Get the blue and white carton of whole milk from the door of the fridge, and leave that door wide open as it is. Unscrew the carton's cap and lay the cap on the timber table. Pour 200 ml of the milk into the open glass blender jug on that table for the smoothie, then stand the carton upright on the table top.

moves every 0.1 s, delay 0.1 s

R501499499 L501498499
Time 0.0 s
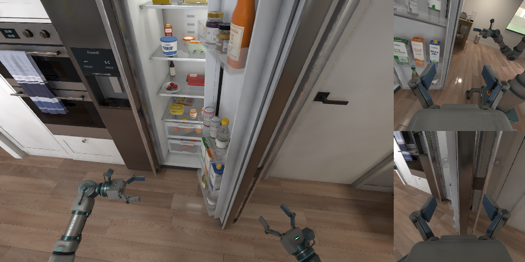C543 R569664312458507591591498542096e585696192 L437667336599507509510479403096e382679253 E511544

B505500496
B518501487
B533501477
B542501472
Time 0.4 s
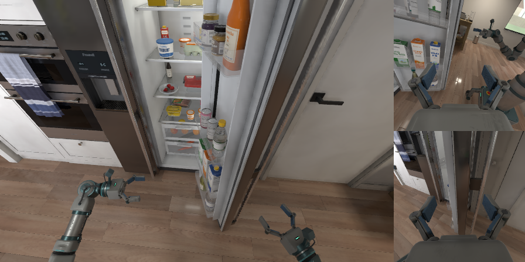C543 R569664313458507591591498542096e586696193 L438667337599507509510479403096e382679252 E511544

B541501472
B531500478
B515500489
hold
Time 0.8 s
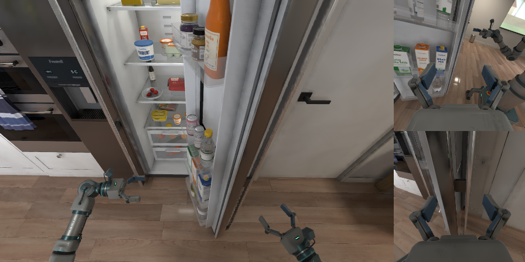C544 R569664311458508590591498542096e586696190 L438667335599507508510478403096e382679250 E511544

hold
hold
hold
hold
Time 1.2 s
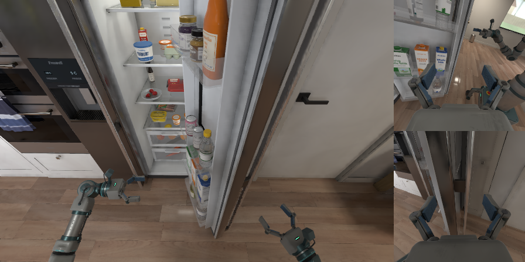C543 R569664312458507591591498542096e585696192 L437667335599507509510478403096e382679253 E511544

hold
L505503500
L511509503
L520518507502497501500
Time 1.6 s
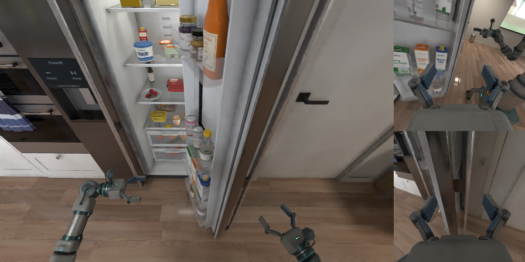C543 R569664312458507591591498542096e585696192 L439669336599507509510479403096e382680253 E511544

L527526510504495503500
L533531512506492505500
L536534514507490506496
L536535514508489506500
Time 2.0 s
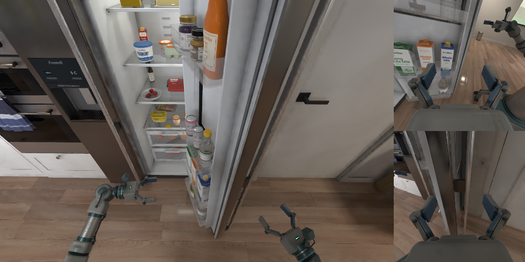C543 R569664312458507591591498542096e585696192 L451681341598511518519486403096e389685253 E511544

L536536514508488506500
L536536514506490506500
L535534514505492505500
L531530512
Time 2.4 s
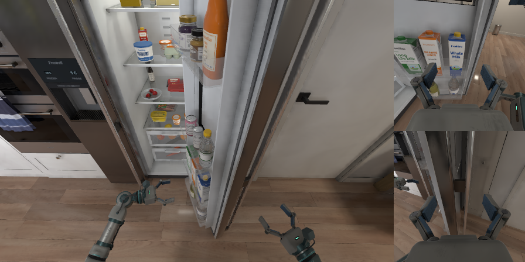C543 R569664312458507591591498542096e585696192 L467698348593516533533498406092e399692252 E511544

L525525509501498501500
L518517506
L511509503
L504503501
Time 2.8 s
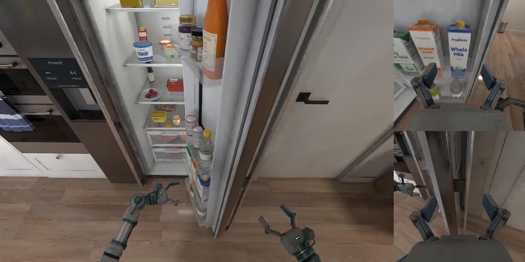C543 R569664312458507591591498542096e585696192 L477708352592517535536500407092e408696255 E511544

hold
L500499499
hold
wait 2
L499497499
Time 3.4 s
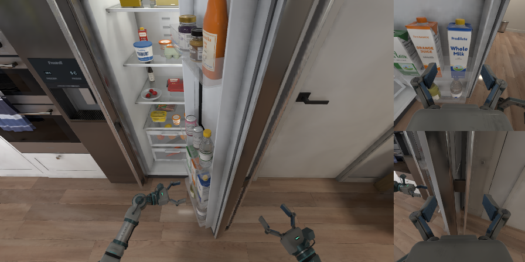C543 R569664312458507591591498542096e585696192 L477708352592517536536500407092e409696255 E511544

hold
L500497499
hold
hold
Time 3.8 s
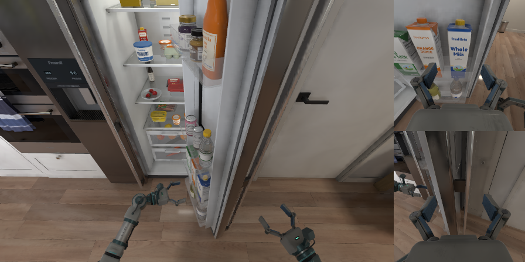C543 R569664312458507591591498542096e585696192 L477708352592517536536500407092e409696255 E511544

hold
L501503500
L504509501500500501500
L511517504499500503500e513503507
L518524507498500505500
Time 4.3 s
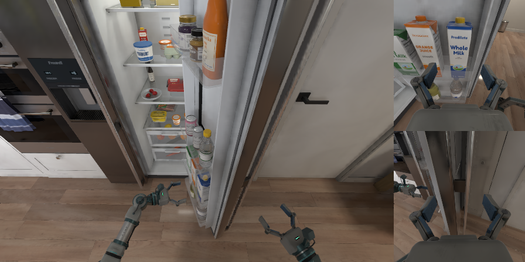C543 R569664312458507591591498542096e585696192 L478710353592518536536500407092e410696256 E511544

L526523509498501505500
L531518511499500505500
L535513512499500503500
L536507513
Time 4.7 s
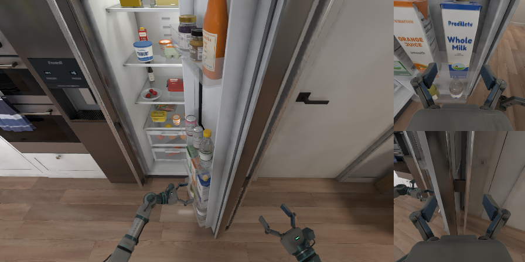C543 R569664312458507591591498542096e585696192 L489720357591525534535500406092e418697262 E511544

L533503511
L528501509
L522499508
L518498506
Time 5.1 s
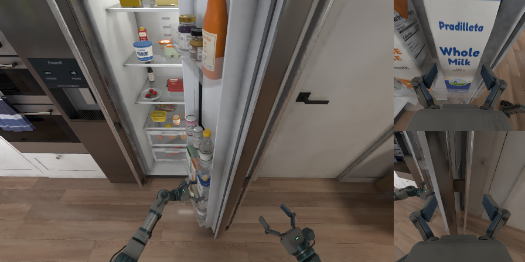C543 R569664312458507591591498542096e585696192 L503723362591525534535500406092e428696269 E511544

L511498504
L506498502
hold
hold
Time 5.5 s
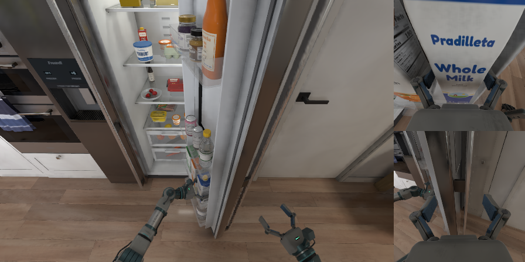C543 R569664312458507591591498542096e585696192 L509723365591526534535500406092e432695272 E511544

L499499499
L500499499500500500460
L500498499500500500460
L499498499500500500460
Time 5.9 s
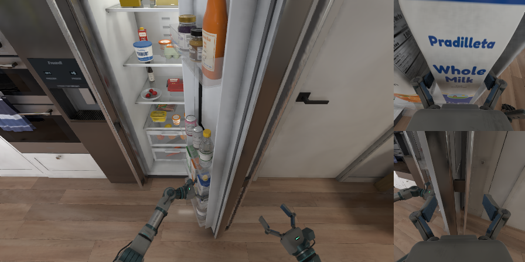C543 R569664312458507591591498542096e585696192 L509723365590526534535500406088e432695272 E511544

L499499499500500500460
L499499499500500500460
L500499499500500500490
L500499499500500500490
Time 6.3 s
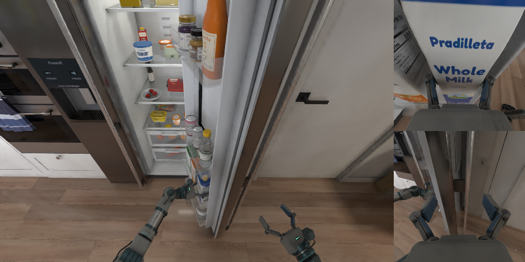C543 R569664312458507591591498542096e585696192 L509723365590526534535500406067e432695272 E511544

L500499499500500500490
hold
hold
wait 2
L499496499
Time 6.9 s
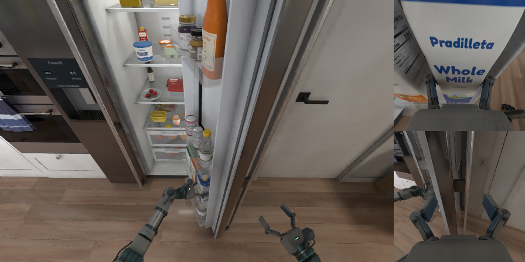C543 R569664312458507591591498542096e585696192 L509723365590526534535500406067e432695272 E511544

L499493499
L500487499
L500479500e499499500
L499473500
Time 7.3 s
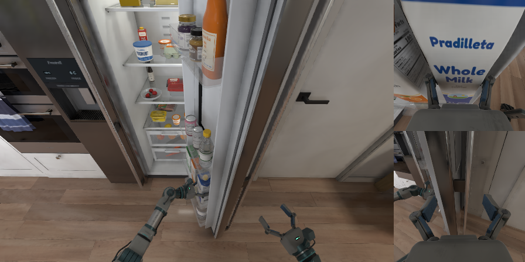C543 R569664312458507591591498542096e585696192 L509719364590527534535500406067e431695271 E511544

L499469499
L499467499
L499468499
L500469499
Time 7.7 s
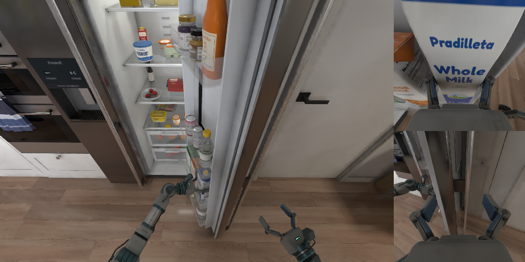C543 R569664312458507591591498542096e585696192 L509707364590526534535500406067e427694273 E511544

L500472499
L499478499
L499485499
L499491499
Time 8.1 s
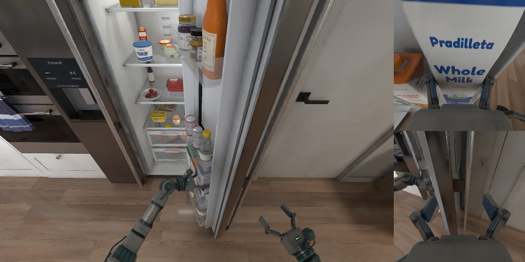C543 R569664312458507591591498542096e585696192 L509699364590526534535500406067e425693274 E511544

hold
hold
hold
L493496497
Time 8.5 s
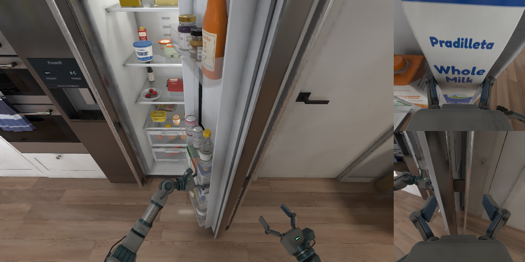C543 R569664312458507591591498542096e585696191 L509698364590526534535500406067e425693274 E511544

L485496494
L473497489e485503488
L462498485
L455497482
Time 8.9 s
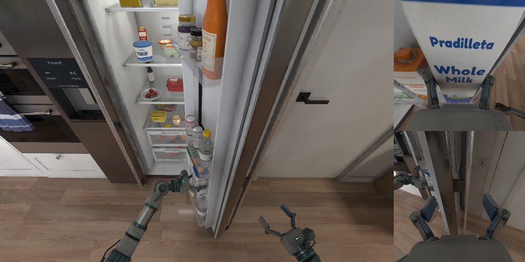C543 R569664312458507591591498542096e585696191 L501698361590526534535500406067e421694271 E511544

L453497479501499500500
L462498469500497500500
L473498458500496500500e476504456
L485498451500496499500
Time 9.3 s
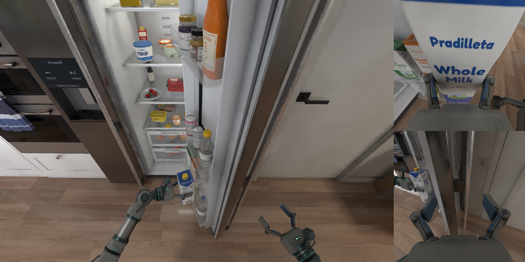C543 R569664312458507590591498542096e585696191 L483698349589527537539500408067e407694258 E511544

L493497448500496499500
L498498447500497500500
L501498446500498500500
L504498446500498499500
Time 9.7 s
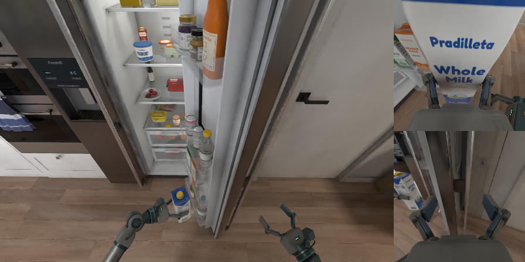C543 R569664312458507590591498542096e585696192 L480698327586527543544500410067e399695235 E511544

L505498447500498499500e500493450
L505498454
L505498463
L504498474
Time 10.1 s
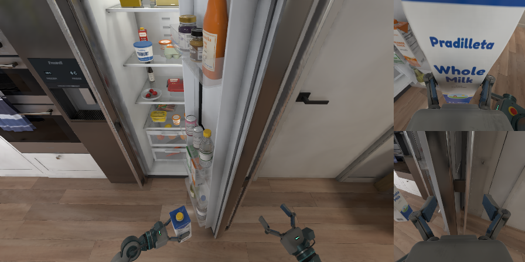C543 R569664312458507591591498542096e585696192 L482698307585526545547500412067e398691214 E511544

L502498484
L501498492
hold
hold
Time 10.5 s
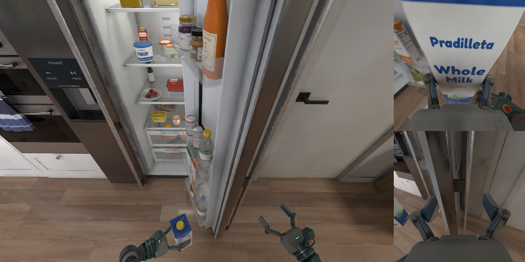C543 R569664312458507591591498542096e585696193 L483698301586526545546500411067e398689207 E511544

hold
hold
E498500
E486498
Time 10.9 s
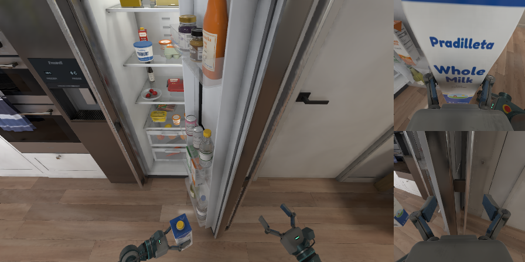C543 R569664312458507591591498542096e585696193 L483698301586526545546500411067e398689207 E511544

E462494
E431488
E400483
E374479
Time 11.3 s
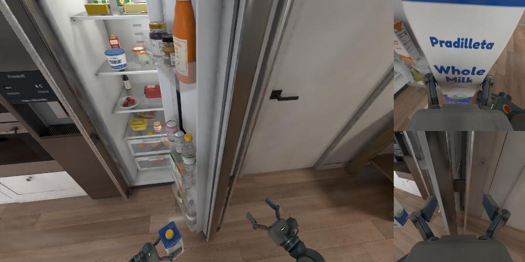C541 R546665327437507577577498563096e592697215 L466699295572526565567500426067e407690183 E497541

E356476
E347474
E347474
E357476
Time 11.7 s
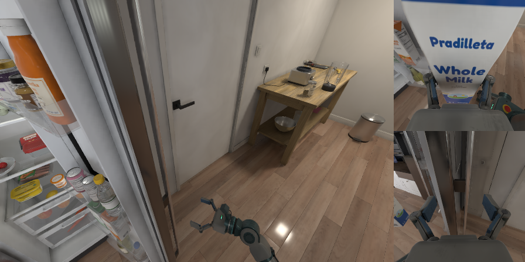C535 R478667335403507524524498597096e582699273 L433701261519526595598500481067e453692136 E460535

L501497499 E375479
E402484
E436489
hold
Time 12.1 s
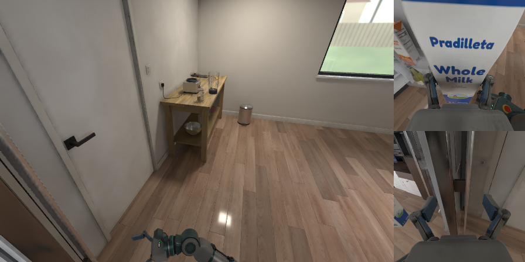C530 R434669316402507480480498598096e554701304 L425703230476526594597500525067e497694125 E434531

hold
hold
hold
hold
hold
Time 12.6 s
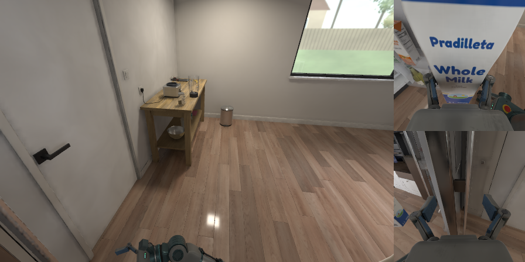C529 R427669311404507473472498596096e548701308 L425703224469526592595500532067e505694125 E430530

hold
R501497500
R501494500e499497500 L501494499e499497500
R501490499e499493500 L501489499e498492499
R501486499e499489499 L501485500500500501500e497488498
R502483499e499485499 L501482500e497485498
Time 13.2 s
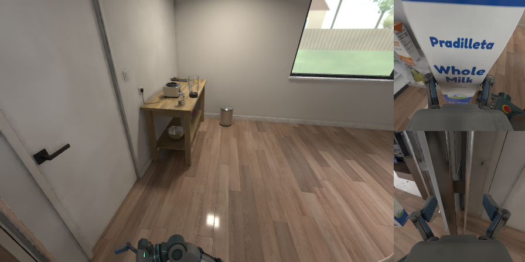C529 R426668311404507473472498596096e547701308 L424703225469526592595500532067e504694125 E430530

R501480500e500482499 L501478499e498482498
R501477500e499480500 L501475499e498480498
R501474499e498480501 L501473499e497480498
R501472500e497480501 L500472499e497480498
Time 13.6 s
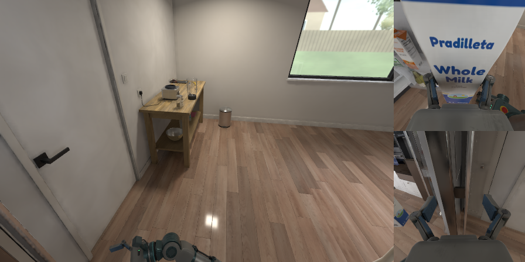C529 R421668313404507473472498596096e541702310 L419703227469526592595501532067e497695126 E430530

R501474500e497480500 L500473499e497480498
R501478500500500501500e499480499 L501476499e498480499
R501479499e500480499 L501478500e499480499
R501478499e499480500 L501477500e499480499
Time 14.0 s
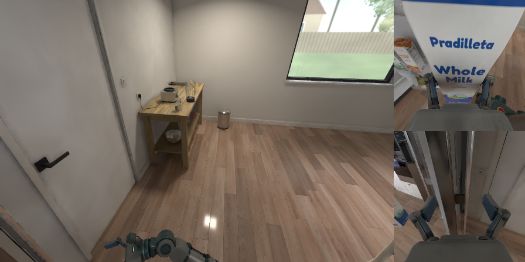C529 R415667315404507473472498596096e535701312 L413702229469526591595501532067e490694128 E430530

R501478500e499480500 L501476499e499480499
R501478500e498480500 L502476499e499480499
R501479500e499480500 L501477500e499480499
R501480499e500480499 L501478500e499480499
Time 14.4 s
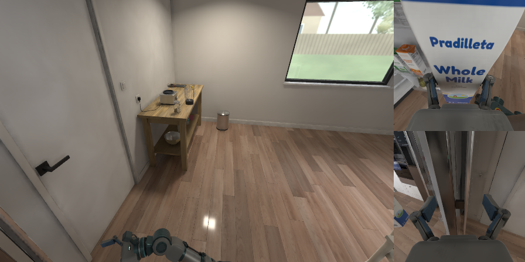C529 R412667316404506473472498596096e531703313 L410701230469526591595501532067e487695128 E430530

R502478499e499480500 L501477499e499479499
R502478500e499480500 L501477499e499480499
R501480500e499481500 L501478499e499480499
R501480499500500499500e499481499 L501479499e499480499
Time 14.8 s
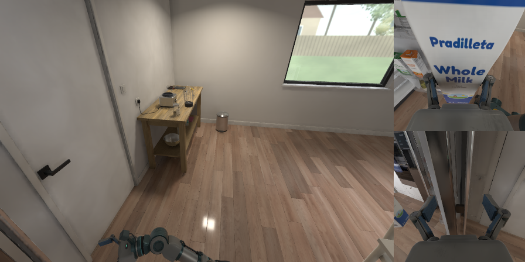C529 R409667317404506473472498596096e528701314 L407702231469526592595501532067e483694129 E430530

R501478499e499480500 L501478499e499480499
R501478499e500480500 L501477499e499479499
R501478500e500480499 L502477499e498479499
R502479500e500480499 L502478499e499479499
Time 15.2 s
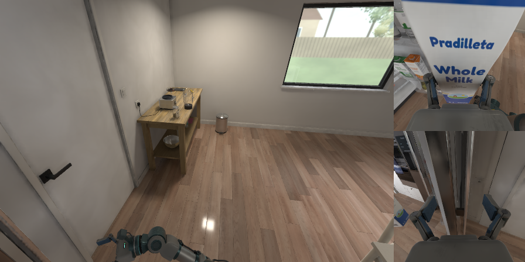C529 R407668318404507473472498596096e526702314 L405702231469526591595501532067e481694129 E430530

R502479499e500480499 L501478500e498480499
R501478499e499480500 L501477500e498480499
R501478500e499480500 L501476499e499479499
R501479500e500480500 L502477499e499479499
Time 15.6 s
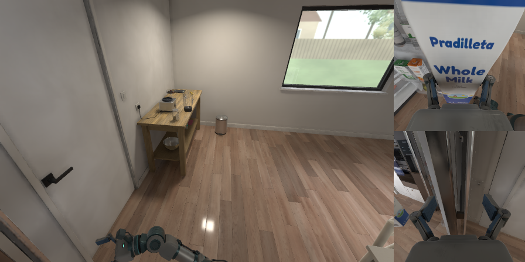C529 R406668318404507473472498596096e525703315 L404702232469526591595501532067e480695129 E430530

R501479499e500480499 L502478499e499480499
R502479499e500480499 L501478500e499480499
R502479500e500480499 L501477500e498479499
R501478500e499480500 L501476499e498479499
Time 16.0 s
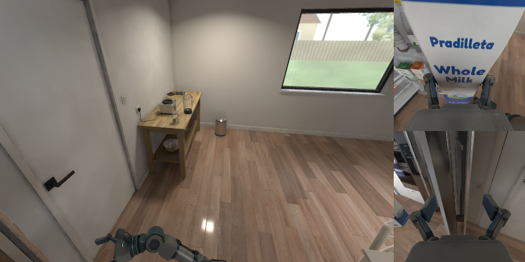C529 R406668318404507473472498596096e525702315 L403702232469526592595501532067e479694129 E430530

R501479500e499480500 L501477499500500500500e499479499
R501479499e500480500 L501478499e498479499
R502479499e500480499 L501479499e498479498
R502482500e501481498 L502482499e499479498
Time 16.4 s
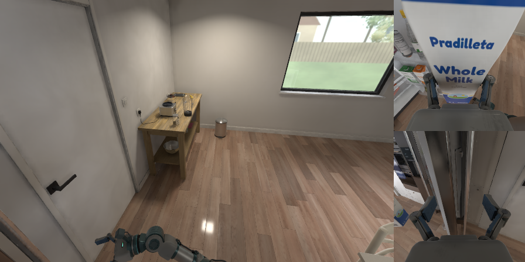C529 R405668318404507473472498596096e524703315 L403702232469526591595500532067e479695128 E430530

R501487500e502483498 L502485499e499482499
R501491499e501489499 L501489499e499489499
R502494499e499496499 L501493499e498495499
Le498499499
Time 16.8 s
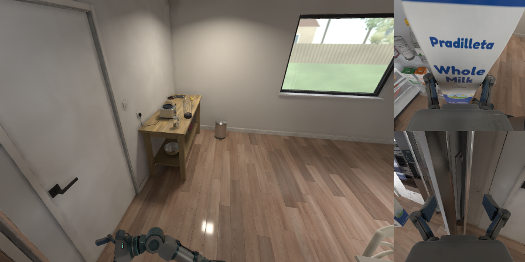C529 R405670319404507473472498596096e525703314 L403704232469526592595500532067e478694128 E430530

hold
hold
hold
B500498500
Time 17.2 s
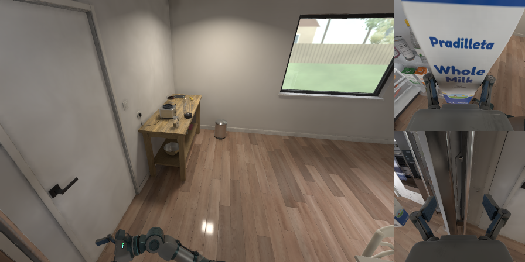C529 R405669319404507473472498596096e525703314 L403704232469526591595500532067e478694128 E430530

R501498500 B500494500
L502497501 B500489500
B500483501
B500477501
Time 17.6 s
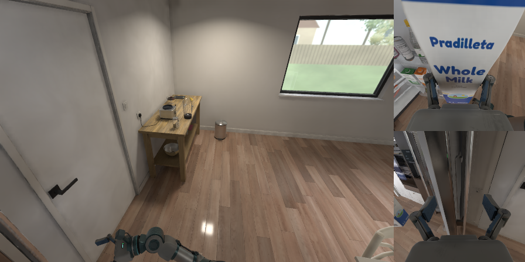C529 R405669319404508473472498596096e525703316 L403704233469526592595500532067e479694130 E430530

B500472502
B500467502
B500462502
B500458502
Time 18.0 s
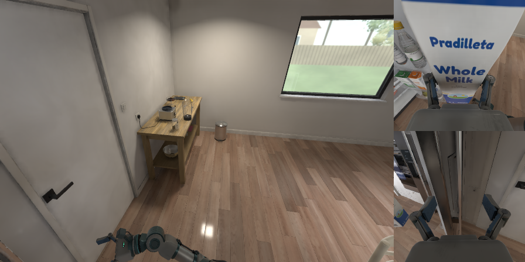C529 R406669321404507473473498596096e527703319 L404704234469526592595500532067e480695133 E430530

B499453502
B499449503
B500445503
B500442503
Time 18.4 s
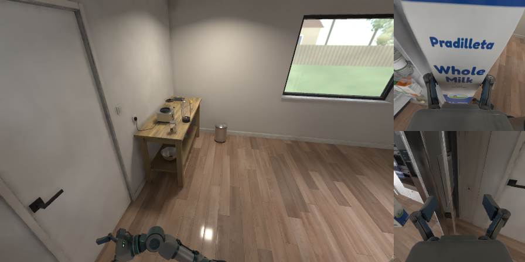C529 R406669320404507473473498596096e526703319 L404704234469526592595500532067e480695133 E430530

L501497501 B500438503
B500435503
B500433503
B499431503
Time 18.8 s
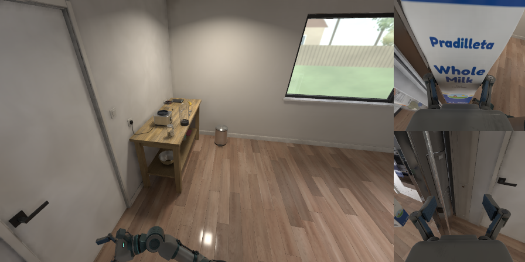C529 R406669320404507473473498596096e526703316 L404704234469526592595500532067e479695130 E430530

B499429504
B500429504
B500428504
B500427504
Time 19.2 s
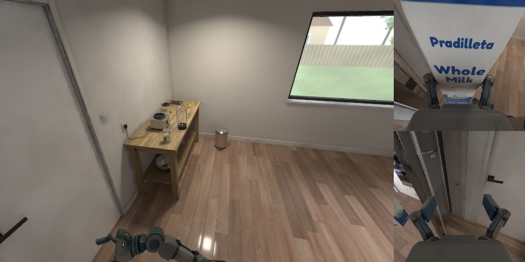C529 R405669319404507473472498596096e525703315 L403704233469526592595500532067e478694129 E430530

B500427503
B500427503
B499429504
B499431504
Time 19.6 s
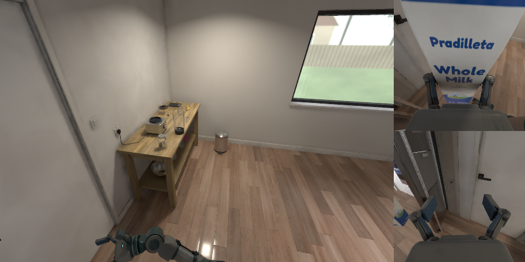C529 R405669319404507473472498596096e525703314 L403704232469526592595500532067e478694128 E430530

B500433503
B500435503
B500437503
B500440503
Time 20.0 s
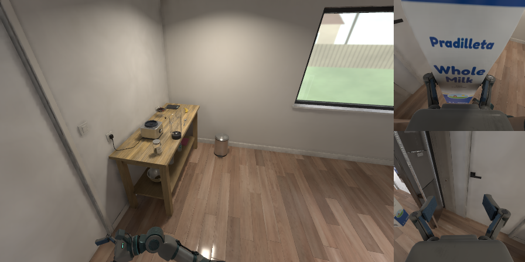C529 R405669318404507473472498596096e524703313 L403704232469526591595500532067e478694127 E430530

B500443503
B499447503
B499451503
B500456502
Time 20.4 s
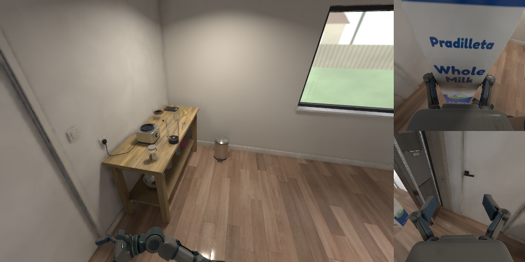C530 R405669318404507473472499596096e525703315 L403704232469526591595500532067e479694129 E430530

B500461502
B500465502
B500470501
B500476501
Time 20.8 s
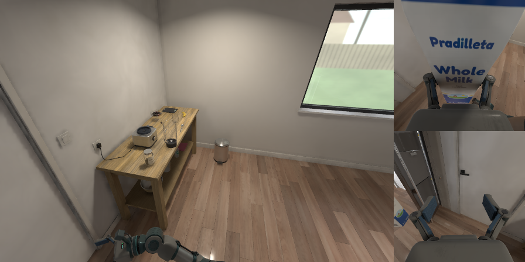C530 R405669317404507473472499596096e524703312 L403703231469526591595500532067e477694125 E430530

B500481501
B500487501
B500492501
hold
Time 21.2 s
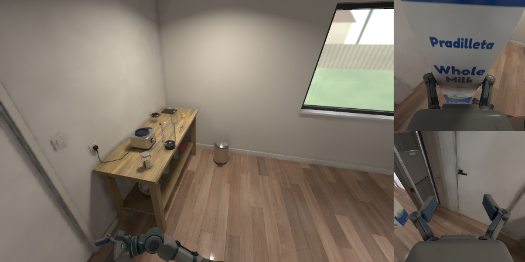C530 R404669317404507473472499596096e523703311 L403703231469526591595501532067e477694125 E430530

B500496500
B500491500
B500484501
B500478502
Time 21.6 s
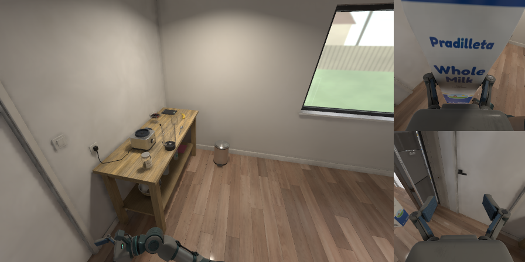C529 R405669319404508473472498596096e525703315 L403704232469526592595500532067e478694129 E430530

B499472502
B499467502
B500462502
B500458503
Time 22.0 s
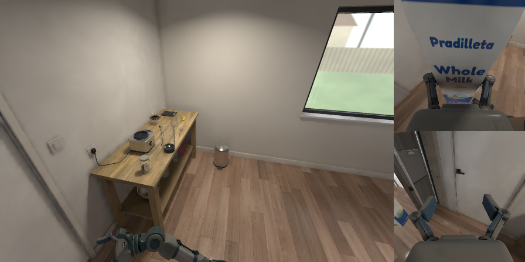C529 R406669321404507473473498596096e527703319 L404704234469526592595500532067e480695134 E430530

B500454503
B500449503
B500445504
B500442504
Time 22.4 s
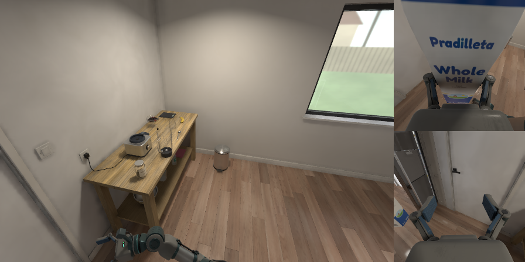C529 R406669320404507473473498596096e526703316 L404704234469526592595500532067e479695130 E430530

B499438504
B499434504
B500432505
B500430505
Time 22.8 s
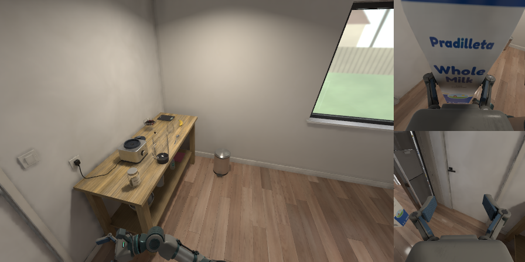C529 R406669320404507473473498596096e526703316 L404704234469526592595500532067e479695130 E430530

B500429505
B500428505
B500428504
B499428504
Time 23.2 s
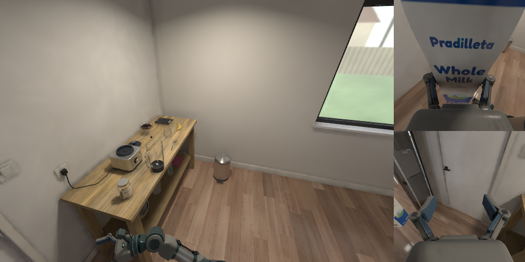C529 R405669319404507473473498596096e525703315 L403704233469526591595500532067e478694129 E430530

B499428505
B500429505
B500430505
B500432504
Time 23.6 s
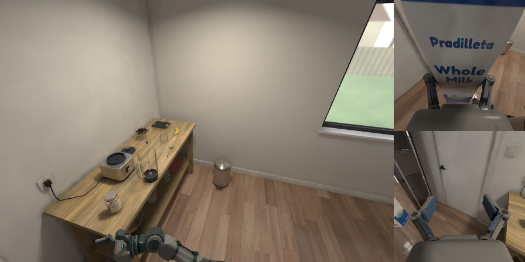C529 R405669319404507473472498596096e524703314 L403704232469526592595500532067e478694128 E430530

B500435504
B500438504
B500441504
B500445504
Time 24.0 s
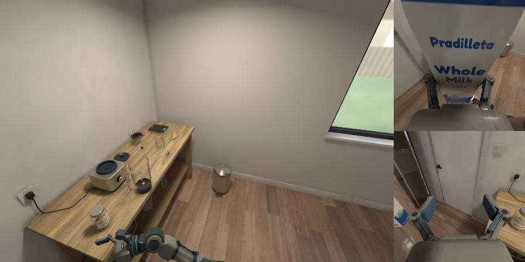C530 R405669318404507473472499596096e524703313 L403704232469526591595500532067e478694127 E430530

B499449504
B499453503
B500458503
B500463502
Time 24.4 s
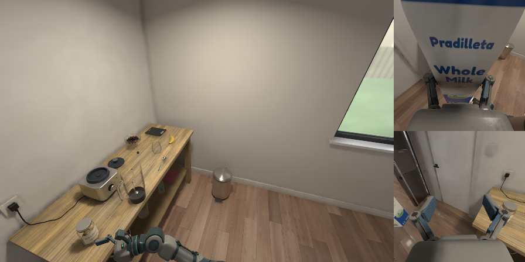C530 R405669318404507473472498596096e524703312 L403703231469526591595500532067e477694126 E430530

B500468502
B500473502
B500479501
B500485501
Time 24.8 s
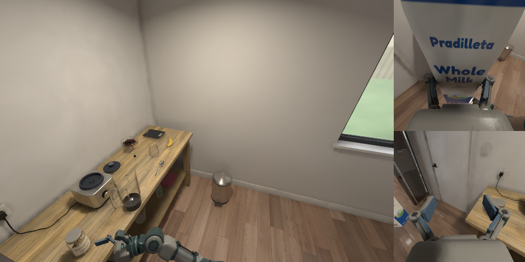C530 R405669317404507473472499596096e524703311 L403703231469526591595500532067e477694125 E430530

B500491501
B500496500
B501495500
B503489500
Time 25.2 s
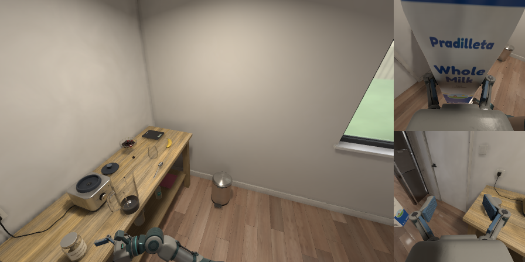C530 R405669317404507473472498596096e523703312 L403703231469526591595500532067e477694126 E430530

B506480499
B509471499
B511463499
B513456499
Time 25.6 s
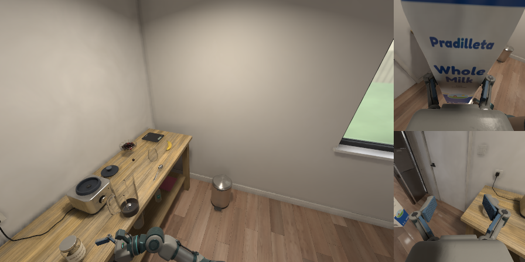C529 R406669321404508473473498596096e527703322 L404704235469525592595500532067e479695136 E430530

B515450499
B516446499
B517442499
B519440499
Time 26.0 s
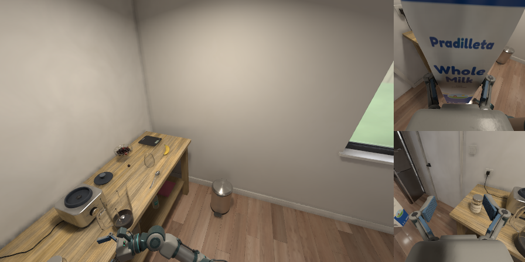C529 R406669321404507473473498596096e526703317 L404704235469526592595500532067e479695131 E430530

B520437498
B520435498
B519434498
B519435498
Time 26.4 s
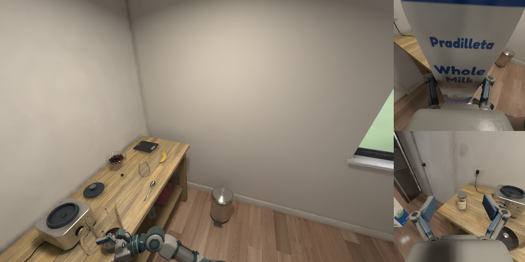C529 R405669319404507473473498596096e526703319 L403704233469526592595500532067e479694133 E430530

B519437499
B519440499
B517445498
B515450498
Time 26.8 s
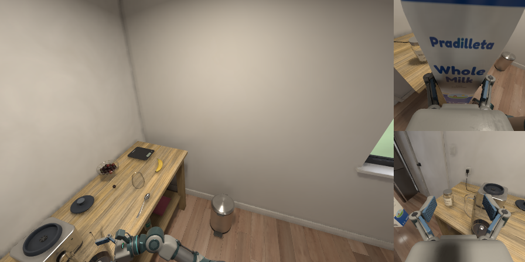C530 R405669318404507473472498596096e524703313 L403704232469526591595500532067e478694127 E430530

B513456499
B511462500
B509469499
B507477499
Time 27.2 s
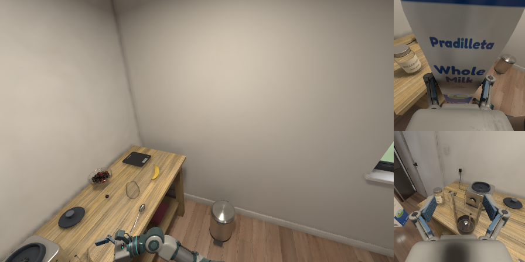C530 R405669317404507473472499596096e524703312 L403703230469526591595501532067e477694126 E430530

B505486500
B502494500
hold
hold
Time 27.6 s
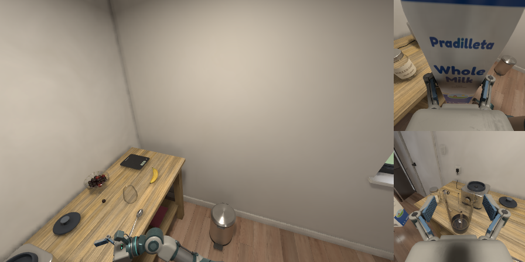C530 R404670316404507472472499596096e523703310 L403703230469526591595500532067e477693123 E430530

hold
hold
hold
hold
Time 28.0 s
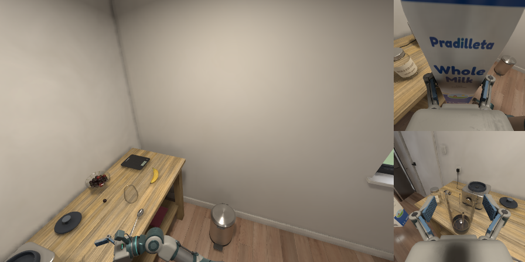C529 R405669319404507473473498596096e525703315 L403704232469526592595500532067e478694128 E430530

hold
hold
hold
E501501
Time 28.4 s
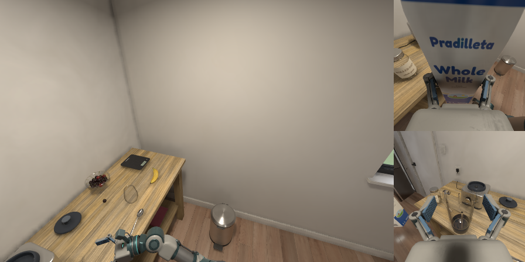C529 R405669319404507473473498596096e525703314 L403704232469526591595500532067e478694128 E430530

E513505
E538514
E571526
E603537
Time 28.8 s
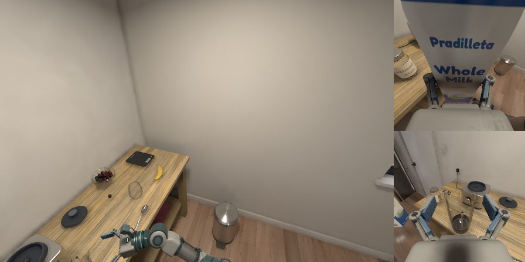C531 R410669324403507478478498597096e529703312 L404703238474526593596500527067e472694129 E433531

E628546
E643551
E647552
E640550
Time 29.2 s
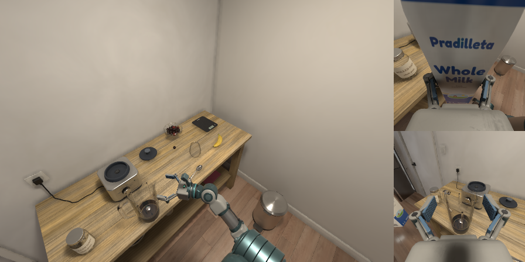C543 R478664358407507535535498594096e571698283 L425699290530526592595500469067e422689162 E467543

E622543
E593533
E558521
hold
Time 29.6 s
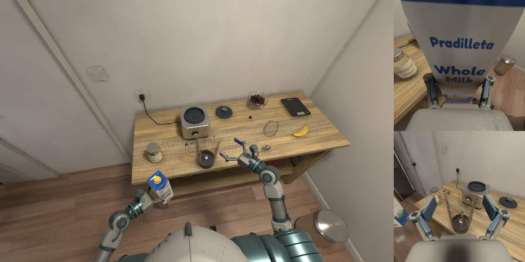C552 R539661356433507574574498567096e587695246 L460695319568526568570500429067e399686206 E494553

hold
hold
hold
hold
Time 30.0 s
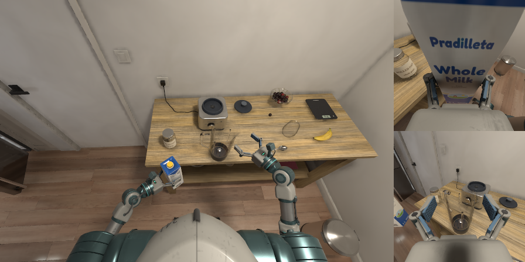C555 R551661352441507580580498559096e588694238 L469695323575526561563500422067e397685217 E500555

hold
R495496501498500495497 L501497503
R488494504495499489491 L502497509
R475493509491497482500 L503497518
R464491514488497476492e490497570 L504498525
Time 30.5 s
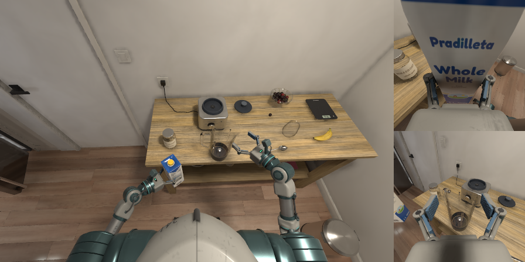C555 R546659354441518579579492561087e589694243 L470695327575526561563500422067e398687219 E500555

R457491516487497475500e465497582 L504499531
R450491514487495476495e451491582 L504499534500499500500
R447492512487494477500e446483575 L504500533
R447493510487493478495e455473566 L504500532
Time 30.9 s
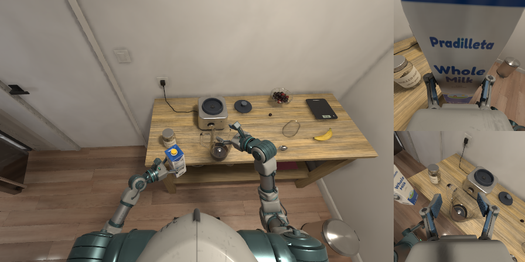C555 R526656360450552569569477569076e576692275 L472696341575526561563500423067e402691232 E500555

R447495509487492479500e464466559 L505501532500499500500
R449498509487492480494e466462552 L505503533
R449500509486491481500e464460546 L506506532500499500500
R449502509484489481494e461456540 L506508531500498500500
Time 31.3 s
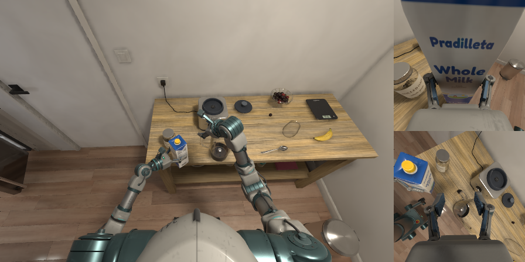C555 R500656365466581547549472583065e554674305 L475699358574526562564500423067e408694249 E500555

R449505508482487480500e466448538 L505512529
R452508507481486480493e471440535 L504516525
R463512505480486481500e472441527 L503518517500498501500
R476513502481486484500e471449517 L503517510
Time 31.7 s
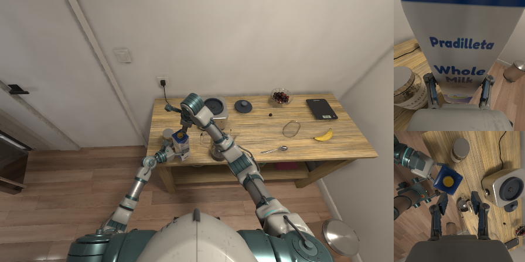C555 R481659369486597521527484595052e543655317 L477706368574526563565500424067e413694256 E500555

R489511499485490490500e478466508 L502513503
R498507497491494495500e487481504 L501506499
R502503497496497499500 L501501498500500500500
R502500497499499501497 L502498498
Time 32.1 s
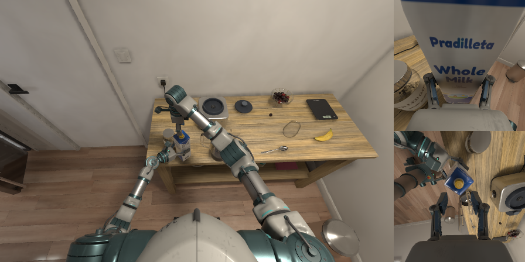C555 R476664369501600500512500599052e534639321 L477712370573526563566500425067e416695258 E500555

hold
hold
R501498498
hold
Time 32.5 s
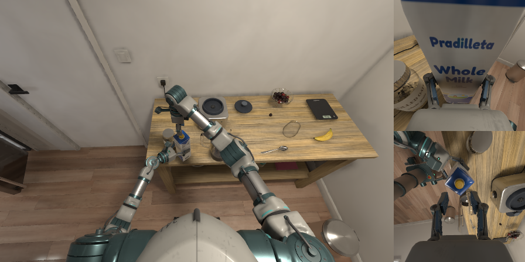C555 R476664369500600500512500599049e534639321 L477712370573526563566500425067e416695258 E500555

hold
hold
hold
R502497496 L501496498
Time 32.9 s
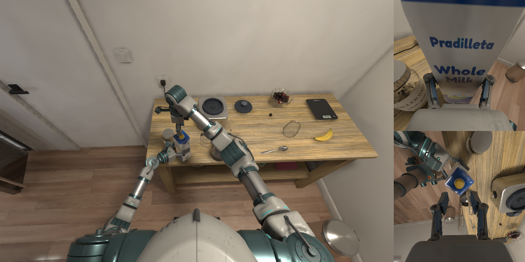C555 R476664369500600500512500599049e534639321 L477712370573526563566500425067e416695258 E500555

Re501495502 L502496497
hold
R502498497500500500500
hold
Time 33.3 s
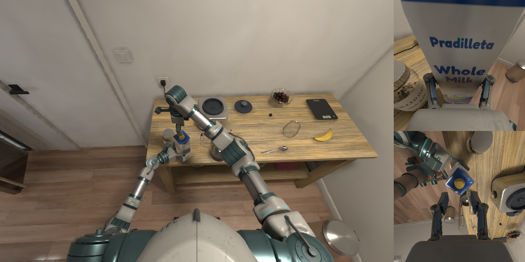C555 R476664369500600500512500599049e534639322 L478712370573526563566500425067e416695258 E500555

R502498498
R502500498
R501503498
R501509497e502499502
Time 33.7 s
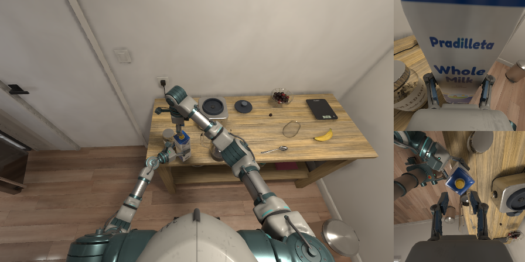C555 R476665368500600500512500599049e535639321 L478712370573526563566500425067e416695258 E500555

R501515497e506500502
R501518497500500500497e505502501
R501520497
R502519498
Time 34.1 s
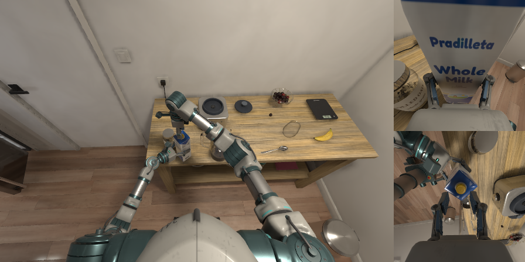C555 R476673368500600500512500599046e537641322 L478712370573526563566500425067e416695258 E500555

R501516498
R501511498
R501506497
R502503497
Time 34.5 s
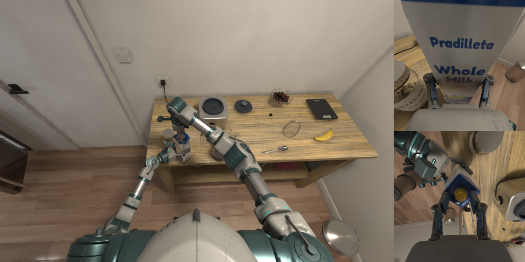C555 R476679368500600500512500599046e538644320 L478712370573526563566500425067e416695258 E500555

hold
hold
R501498498500500500460
R501498498500500500460
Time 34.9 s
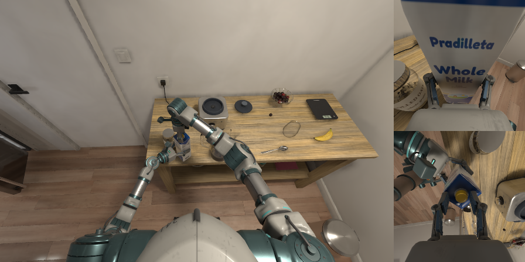C555 R476680368500600500512500599044e538644320 L478712370573526563566500425067e416695258 E500555

R501498498500499500460
R501498498500499500468
hold
hold
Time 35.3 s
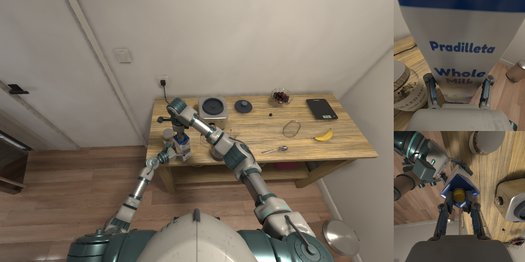C555 R476680368500600500511500599026e538644320 L478712370573526564566500425067e416695258 E500555

hold
hold
R502498497500490500500
R502498497500477500500
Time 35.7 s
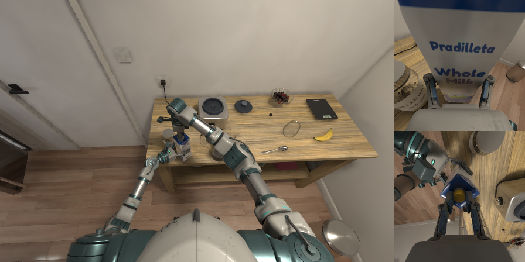C555 R476680368500600500509500600026e538644320 L478712370573526564566500425067e416695258 E500555

R502498497500463500500
R502498498499452500500
R501498498499448500500e503487505
R501498498499448500500
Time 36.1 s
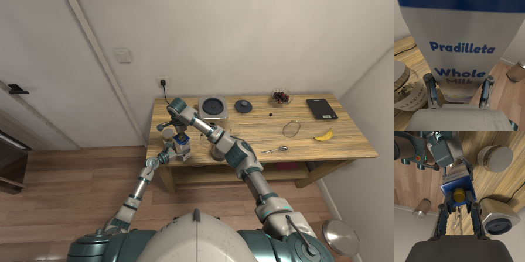C555 R476680368500600500452500588026e539642321 L478712370572526564566501425067e416695258 E500555

R502498497499448500500
R502498497499448500500
R502498497499449500500
R502498497499448500500
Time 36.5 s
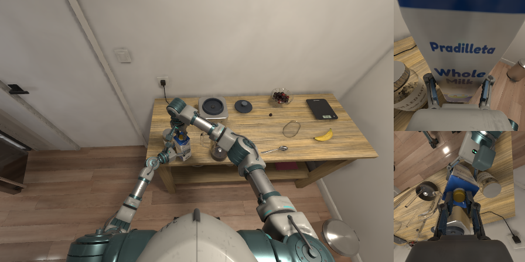C555 R475680368501600500404500528026e541638323 L478712370572526564566502425067e416695258 E500555

R502498497499448500500
R502498497499448500500e502490503
R503498497499448500500
R503498497498449500500
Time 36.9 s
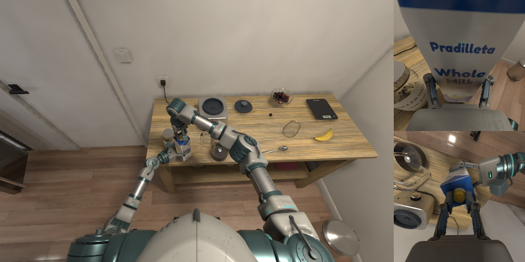C555 R475680368501600501412501452026e542635324 L478712370572527564566502425067e416695258 E500555

R503498497498448500500
R502498497498448500500
R503498497498448500500
R503498497498448500500
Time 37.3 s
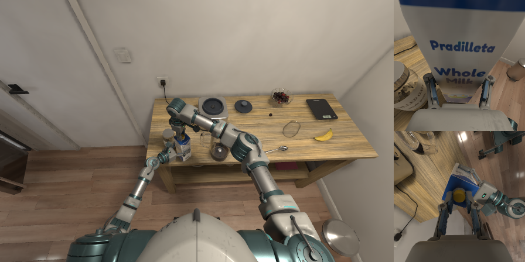C555 R475680368500600501471501404026e543633325 L478712370572527563566501425067e416695258 E500555

R503498497498448500500
R503498497498448499500e499491501
R503498497499448499500
R503498497498449499500
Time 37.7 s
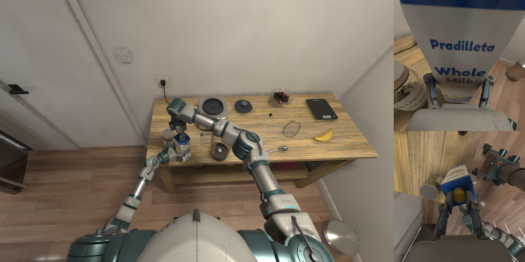C555 R475679368500600501548501412026e544630325 L478712370573527563566501425067e416695258 E500555

R503498498498449499500
R503498498498448499500
R503498497499448499500
R503498497499448499500
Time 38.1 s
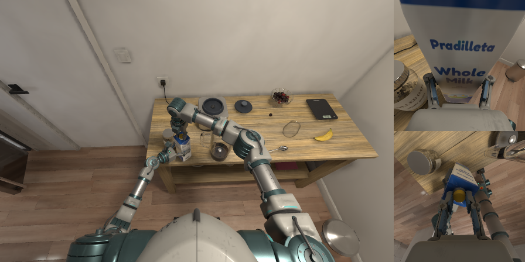C555 R475679368499600500596501471026e544629326 L478712370573527563566500425067e416695258 E500555

R503498498499448499500e496493501
R503498498499450499500
R502498498500458499500
R502498498500467500500
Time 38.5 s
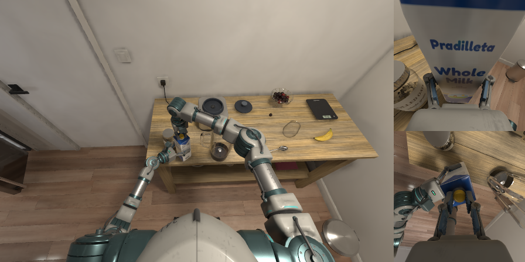C555 R475679368500600500589500546026e545626326 L478712370573526563566500425067e416695258 E500555

R502496498500482500500
R502493498
R502491498
R501490498
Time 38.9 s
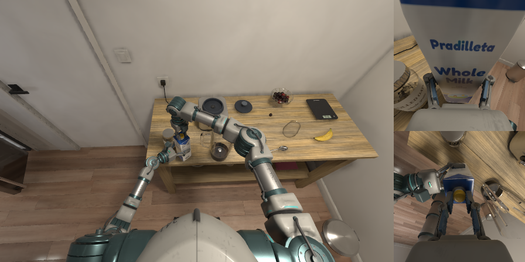C555 R476678368500600500576500564026e545626326 L478712370573526564566500425067e416695258 E500555

hold
hold
hold
R502491498500505500500
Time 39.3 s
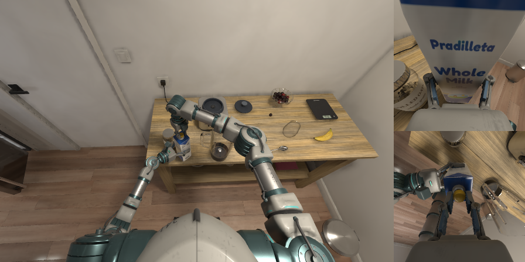C555 R476676368500600500577500564026e544625326 L477712370573526563566500425067e416695258 E500555

R504482498500512500500
R511470497501524500500
R521461497501534500500e516482503
R534459498500541501500e527482503
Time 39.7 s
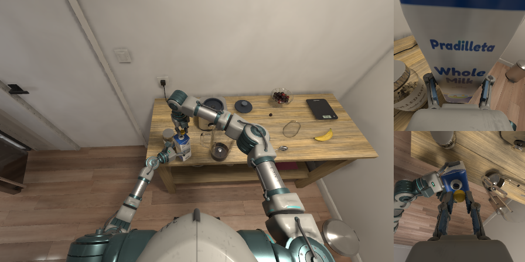C555 R479667368500600501591500542026e547622327 L478712370573526563566500425067e416695258 E500555

R545464499499545501500e535487501
R552472500499546500500e540491498
R556479499500547500500e544486497
R558486499500546500500e544489493
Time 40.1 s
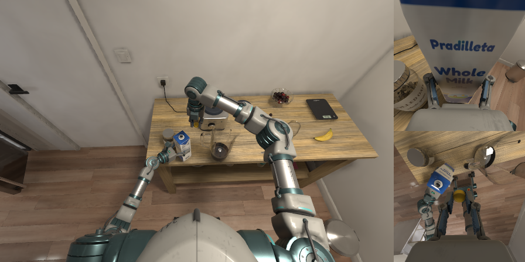C555 R501653369499600501594501467026e569614327 L478712370573526563566500425067e416695258 E500555

R559491499499546500500e544497490
R559498499499546500500e540502489
R559503500499546500500e540504486
R558509500499546500500
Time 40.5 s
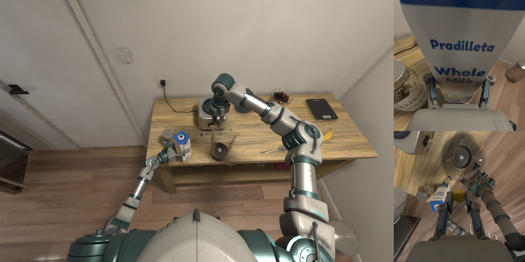C555 R522651370500600501558501418026e584613324 L477712370573526563566500425067e416695258 E500555

R557512500500546500500
R555517500500546499500
R552522500500545499500
R549527500500545500500
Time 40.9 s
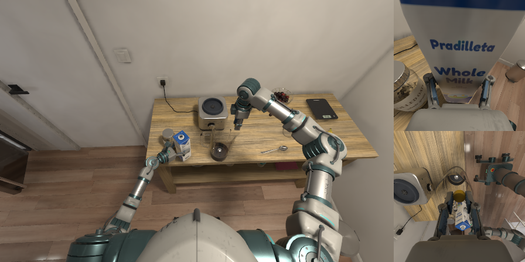C555 R549659371500600500482500402026e604619313 L477712370573526563566500425067e415695258 E500555

R547531501501546500500e522514482
R542536500500546499500e518514483
R538540500500545499500e513516486
R534544499501546500500
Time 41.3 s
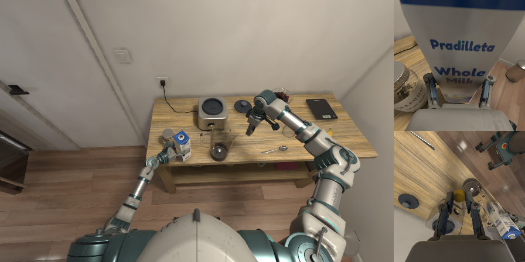C555 R569676372500600499423499437026e612626306 L477712370573526563566500425067e415695258 E500555

R529545500501546500500
R524548500501545500500
R520550499501546499500
R516551499501546499500
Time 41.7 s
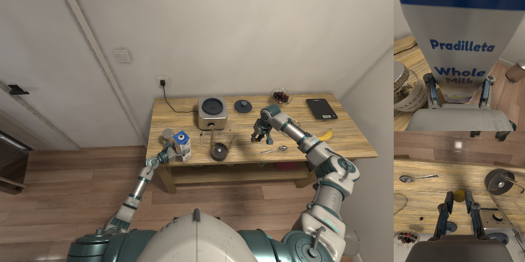C555 R579696373500600499400499493026e614633302 L477712370573526563566500425067e415695258 E500555

R513553499501545500500
R509554499501545500500
R506554499501544499500
R502548499502532499500
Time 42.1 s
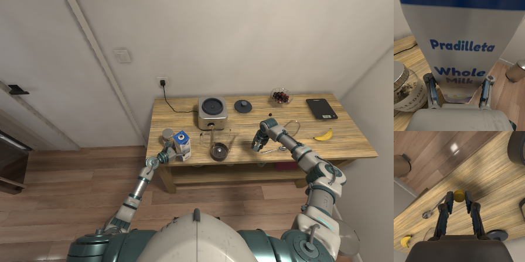C555 R585720373499600499420500559026e611644300 L477712370573526563566500425067e415695258 E500555

R500540499502518499500
R499527499501508500500
R498516499
R497510499
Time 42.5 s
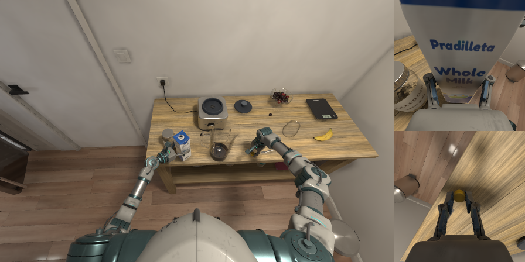C555 R587737374500600499437500578026e605653301 L477712370573526563566500425067e415695258 E500555

R498508498
R499506498
R499505498e493501505
R498504499
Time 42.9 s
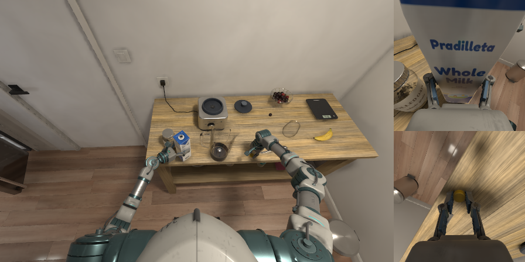C555 R586741373500600500437500578026e603655301 L477712370573526563566500425067e415695258 E500555

R499503499
hold
hold
hold
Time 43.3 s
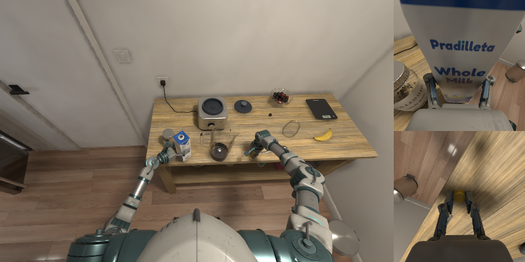C555 R587742374500600500437500578026e602655303 L477712371573526563566500425067e415695259 E500555

hold
R499500498
R499498498500500499520
R499497498
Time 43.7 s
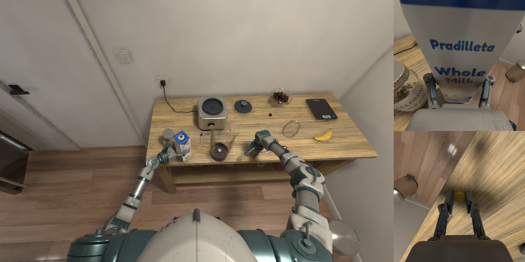C555 R586742374500600500437500578026e602655302 L477712370573526563566500425067e415695259 E500555

R499497498500500500500
hold
hold
hold
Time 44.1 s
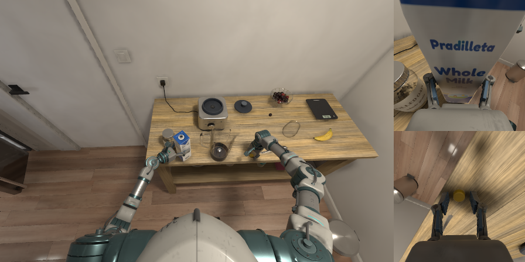C555 R586742374500600500437500578046e603655302 L477712370573526563566500425067e415695258 E500555

hold
hold
R498498499
R498497499
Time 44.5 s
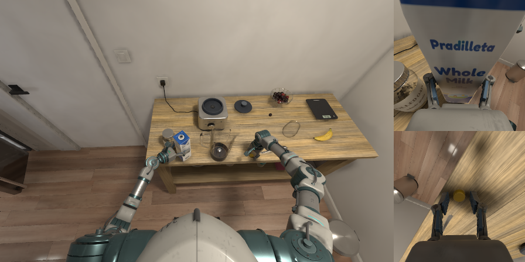C555 R586742374500600500437500578046e603655302 L477712370573526563566500425067e415695258 E500555

hold
hold
hold
R499492498500503500503 L499491498
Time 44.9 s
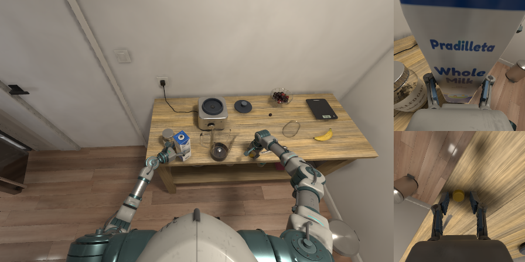C555 R586742374500600500437500578046e602655302 L477712370573526563566500425067e415695258 E500555

R498486497500508500510 L499483498
R495476494500515501500 L500471499
R491469489498521504507 L500461499
R489471486495523511500 L501453499e498497511
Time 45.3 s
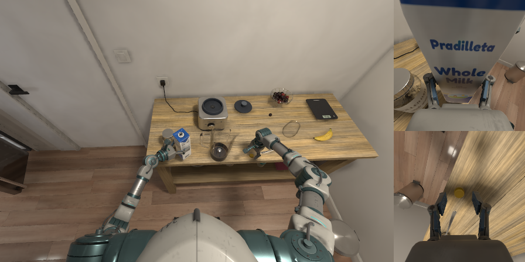C555 R585735372499600500451500587059e606653300 L477704370573526563566500425067e413694259 E500555

R486477484493522519505 L503450500501501500500
R485483483493520524500 L505449501
R485486484494518526505 L506449502501501499500
R486490485496516528500e510508482 L508450503
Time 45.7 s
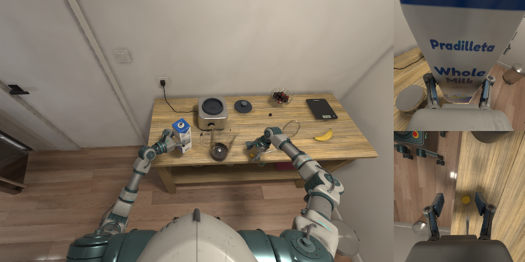C555 R579726366470595494481500598070e613651295 L479683371573527563565500424067e412692264 E500555

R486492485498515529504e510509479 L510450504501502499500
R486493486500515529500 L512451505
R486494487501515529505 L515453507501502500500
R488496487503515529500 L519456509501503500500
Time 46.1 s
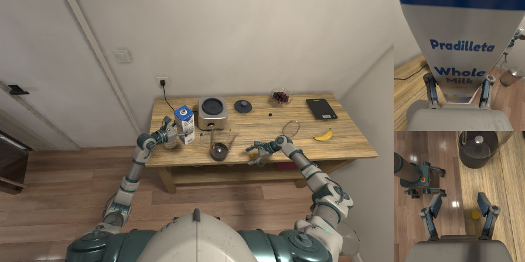C555 R573723360429570505507500600083e619657282 L485660375575526561563500422067e415687279 E500555

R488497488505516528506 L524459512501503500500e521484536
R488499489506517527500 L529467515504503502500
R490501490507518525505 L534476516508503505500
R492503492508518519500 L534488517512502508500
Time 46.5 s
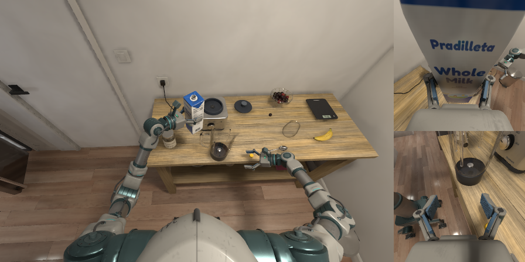C555 R568722356412541526528500596091e619664271 L496648381577526558559505420067e421681291 E500555

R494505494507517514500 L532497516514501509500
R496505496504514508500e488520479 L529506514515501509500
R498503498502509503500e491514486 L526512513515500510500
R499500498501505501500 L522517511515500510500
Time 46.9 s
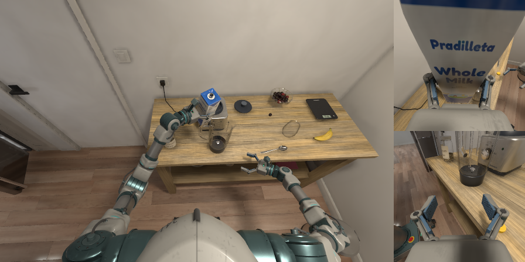C555 R567725355415523548549500587094e615673258 L510649389575524562555530422067e429677299 E500555

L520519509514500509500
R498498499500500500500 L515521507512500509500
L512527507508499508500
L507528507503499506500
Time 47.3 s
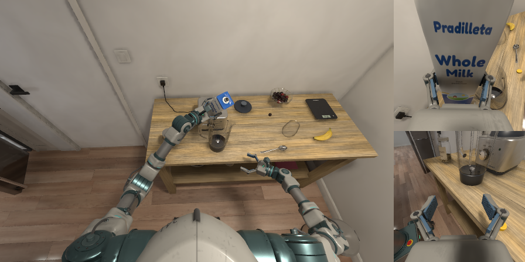C554 R567725356416522550551500586094e614675258 L519653395572518567549554432067e434676302 E500555

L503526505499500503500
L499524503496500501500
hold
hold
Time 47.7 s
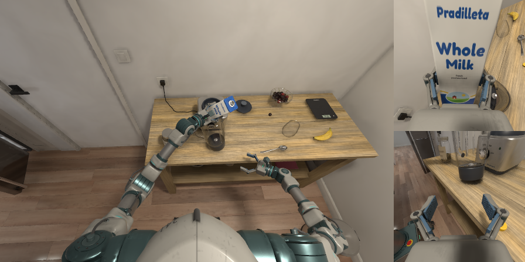C555 R566725355416522550551500586094e614675257 L521661396571521567547557433067e435676300 E500555

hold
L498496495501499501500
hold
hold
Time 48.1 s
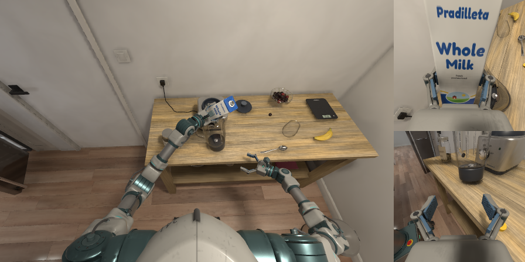C555 R566725355416522550551500586094e614675257 L521660395570521568547557433067e435677300 E500555

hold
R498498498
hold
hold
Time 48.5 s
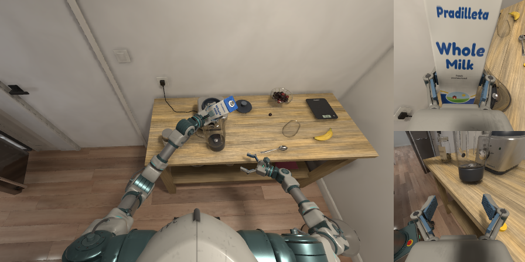C555 R566725354416522550551500586094e614675256 L521660395570521568547557433067e435677299 E500555

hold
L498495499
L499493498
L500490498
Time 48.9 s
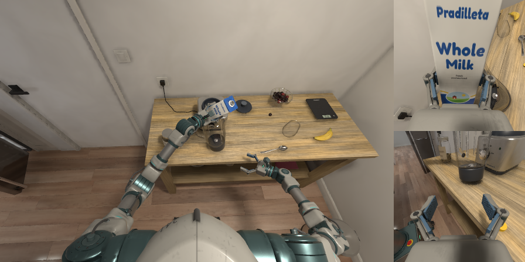C555 R566725354416522550551500586094e614675256 L521660395570521568547557433067e435677299 E500555

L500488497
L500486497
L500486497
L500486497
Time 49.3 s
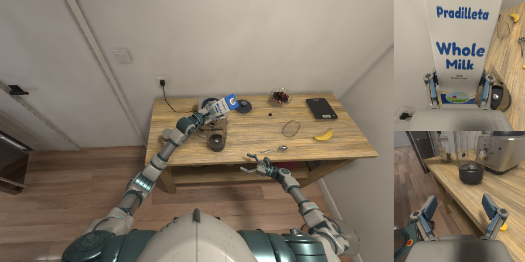C555 R566725354416522550551500586094e614675256 L522655395570521568547557433067e436676301 E500555

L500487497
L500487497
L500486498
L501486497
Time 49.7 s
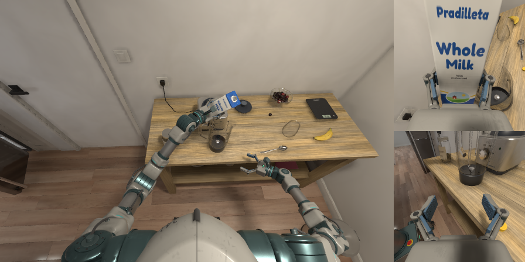C555 R566725354416522550551500586094e614675256 L523652395570521568547557433067e437674302 E500555

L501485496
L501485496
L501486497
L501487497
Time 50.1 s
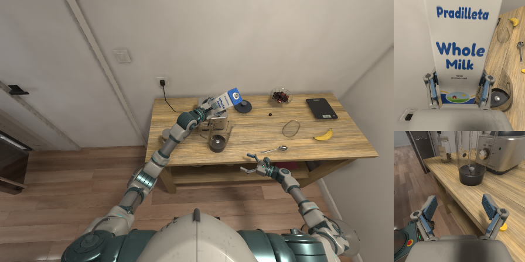C555 R566725354416522550551500586094e614675256 L524646394570521568547557433067e439672304 E500555

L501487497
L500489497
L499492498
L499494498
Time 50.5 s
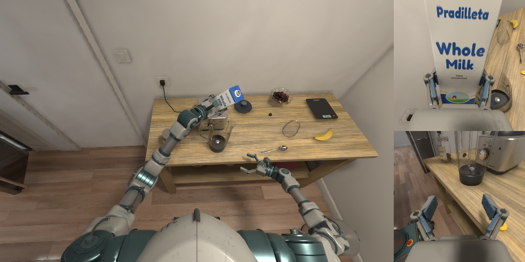C555 R566725354416522550551500586094e614675256 L524643394570521568547557433067e439671305 E500555

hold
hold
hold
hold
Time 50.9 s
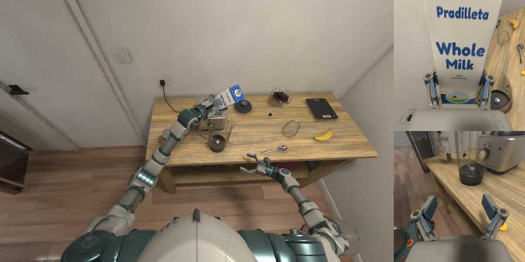C555 R566725354416522550551500586094e614675256 L525643394570521568547557433067e440671305 E500555

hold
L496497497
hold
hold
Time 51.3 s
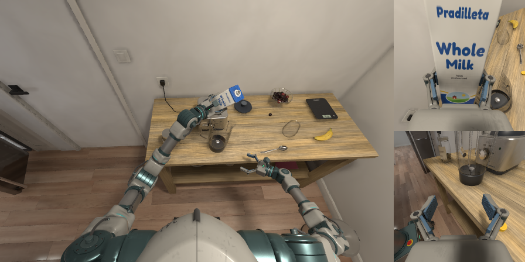C555 R566725354416522550551500586094e614675256 L524643394570521568547557433067e439671305 E500555

hold
R499498501 L496497500502499500500
R499498504 L492498502503498499500
R497497508 L486502506505495498500
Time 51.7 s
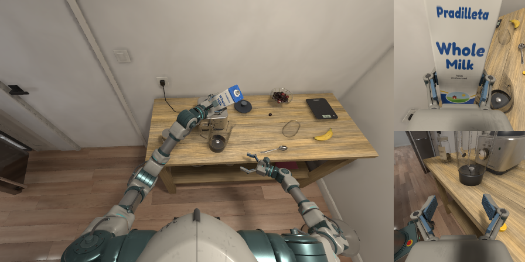C555 R566725355416522550551500586094e614675256 L523643394570520569548558435067e439671305 E500555

R496497512 L481506510507493498500
R497498515 L479511512508492497500
R497498517 L478515513509491497500
R496497518 L479519513509491497500
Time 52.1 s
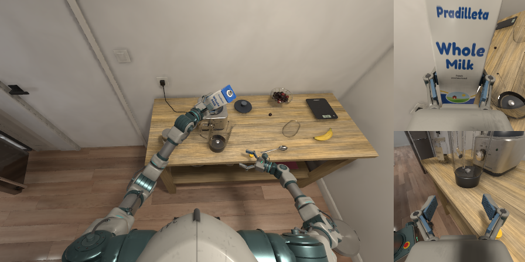C555 R565725361416522550551500586094e612676261 L516648400563510577557562446067e438676300 E500555

R496497517 L481518511508492497500e512513483
R497498514 L484517508506493498500e516512484
R498497511 L487514505505494498500e515508488
R498497507 L492509503504496499500e511504493
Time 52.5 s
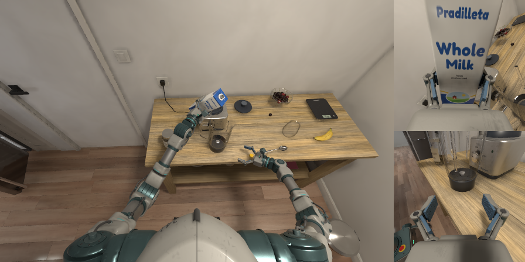C555 R564725369416522550551500586094e607677270 L508658405553498585565565461067e442683291 E500555

R498497503 L495503501e508501497
R498498500 L497499499e505500500
R499498499 Le502499502
hold
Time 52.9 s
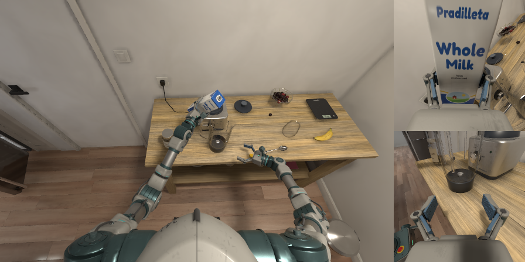C555 R564725371416522550551500586094e606677271 L507660406552497586566566463067e444684290 E500555

hold
hold
L499497498
L498498498501500500500
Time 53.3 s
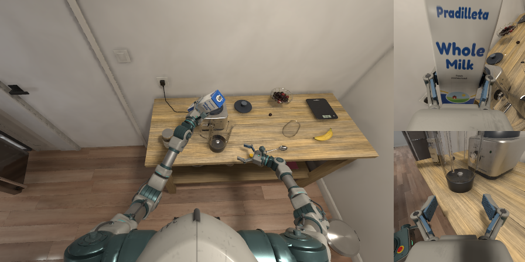C555 R564725371416522550551500586094e606677271 L507660406552497586566566463067e444684290 E500555

L497501499502500501500
L495506500504500506500
L492512502507500512500e491497504
L489512503508500515500e490496505
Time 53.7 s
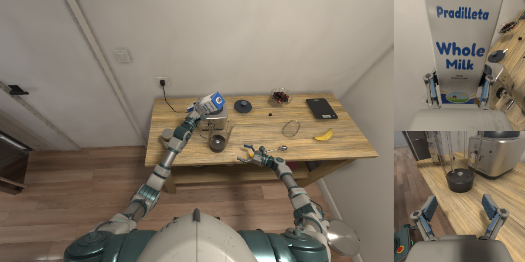C555 R564725371416522550551500586094e606677271 L505663407552496585561571466067e442684290 E500555

L489506503509500515500e489495507
L490500503508500514500e490495508
L492499502507500513500e493495507
L493499501507500511500e495496505
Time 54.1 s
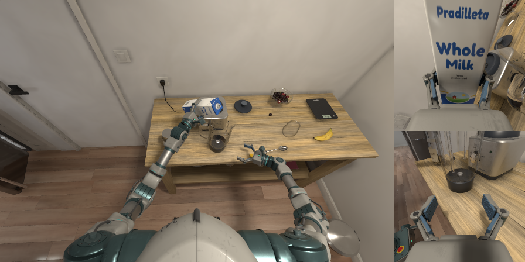C555 R564725371416522550551500586094e606677271 L501667409553498585541588477067e437683292 E500555

L495499500506500509500e497496504
L496498499505499508500e499497504
L496496499505499507500e499497504
L497496499504500507500e498497504
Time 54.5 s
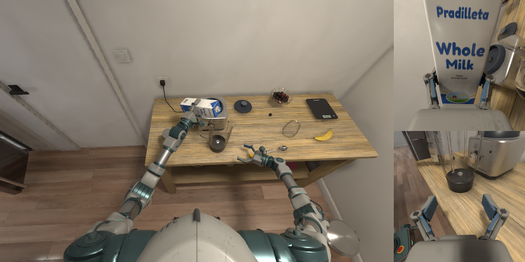C555 R564725371416522550551500586094e606677271 L500668410552498585531594483067e435683292 E500555

L497496499503500506500e498496505
L497497499503500504500e498496505
L498497499503500503500
L498497498502500503500
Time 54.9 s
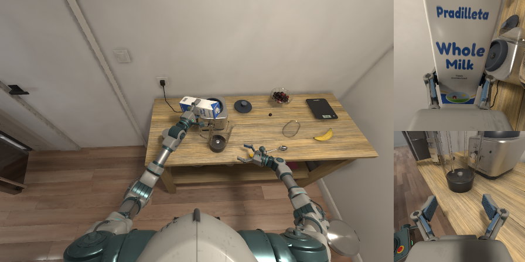C555 R564725371416522550551500586094e606677271 L499668410552498585523597488067e434682293 E500555

hold
hold
hold
L499496498
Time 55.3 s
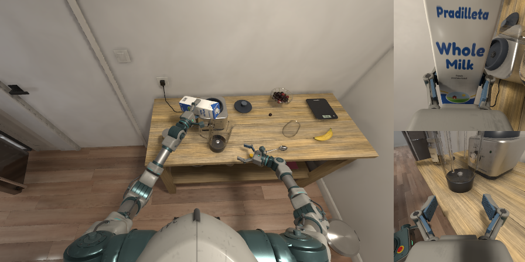C555 R564725371416522550551500586094e606677271 L499668410552499585521597488067e434682293 E500555

hold
hold
L500496498
hold
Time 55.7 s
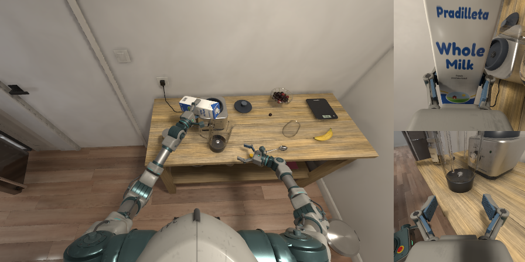C555 R564725371416522550551500586094e606677271 L499668410552499585521597488067e434682293 E500555

L499496498
hold
hold
hold
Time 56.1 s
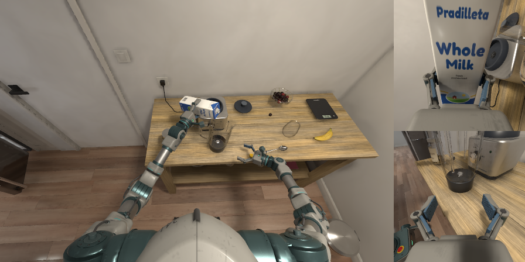C555 R564725371416522550551500586094e606677271 L499668410552499585521597488067e434682293 E500555

hold
L499496498
hold
hold
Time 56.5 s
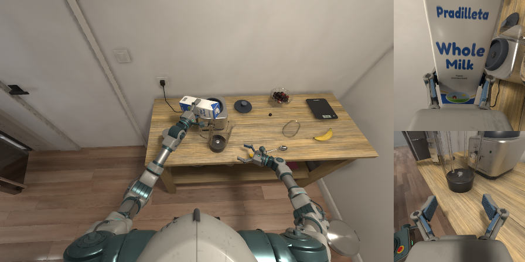C555 R564725371416522550551500586094e606677271 L499668410552499585521597488067e434682293 E500555

hold
hold
hold
hold
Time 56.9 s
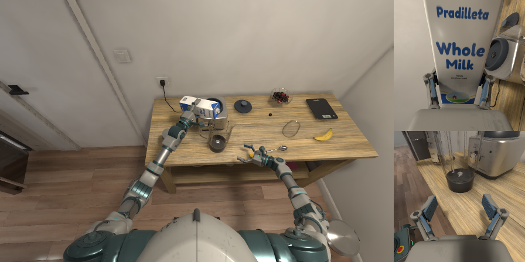C555 R564725371416522550551500586094e606677271 L499668410552499585521597488067e434682293 E500555

L499496498501500501500
L498497498502500502500
L498497498502500502500e502498502
L498497498501500502500e504499502
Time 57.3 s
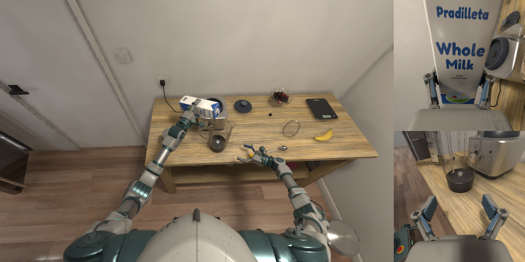C555 R564725371416522550551500586094e606677271 L499668410553499585519598490067e434682293 E500555

L499497498501500502500e502498503
L498497498502500502500e500497503
L498496498502500502500
hold
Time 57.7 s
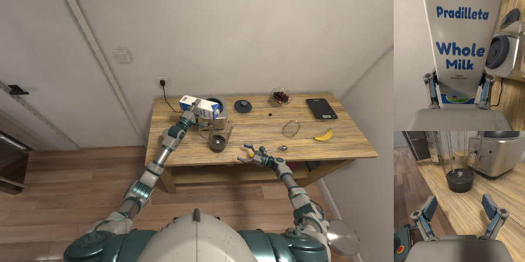C555 R564725371416522550551500586094e606677271 L499669410553499585516598491067e434682293 E500555

hold
hold
hold
hold
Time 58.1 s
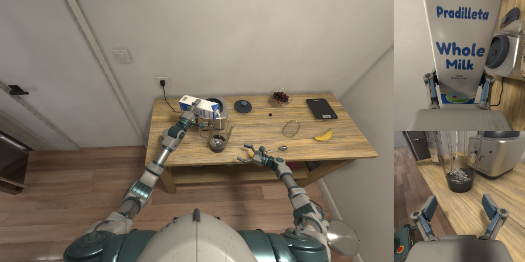C555 R564725371416522550551500586094e606677271 L499669410553499585516598491067e434682293 E500555

hold
hold
hold
hold
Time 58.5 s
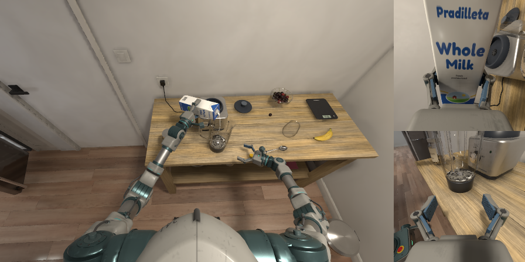C555 R564725371416522550551500586094e606677271 L499669410553499585516598491067e434682293 E500555

hold
hold
hold
L499497498501500501500
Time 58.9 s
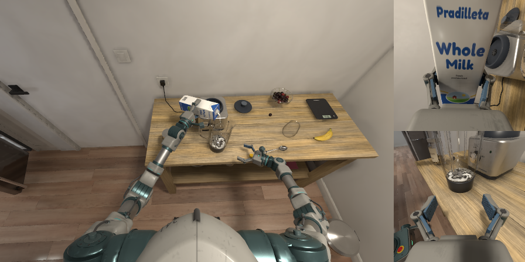C555 R564725371416522550551500586094e606677271 L499669410553499585516598491067e434682293 E500555

L498497498501500502500
L498497498501500502500
hold
L499496498502500501500
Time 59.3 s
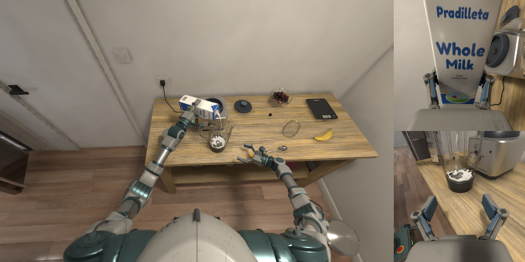C555 R564725371416522550551500586094e606677271 L498669410553500585513599492067e434682293 E500555

L499496498502500502500
L499496498501500502500
L499495498501500501500
hold
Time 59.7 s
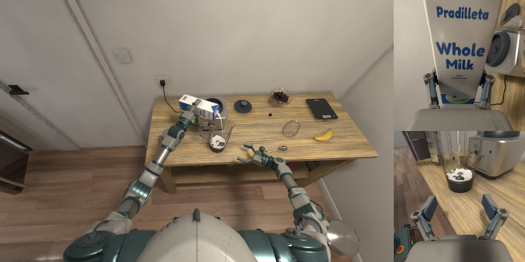C555 R564725371416522550551500586094e606677271 L498669411553499585511599494067e433682293 E500555

hold
hold
hold
hold
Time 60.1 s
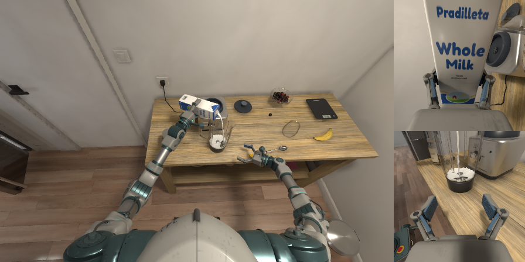C555 R564725371416522550551500586094e606677271 L498668411553499585511599494067e433682293 E500555

hold
hold
hold
hold
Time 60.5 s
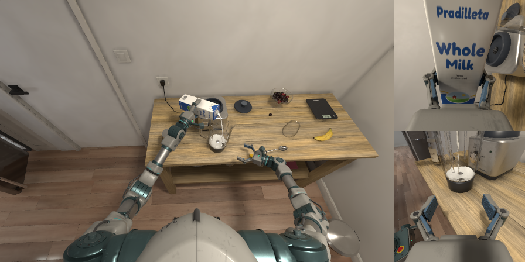C555 R564725371416522550551500586094e606677272 L498668411553499585511599494067e433682293 E500555

hold
hold
hold
hold
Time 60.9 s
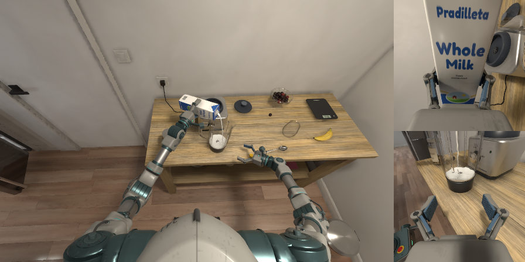C555 R564725371416522550551500586094e606677272 L498668411553499585511599494067e433682293 E500555

L499496498501500501500
L499495498
L499495498501500501500
L499495498501500501500
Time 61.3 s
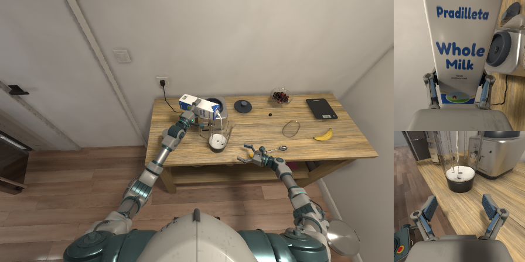C555 R564725371416522550551500586094e606677272 L498668411553499585510599495067e433681294 E500555

L498496498501500502500
L498495498
L499495498501500501500
L499495498501500501500
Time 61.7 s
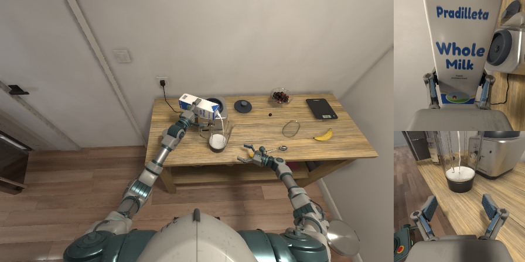C555 R564725371416522550551500586094e606677272 L498668411553500585508600496067e433681294 E500555

hold
hold
hold
hold
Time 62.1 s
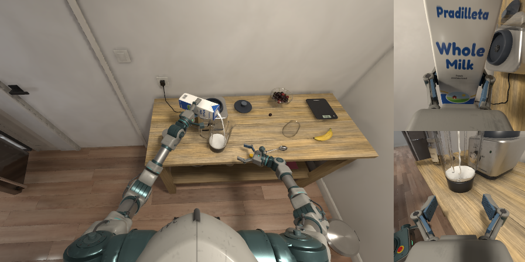C555 R564725371416522550551500586094e606677272 L498667411553500585507600496067e433681294 E500555

hold
hold
hold
hold
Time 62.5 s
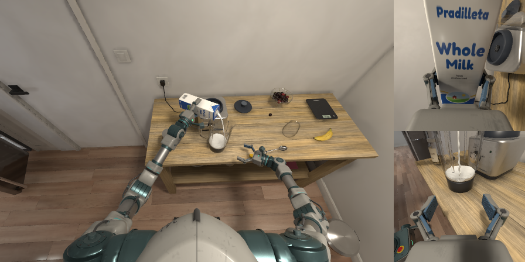C555 R564725371416522550551500586094e606677272 L498667411553500585507600496067e433681294 E500555

hold
hold
hold
hold
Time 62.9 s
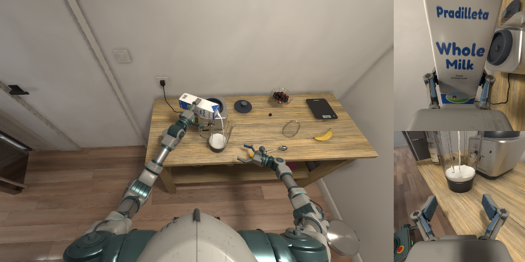C555 R564725371416522550551500586094e606677272 L498667411553500585507600496067e433681294 E500555

hold
hold
L499496498501500501500
hold
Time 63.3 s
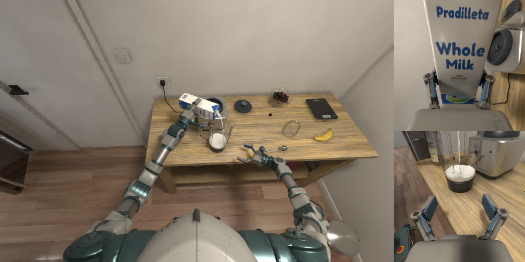C555 R564725371416522550551500586094e606677272 L498667411553500585507600496067e433681294 E500555

L499496498501500501500
hold
L498495498
hold
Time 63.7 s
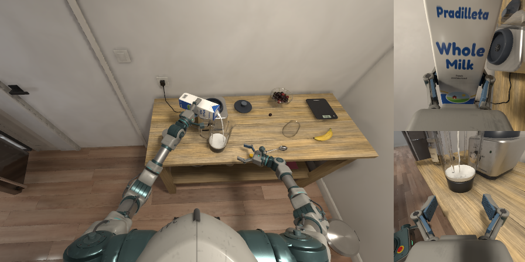C555 R564725371416522550551500586094e606677272 L498667411553500585505600497067e433681294 E500555

hold
L499497498501500501500
hold
L499497498500500500500
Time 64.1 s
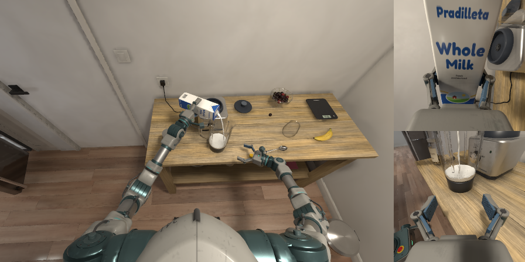C555 R564725371416522550551500586094e606677272 L498667411553500585504600498067e433681294 E500555

hold
hold
hold
hold
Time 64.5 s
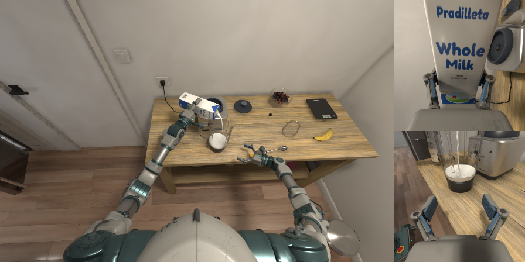C555 R564725371416522550551500586094e606677272 L498667411553500585504600497067e433681294 E500555

hold
hold
hold
hold
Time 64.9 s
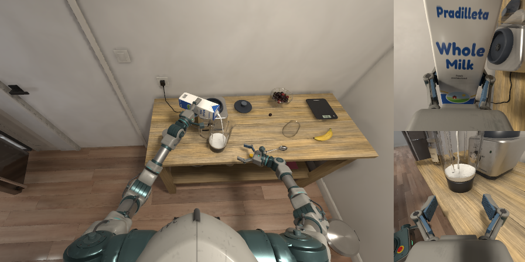C555 R564725371416522550551500586094e606677272 L498667411553500585504600497067e433681294 E500555

hold
hold
hold
hold
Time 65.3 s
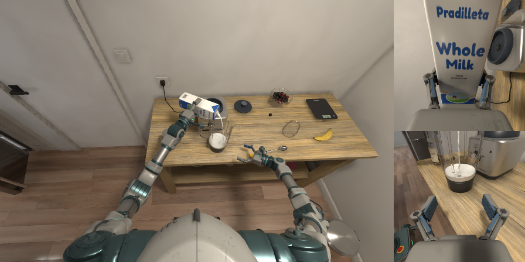C555 R564725371416522550551500586094e606677272 L498667411553500585504600497067e433681294 E500555

hold
Le504500501
hold
hold
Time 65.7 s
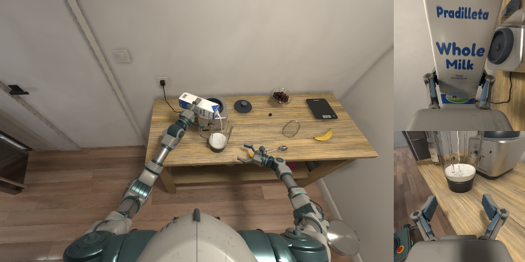C555 R564725371416522550551500586094e606677272 L498667411553500585504600497067e433681294 E500555

hold
L499496498
hold
hold
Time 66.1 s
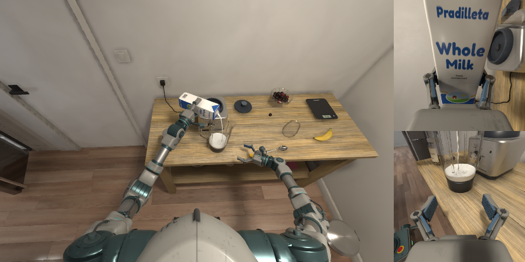C555 R564725371416522550551500586094e606677272 L498666411553500585504600497067e434681294 E500555

hold
hold
hold
L499499498500500498500
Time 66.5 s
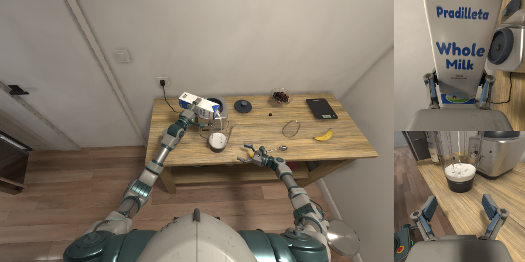C555 R564725371416522550551500586094e606677272 L498666411553500585504600497067e434681294 E500555

L499501497498500496500
L499502497496500493500
L500500498496500492500
L500499498496500492500
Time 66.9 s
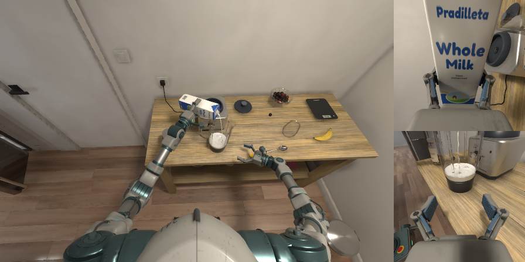C555 R564725371416522550551500586094e606677272 L498668411553499585512599493067e434682293 E500555

L500496497496500492500
hold
hold
L499497498500500500500
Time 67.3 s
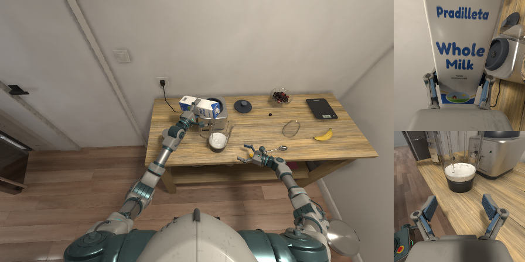C555 R564725371416522550551500586094e606677272 L499668410553499585521597489067e436683292 E500555

hold
hold
hold
hold
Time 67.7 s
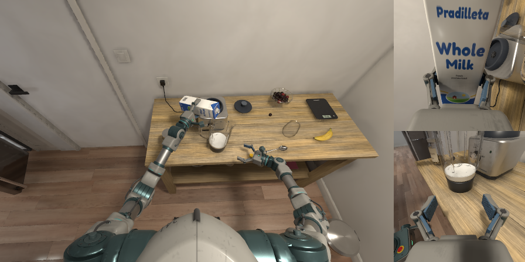C555 R564725371416522550551500586094e606677272 L499668410553499585521597488067e436683292 E500555

hold
hold
hold
hold
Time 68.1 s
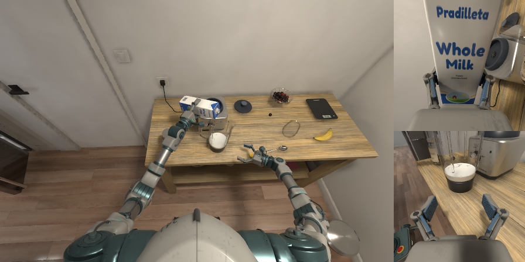C555 R564725371416522550551500586094e606677272 L499668410553499585521597488067e436683292 E500555

hold
hold
hold
hold
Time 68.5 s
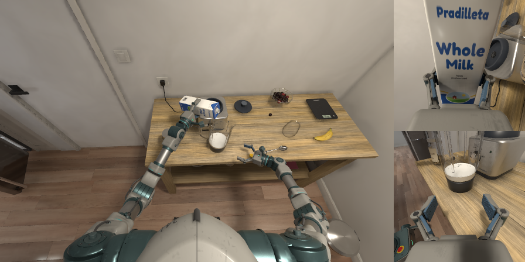C555 R564725371416522550551500586094e606677272 L499668410553499585521597488067e436683292 E500555

hold
hold
hold
hold
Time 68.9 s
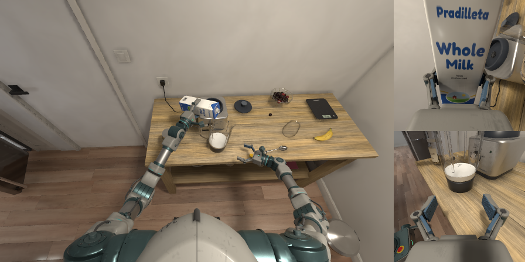C555 R564725371416522550551500586094e606677272 L499668410553499585521597488067e436683292 E500555

hold
hold
hold
hold
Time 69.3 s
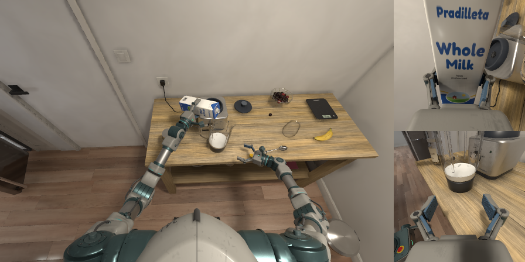C555 R564725371416522550551500586094e606677272 L499668410553499585521597488067e436683292 E500555

hold
L500496498499500498500
L501496497498500495500
L502496496496500492500
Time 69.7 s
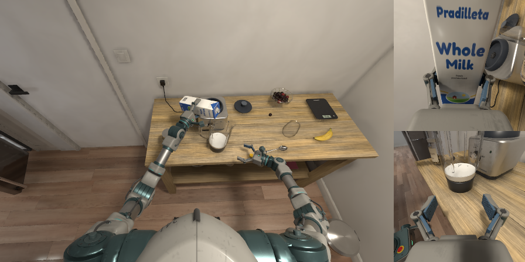C555 R564725371416522550551500586094e606677272 L499668410553498585525596486067e437683292 E500555

L503496495493500488500
L505494494492500485500
L507492494492500484500
L508493493491500484500
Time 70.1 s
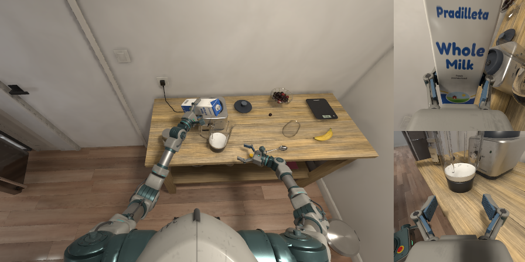C555 R564725371416522550551500586094e606677272 L501667409552498585542588477067e442684290 E500555

L509491493491500484500
L510483492491500484500
L509475491491500484500e538497492
L507467489492500484500e536495492
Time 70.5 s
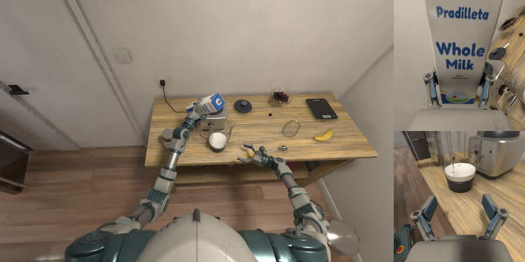C555 R564725371416522550551500586094e606677272 L506662407552497585562570465067e453686286 E500555

L502465485492500484500e524495494
L491471480491499483500e508502491
L481480476491499483500e495509488
L477488474492500483500e488512487
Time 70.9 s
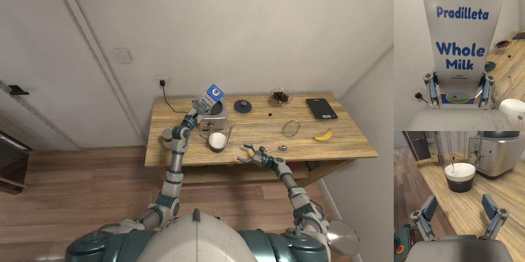C555 R564725371416522550551500586094e605677272 L504651400550496587578546457067e463685282 E500555

L477492475492501484500e485512486
L478499475492503484500e487511484
L478506475492504484500e488511481
L478517476492507486500e479513480
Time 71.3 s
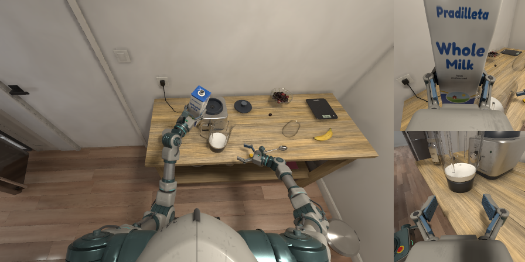C555 R564725371416522550551500586094e606677272 L495650389551495586585518451067e459691274 E500555

L480527477493509488500e468514481
L482538480495510493500e457513482
L485545484498511498500e452509485
L488549488500510500500e456505489
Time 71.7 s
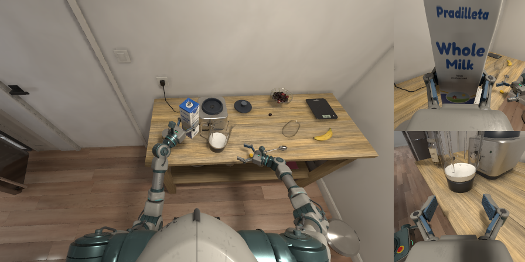C555 R564725371416522550551500586094e606677272 L487664380561495579579500439067e447697265 E500555

L490551491500508500500e468502491
L492552492500507500500e482501493
L494551494500505501500e496501496
L496550496500504501500e506501499
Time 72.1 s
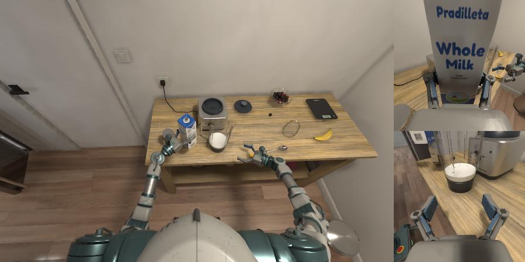C555 R564725371416522550551500586094e607677272 L484690376570494571571500430067e434698259 E500555

L497549496500503500500e511500502
L498544497
L499538498500501501500
L499525499
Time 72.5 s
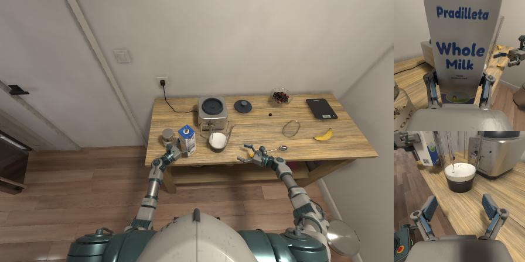C555 R565725371416522550551500586094e606677272 L484709376572494569569500427067e438699259 E500555

L498515499
L499510499
L500509498
L499507499
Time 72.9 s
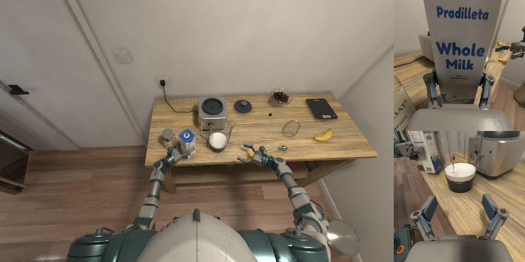C555 R564725371416522550551500586094e606677272 L484717376573495568568501427067e440698261 E500555

L499505499
L499504499
L499503499
hold
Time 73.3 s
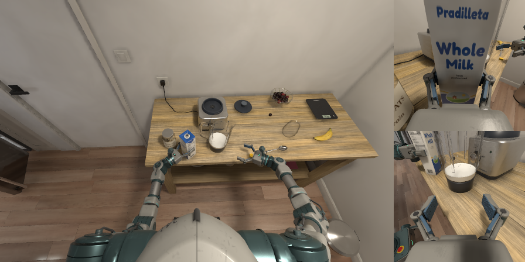C555 R564725372416522550551500586094e606677273 L484719376573495568568500427067e440698263 E500555

L498503498500500500500
hold
hold
L499501497500500500529
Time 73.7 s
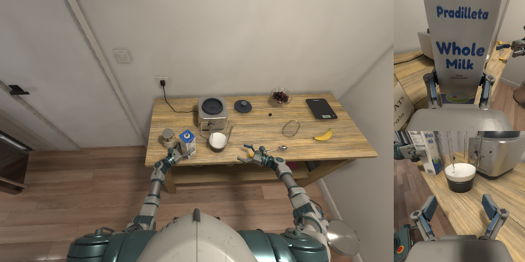C555 R564725372416522550551500586094e606677273 L483719377573495568568500427067e440698263 E500555

L498498497
L495497494
L490497491
L484497484
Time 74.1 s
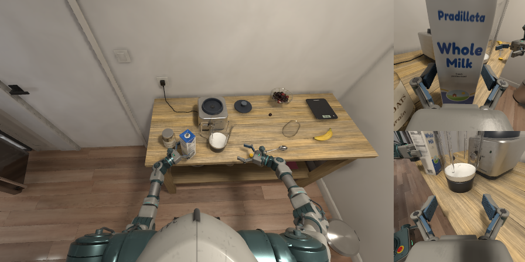C555 R564725371416522550551500586094e606677272 L482719375573495568568500427096e439698262 E500555

L477494479
L473492475
L473488474
L476486478
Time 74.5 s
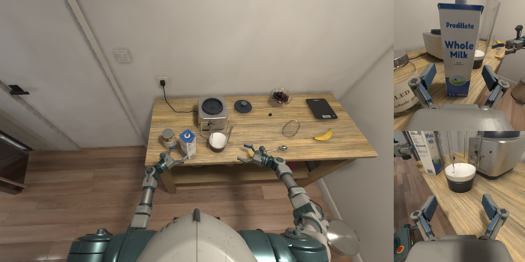C555 R564725372416522550551500586094e606677273 L473716366573495568568500427096e433700252 E500555

L481487483e491500484
L488490488
L493493493
L496495497
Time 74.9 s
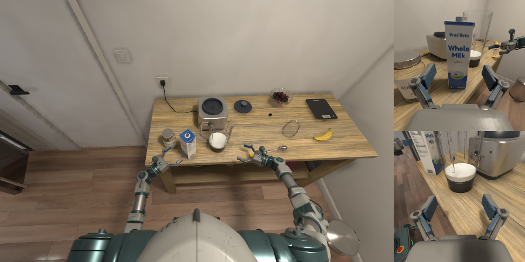C555 R565725372416522550551500586094e606677273 L466712359573495568568500427096e429700244 E500555

hold
hold
hold
hold
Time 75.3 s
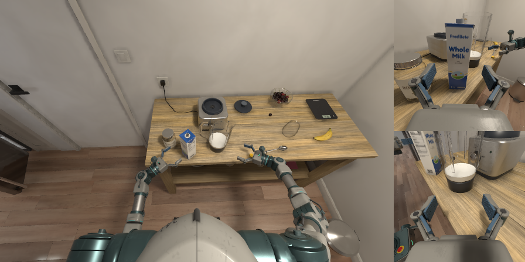C555 R565725372416522550551500586094e606677273 L465711359573495568568500427096e428700243 E500555

L499499499
L499500499
L499500500
hold
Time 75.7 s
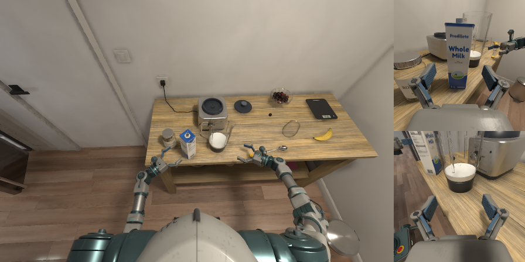C555 R565725372416522550551500586094e606677273 L465712359573495568568500427096e428700243 E500555

hold
hold
hold
hold
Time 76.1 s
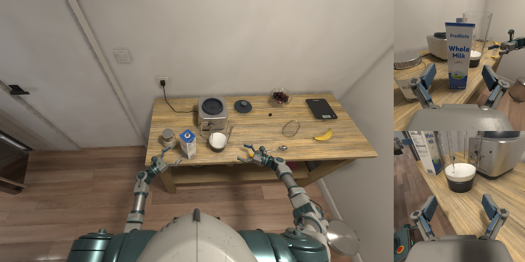C555 R565725372416522550551500586094e606677273 L465712359573495568568500427096e428700244 E500555

hold
hold
hold
hold
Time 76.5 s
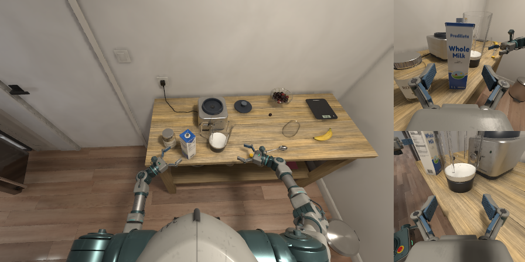C555 R565725372416522550551500586094e606677273 L465712359573495568568500427096e428700244 E500555

hold
hold
hold
hold
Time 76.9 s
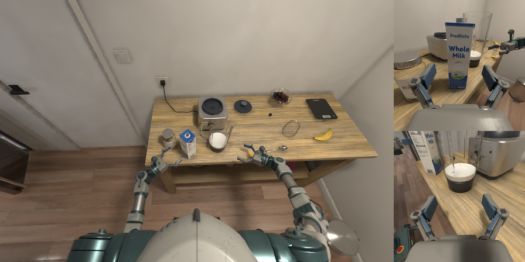C555 R565725372416522550551500586094e606677273 L465712359573495568568500427096e428700244 E500555

hold
hold
hold
hold
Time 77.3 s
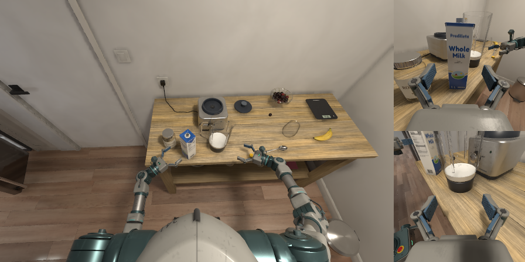C555 R565725372416522550551500586094e606677273 L465712359573495568568500427096e428700244 E500555

done
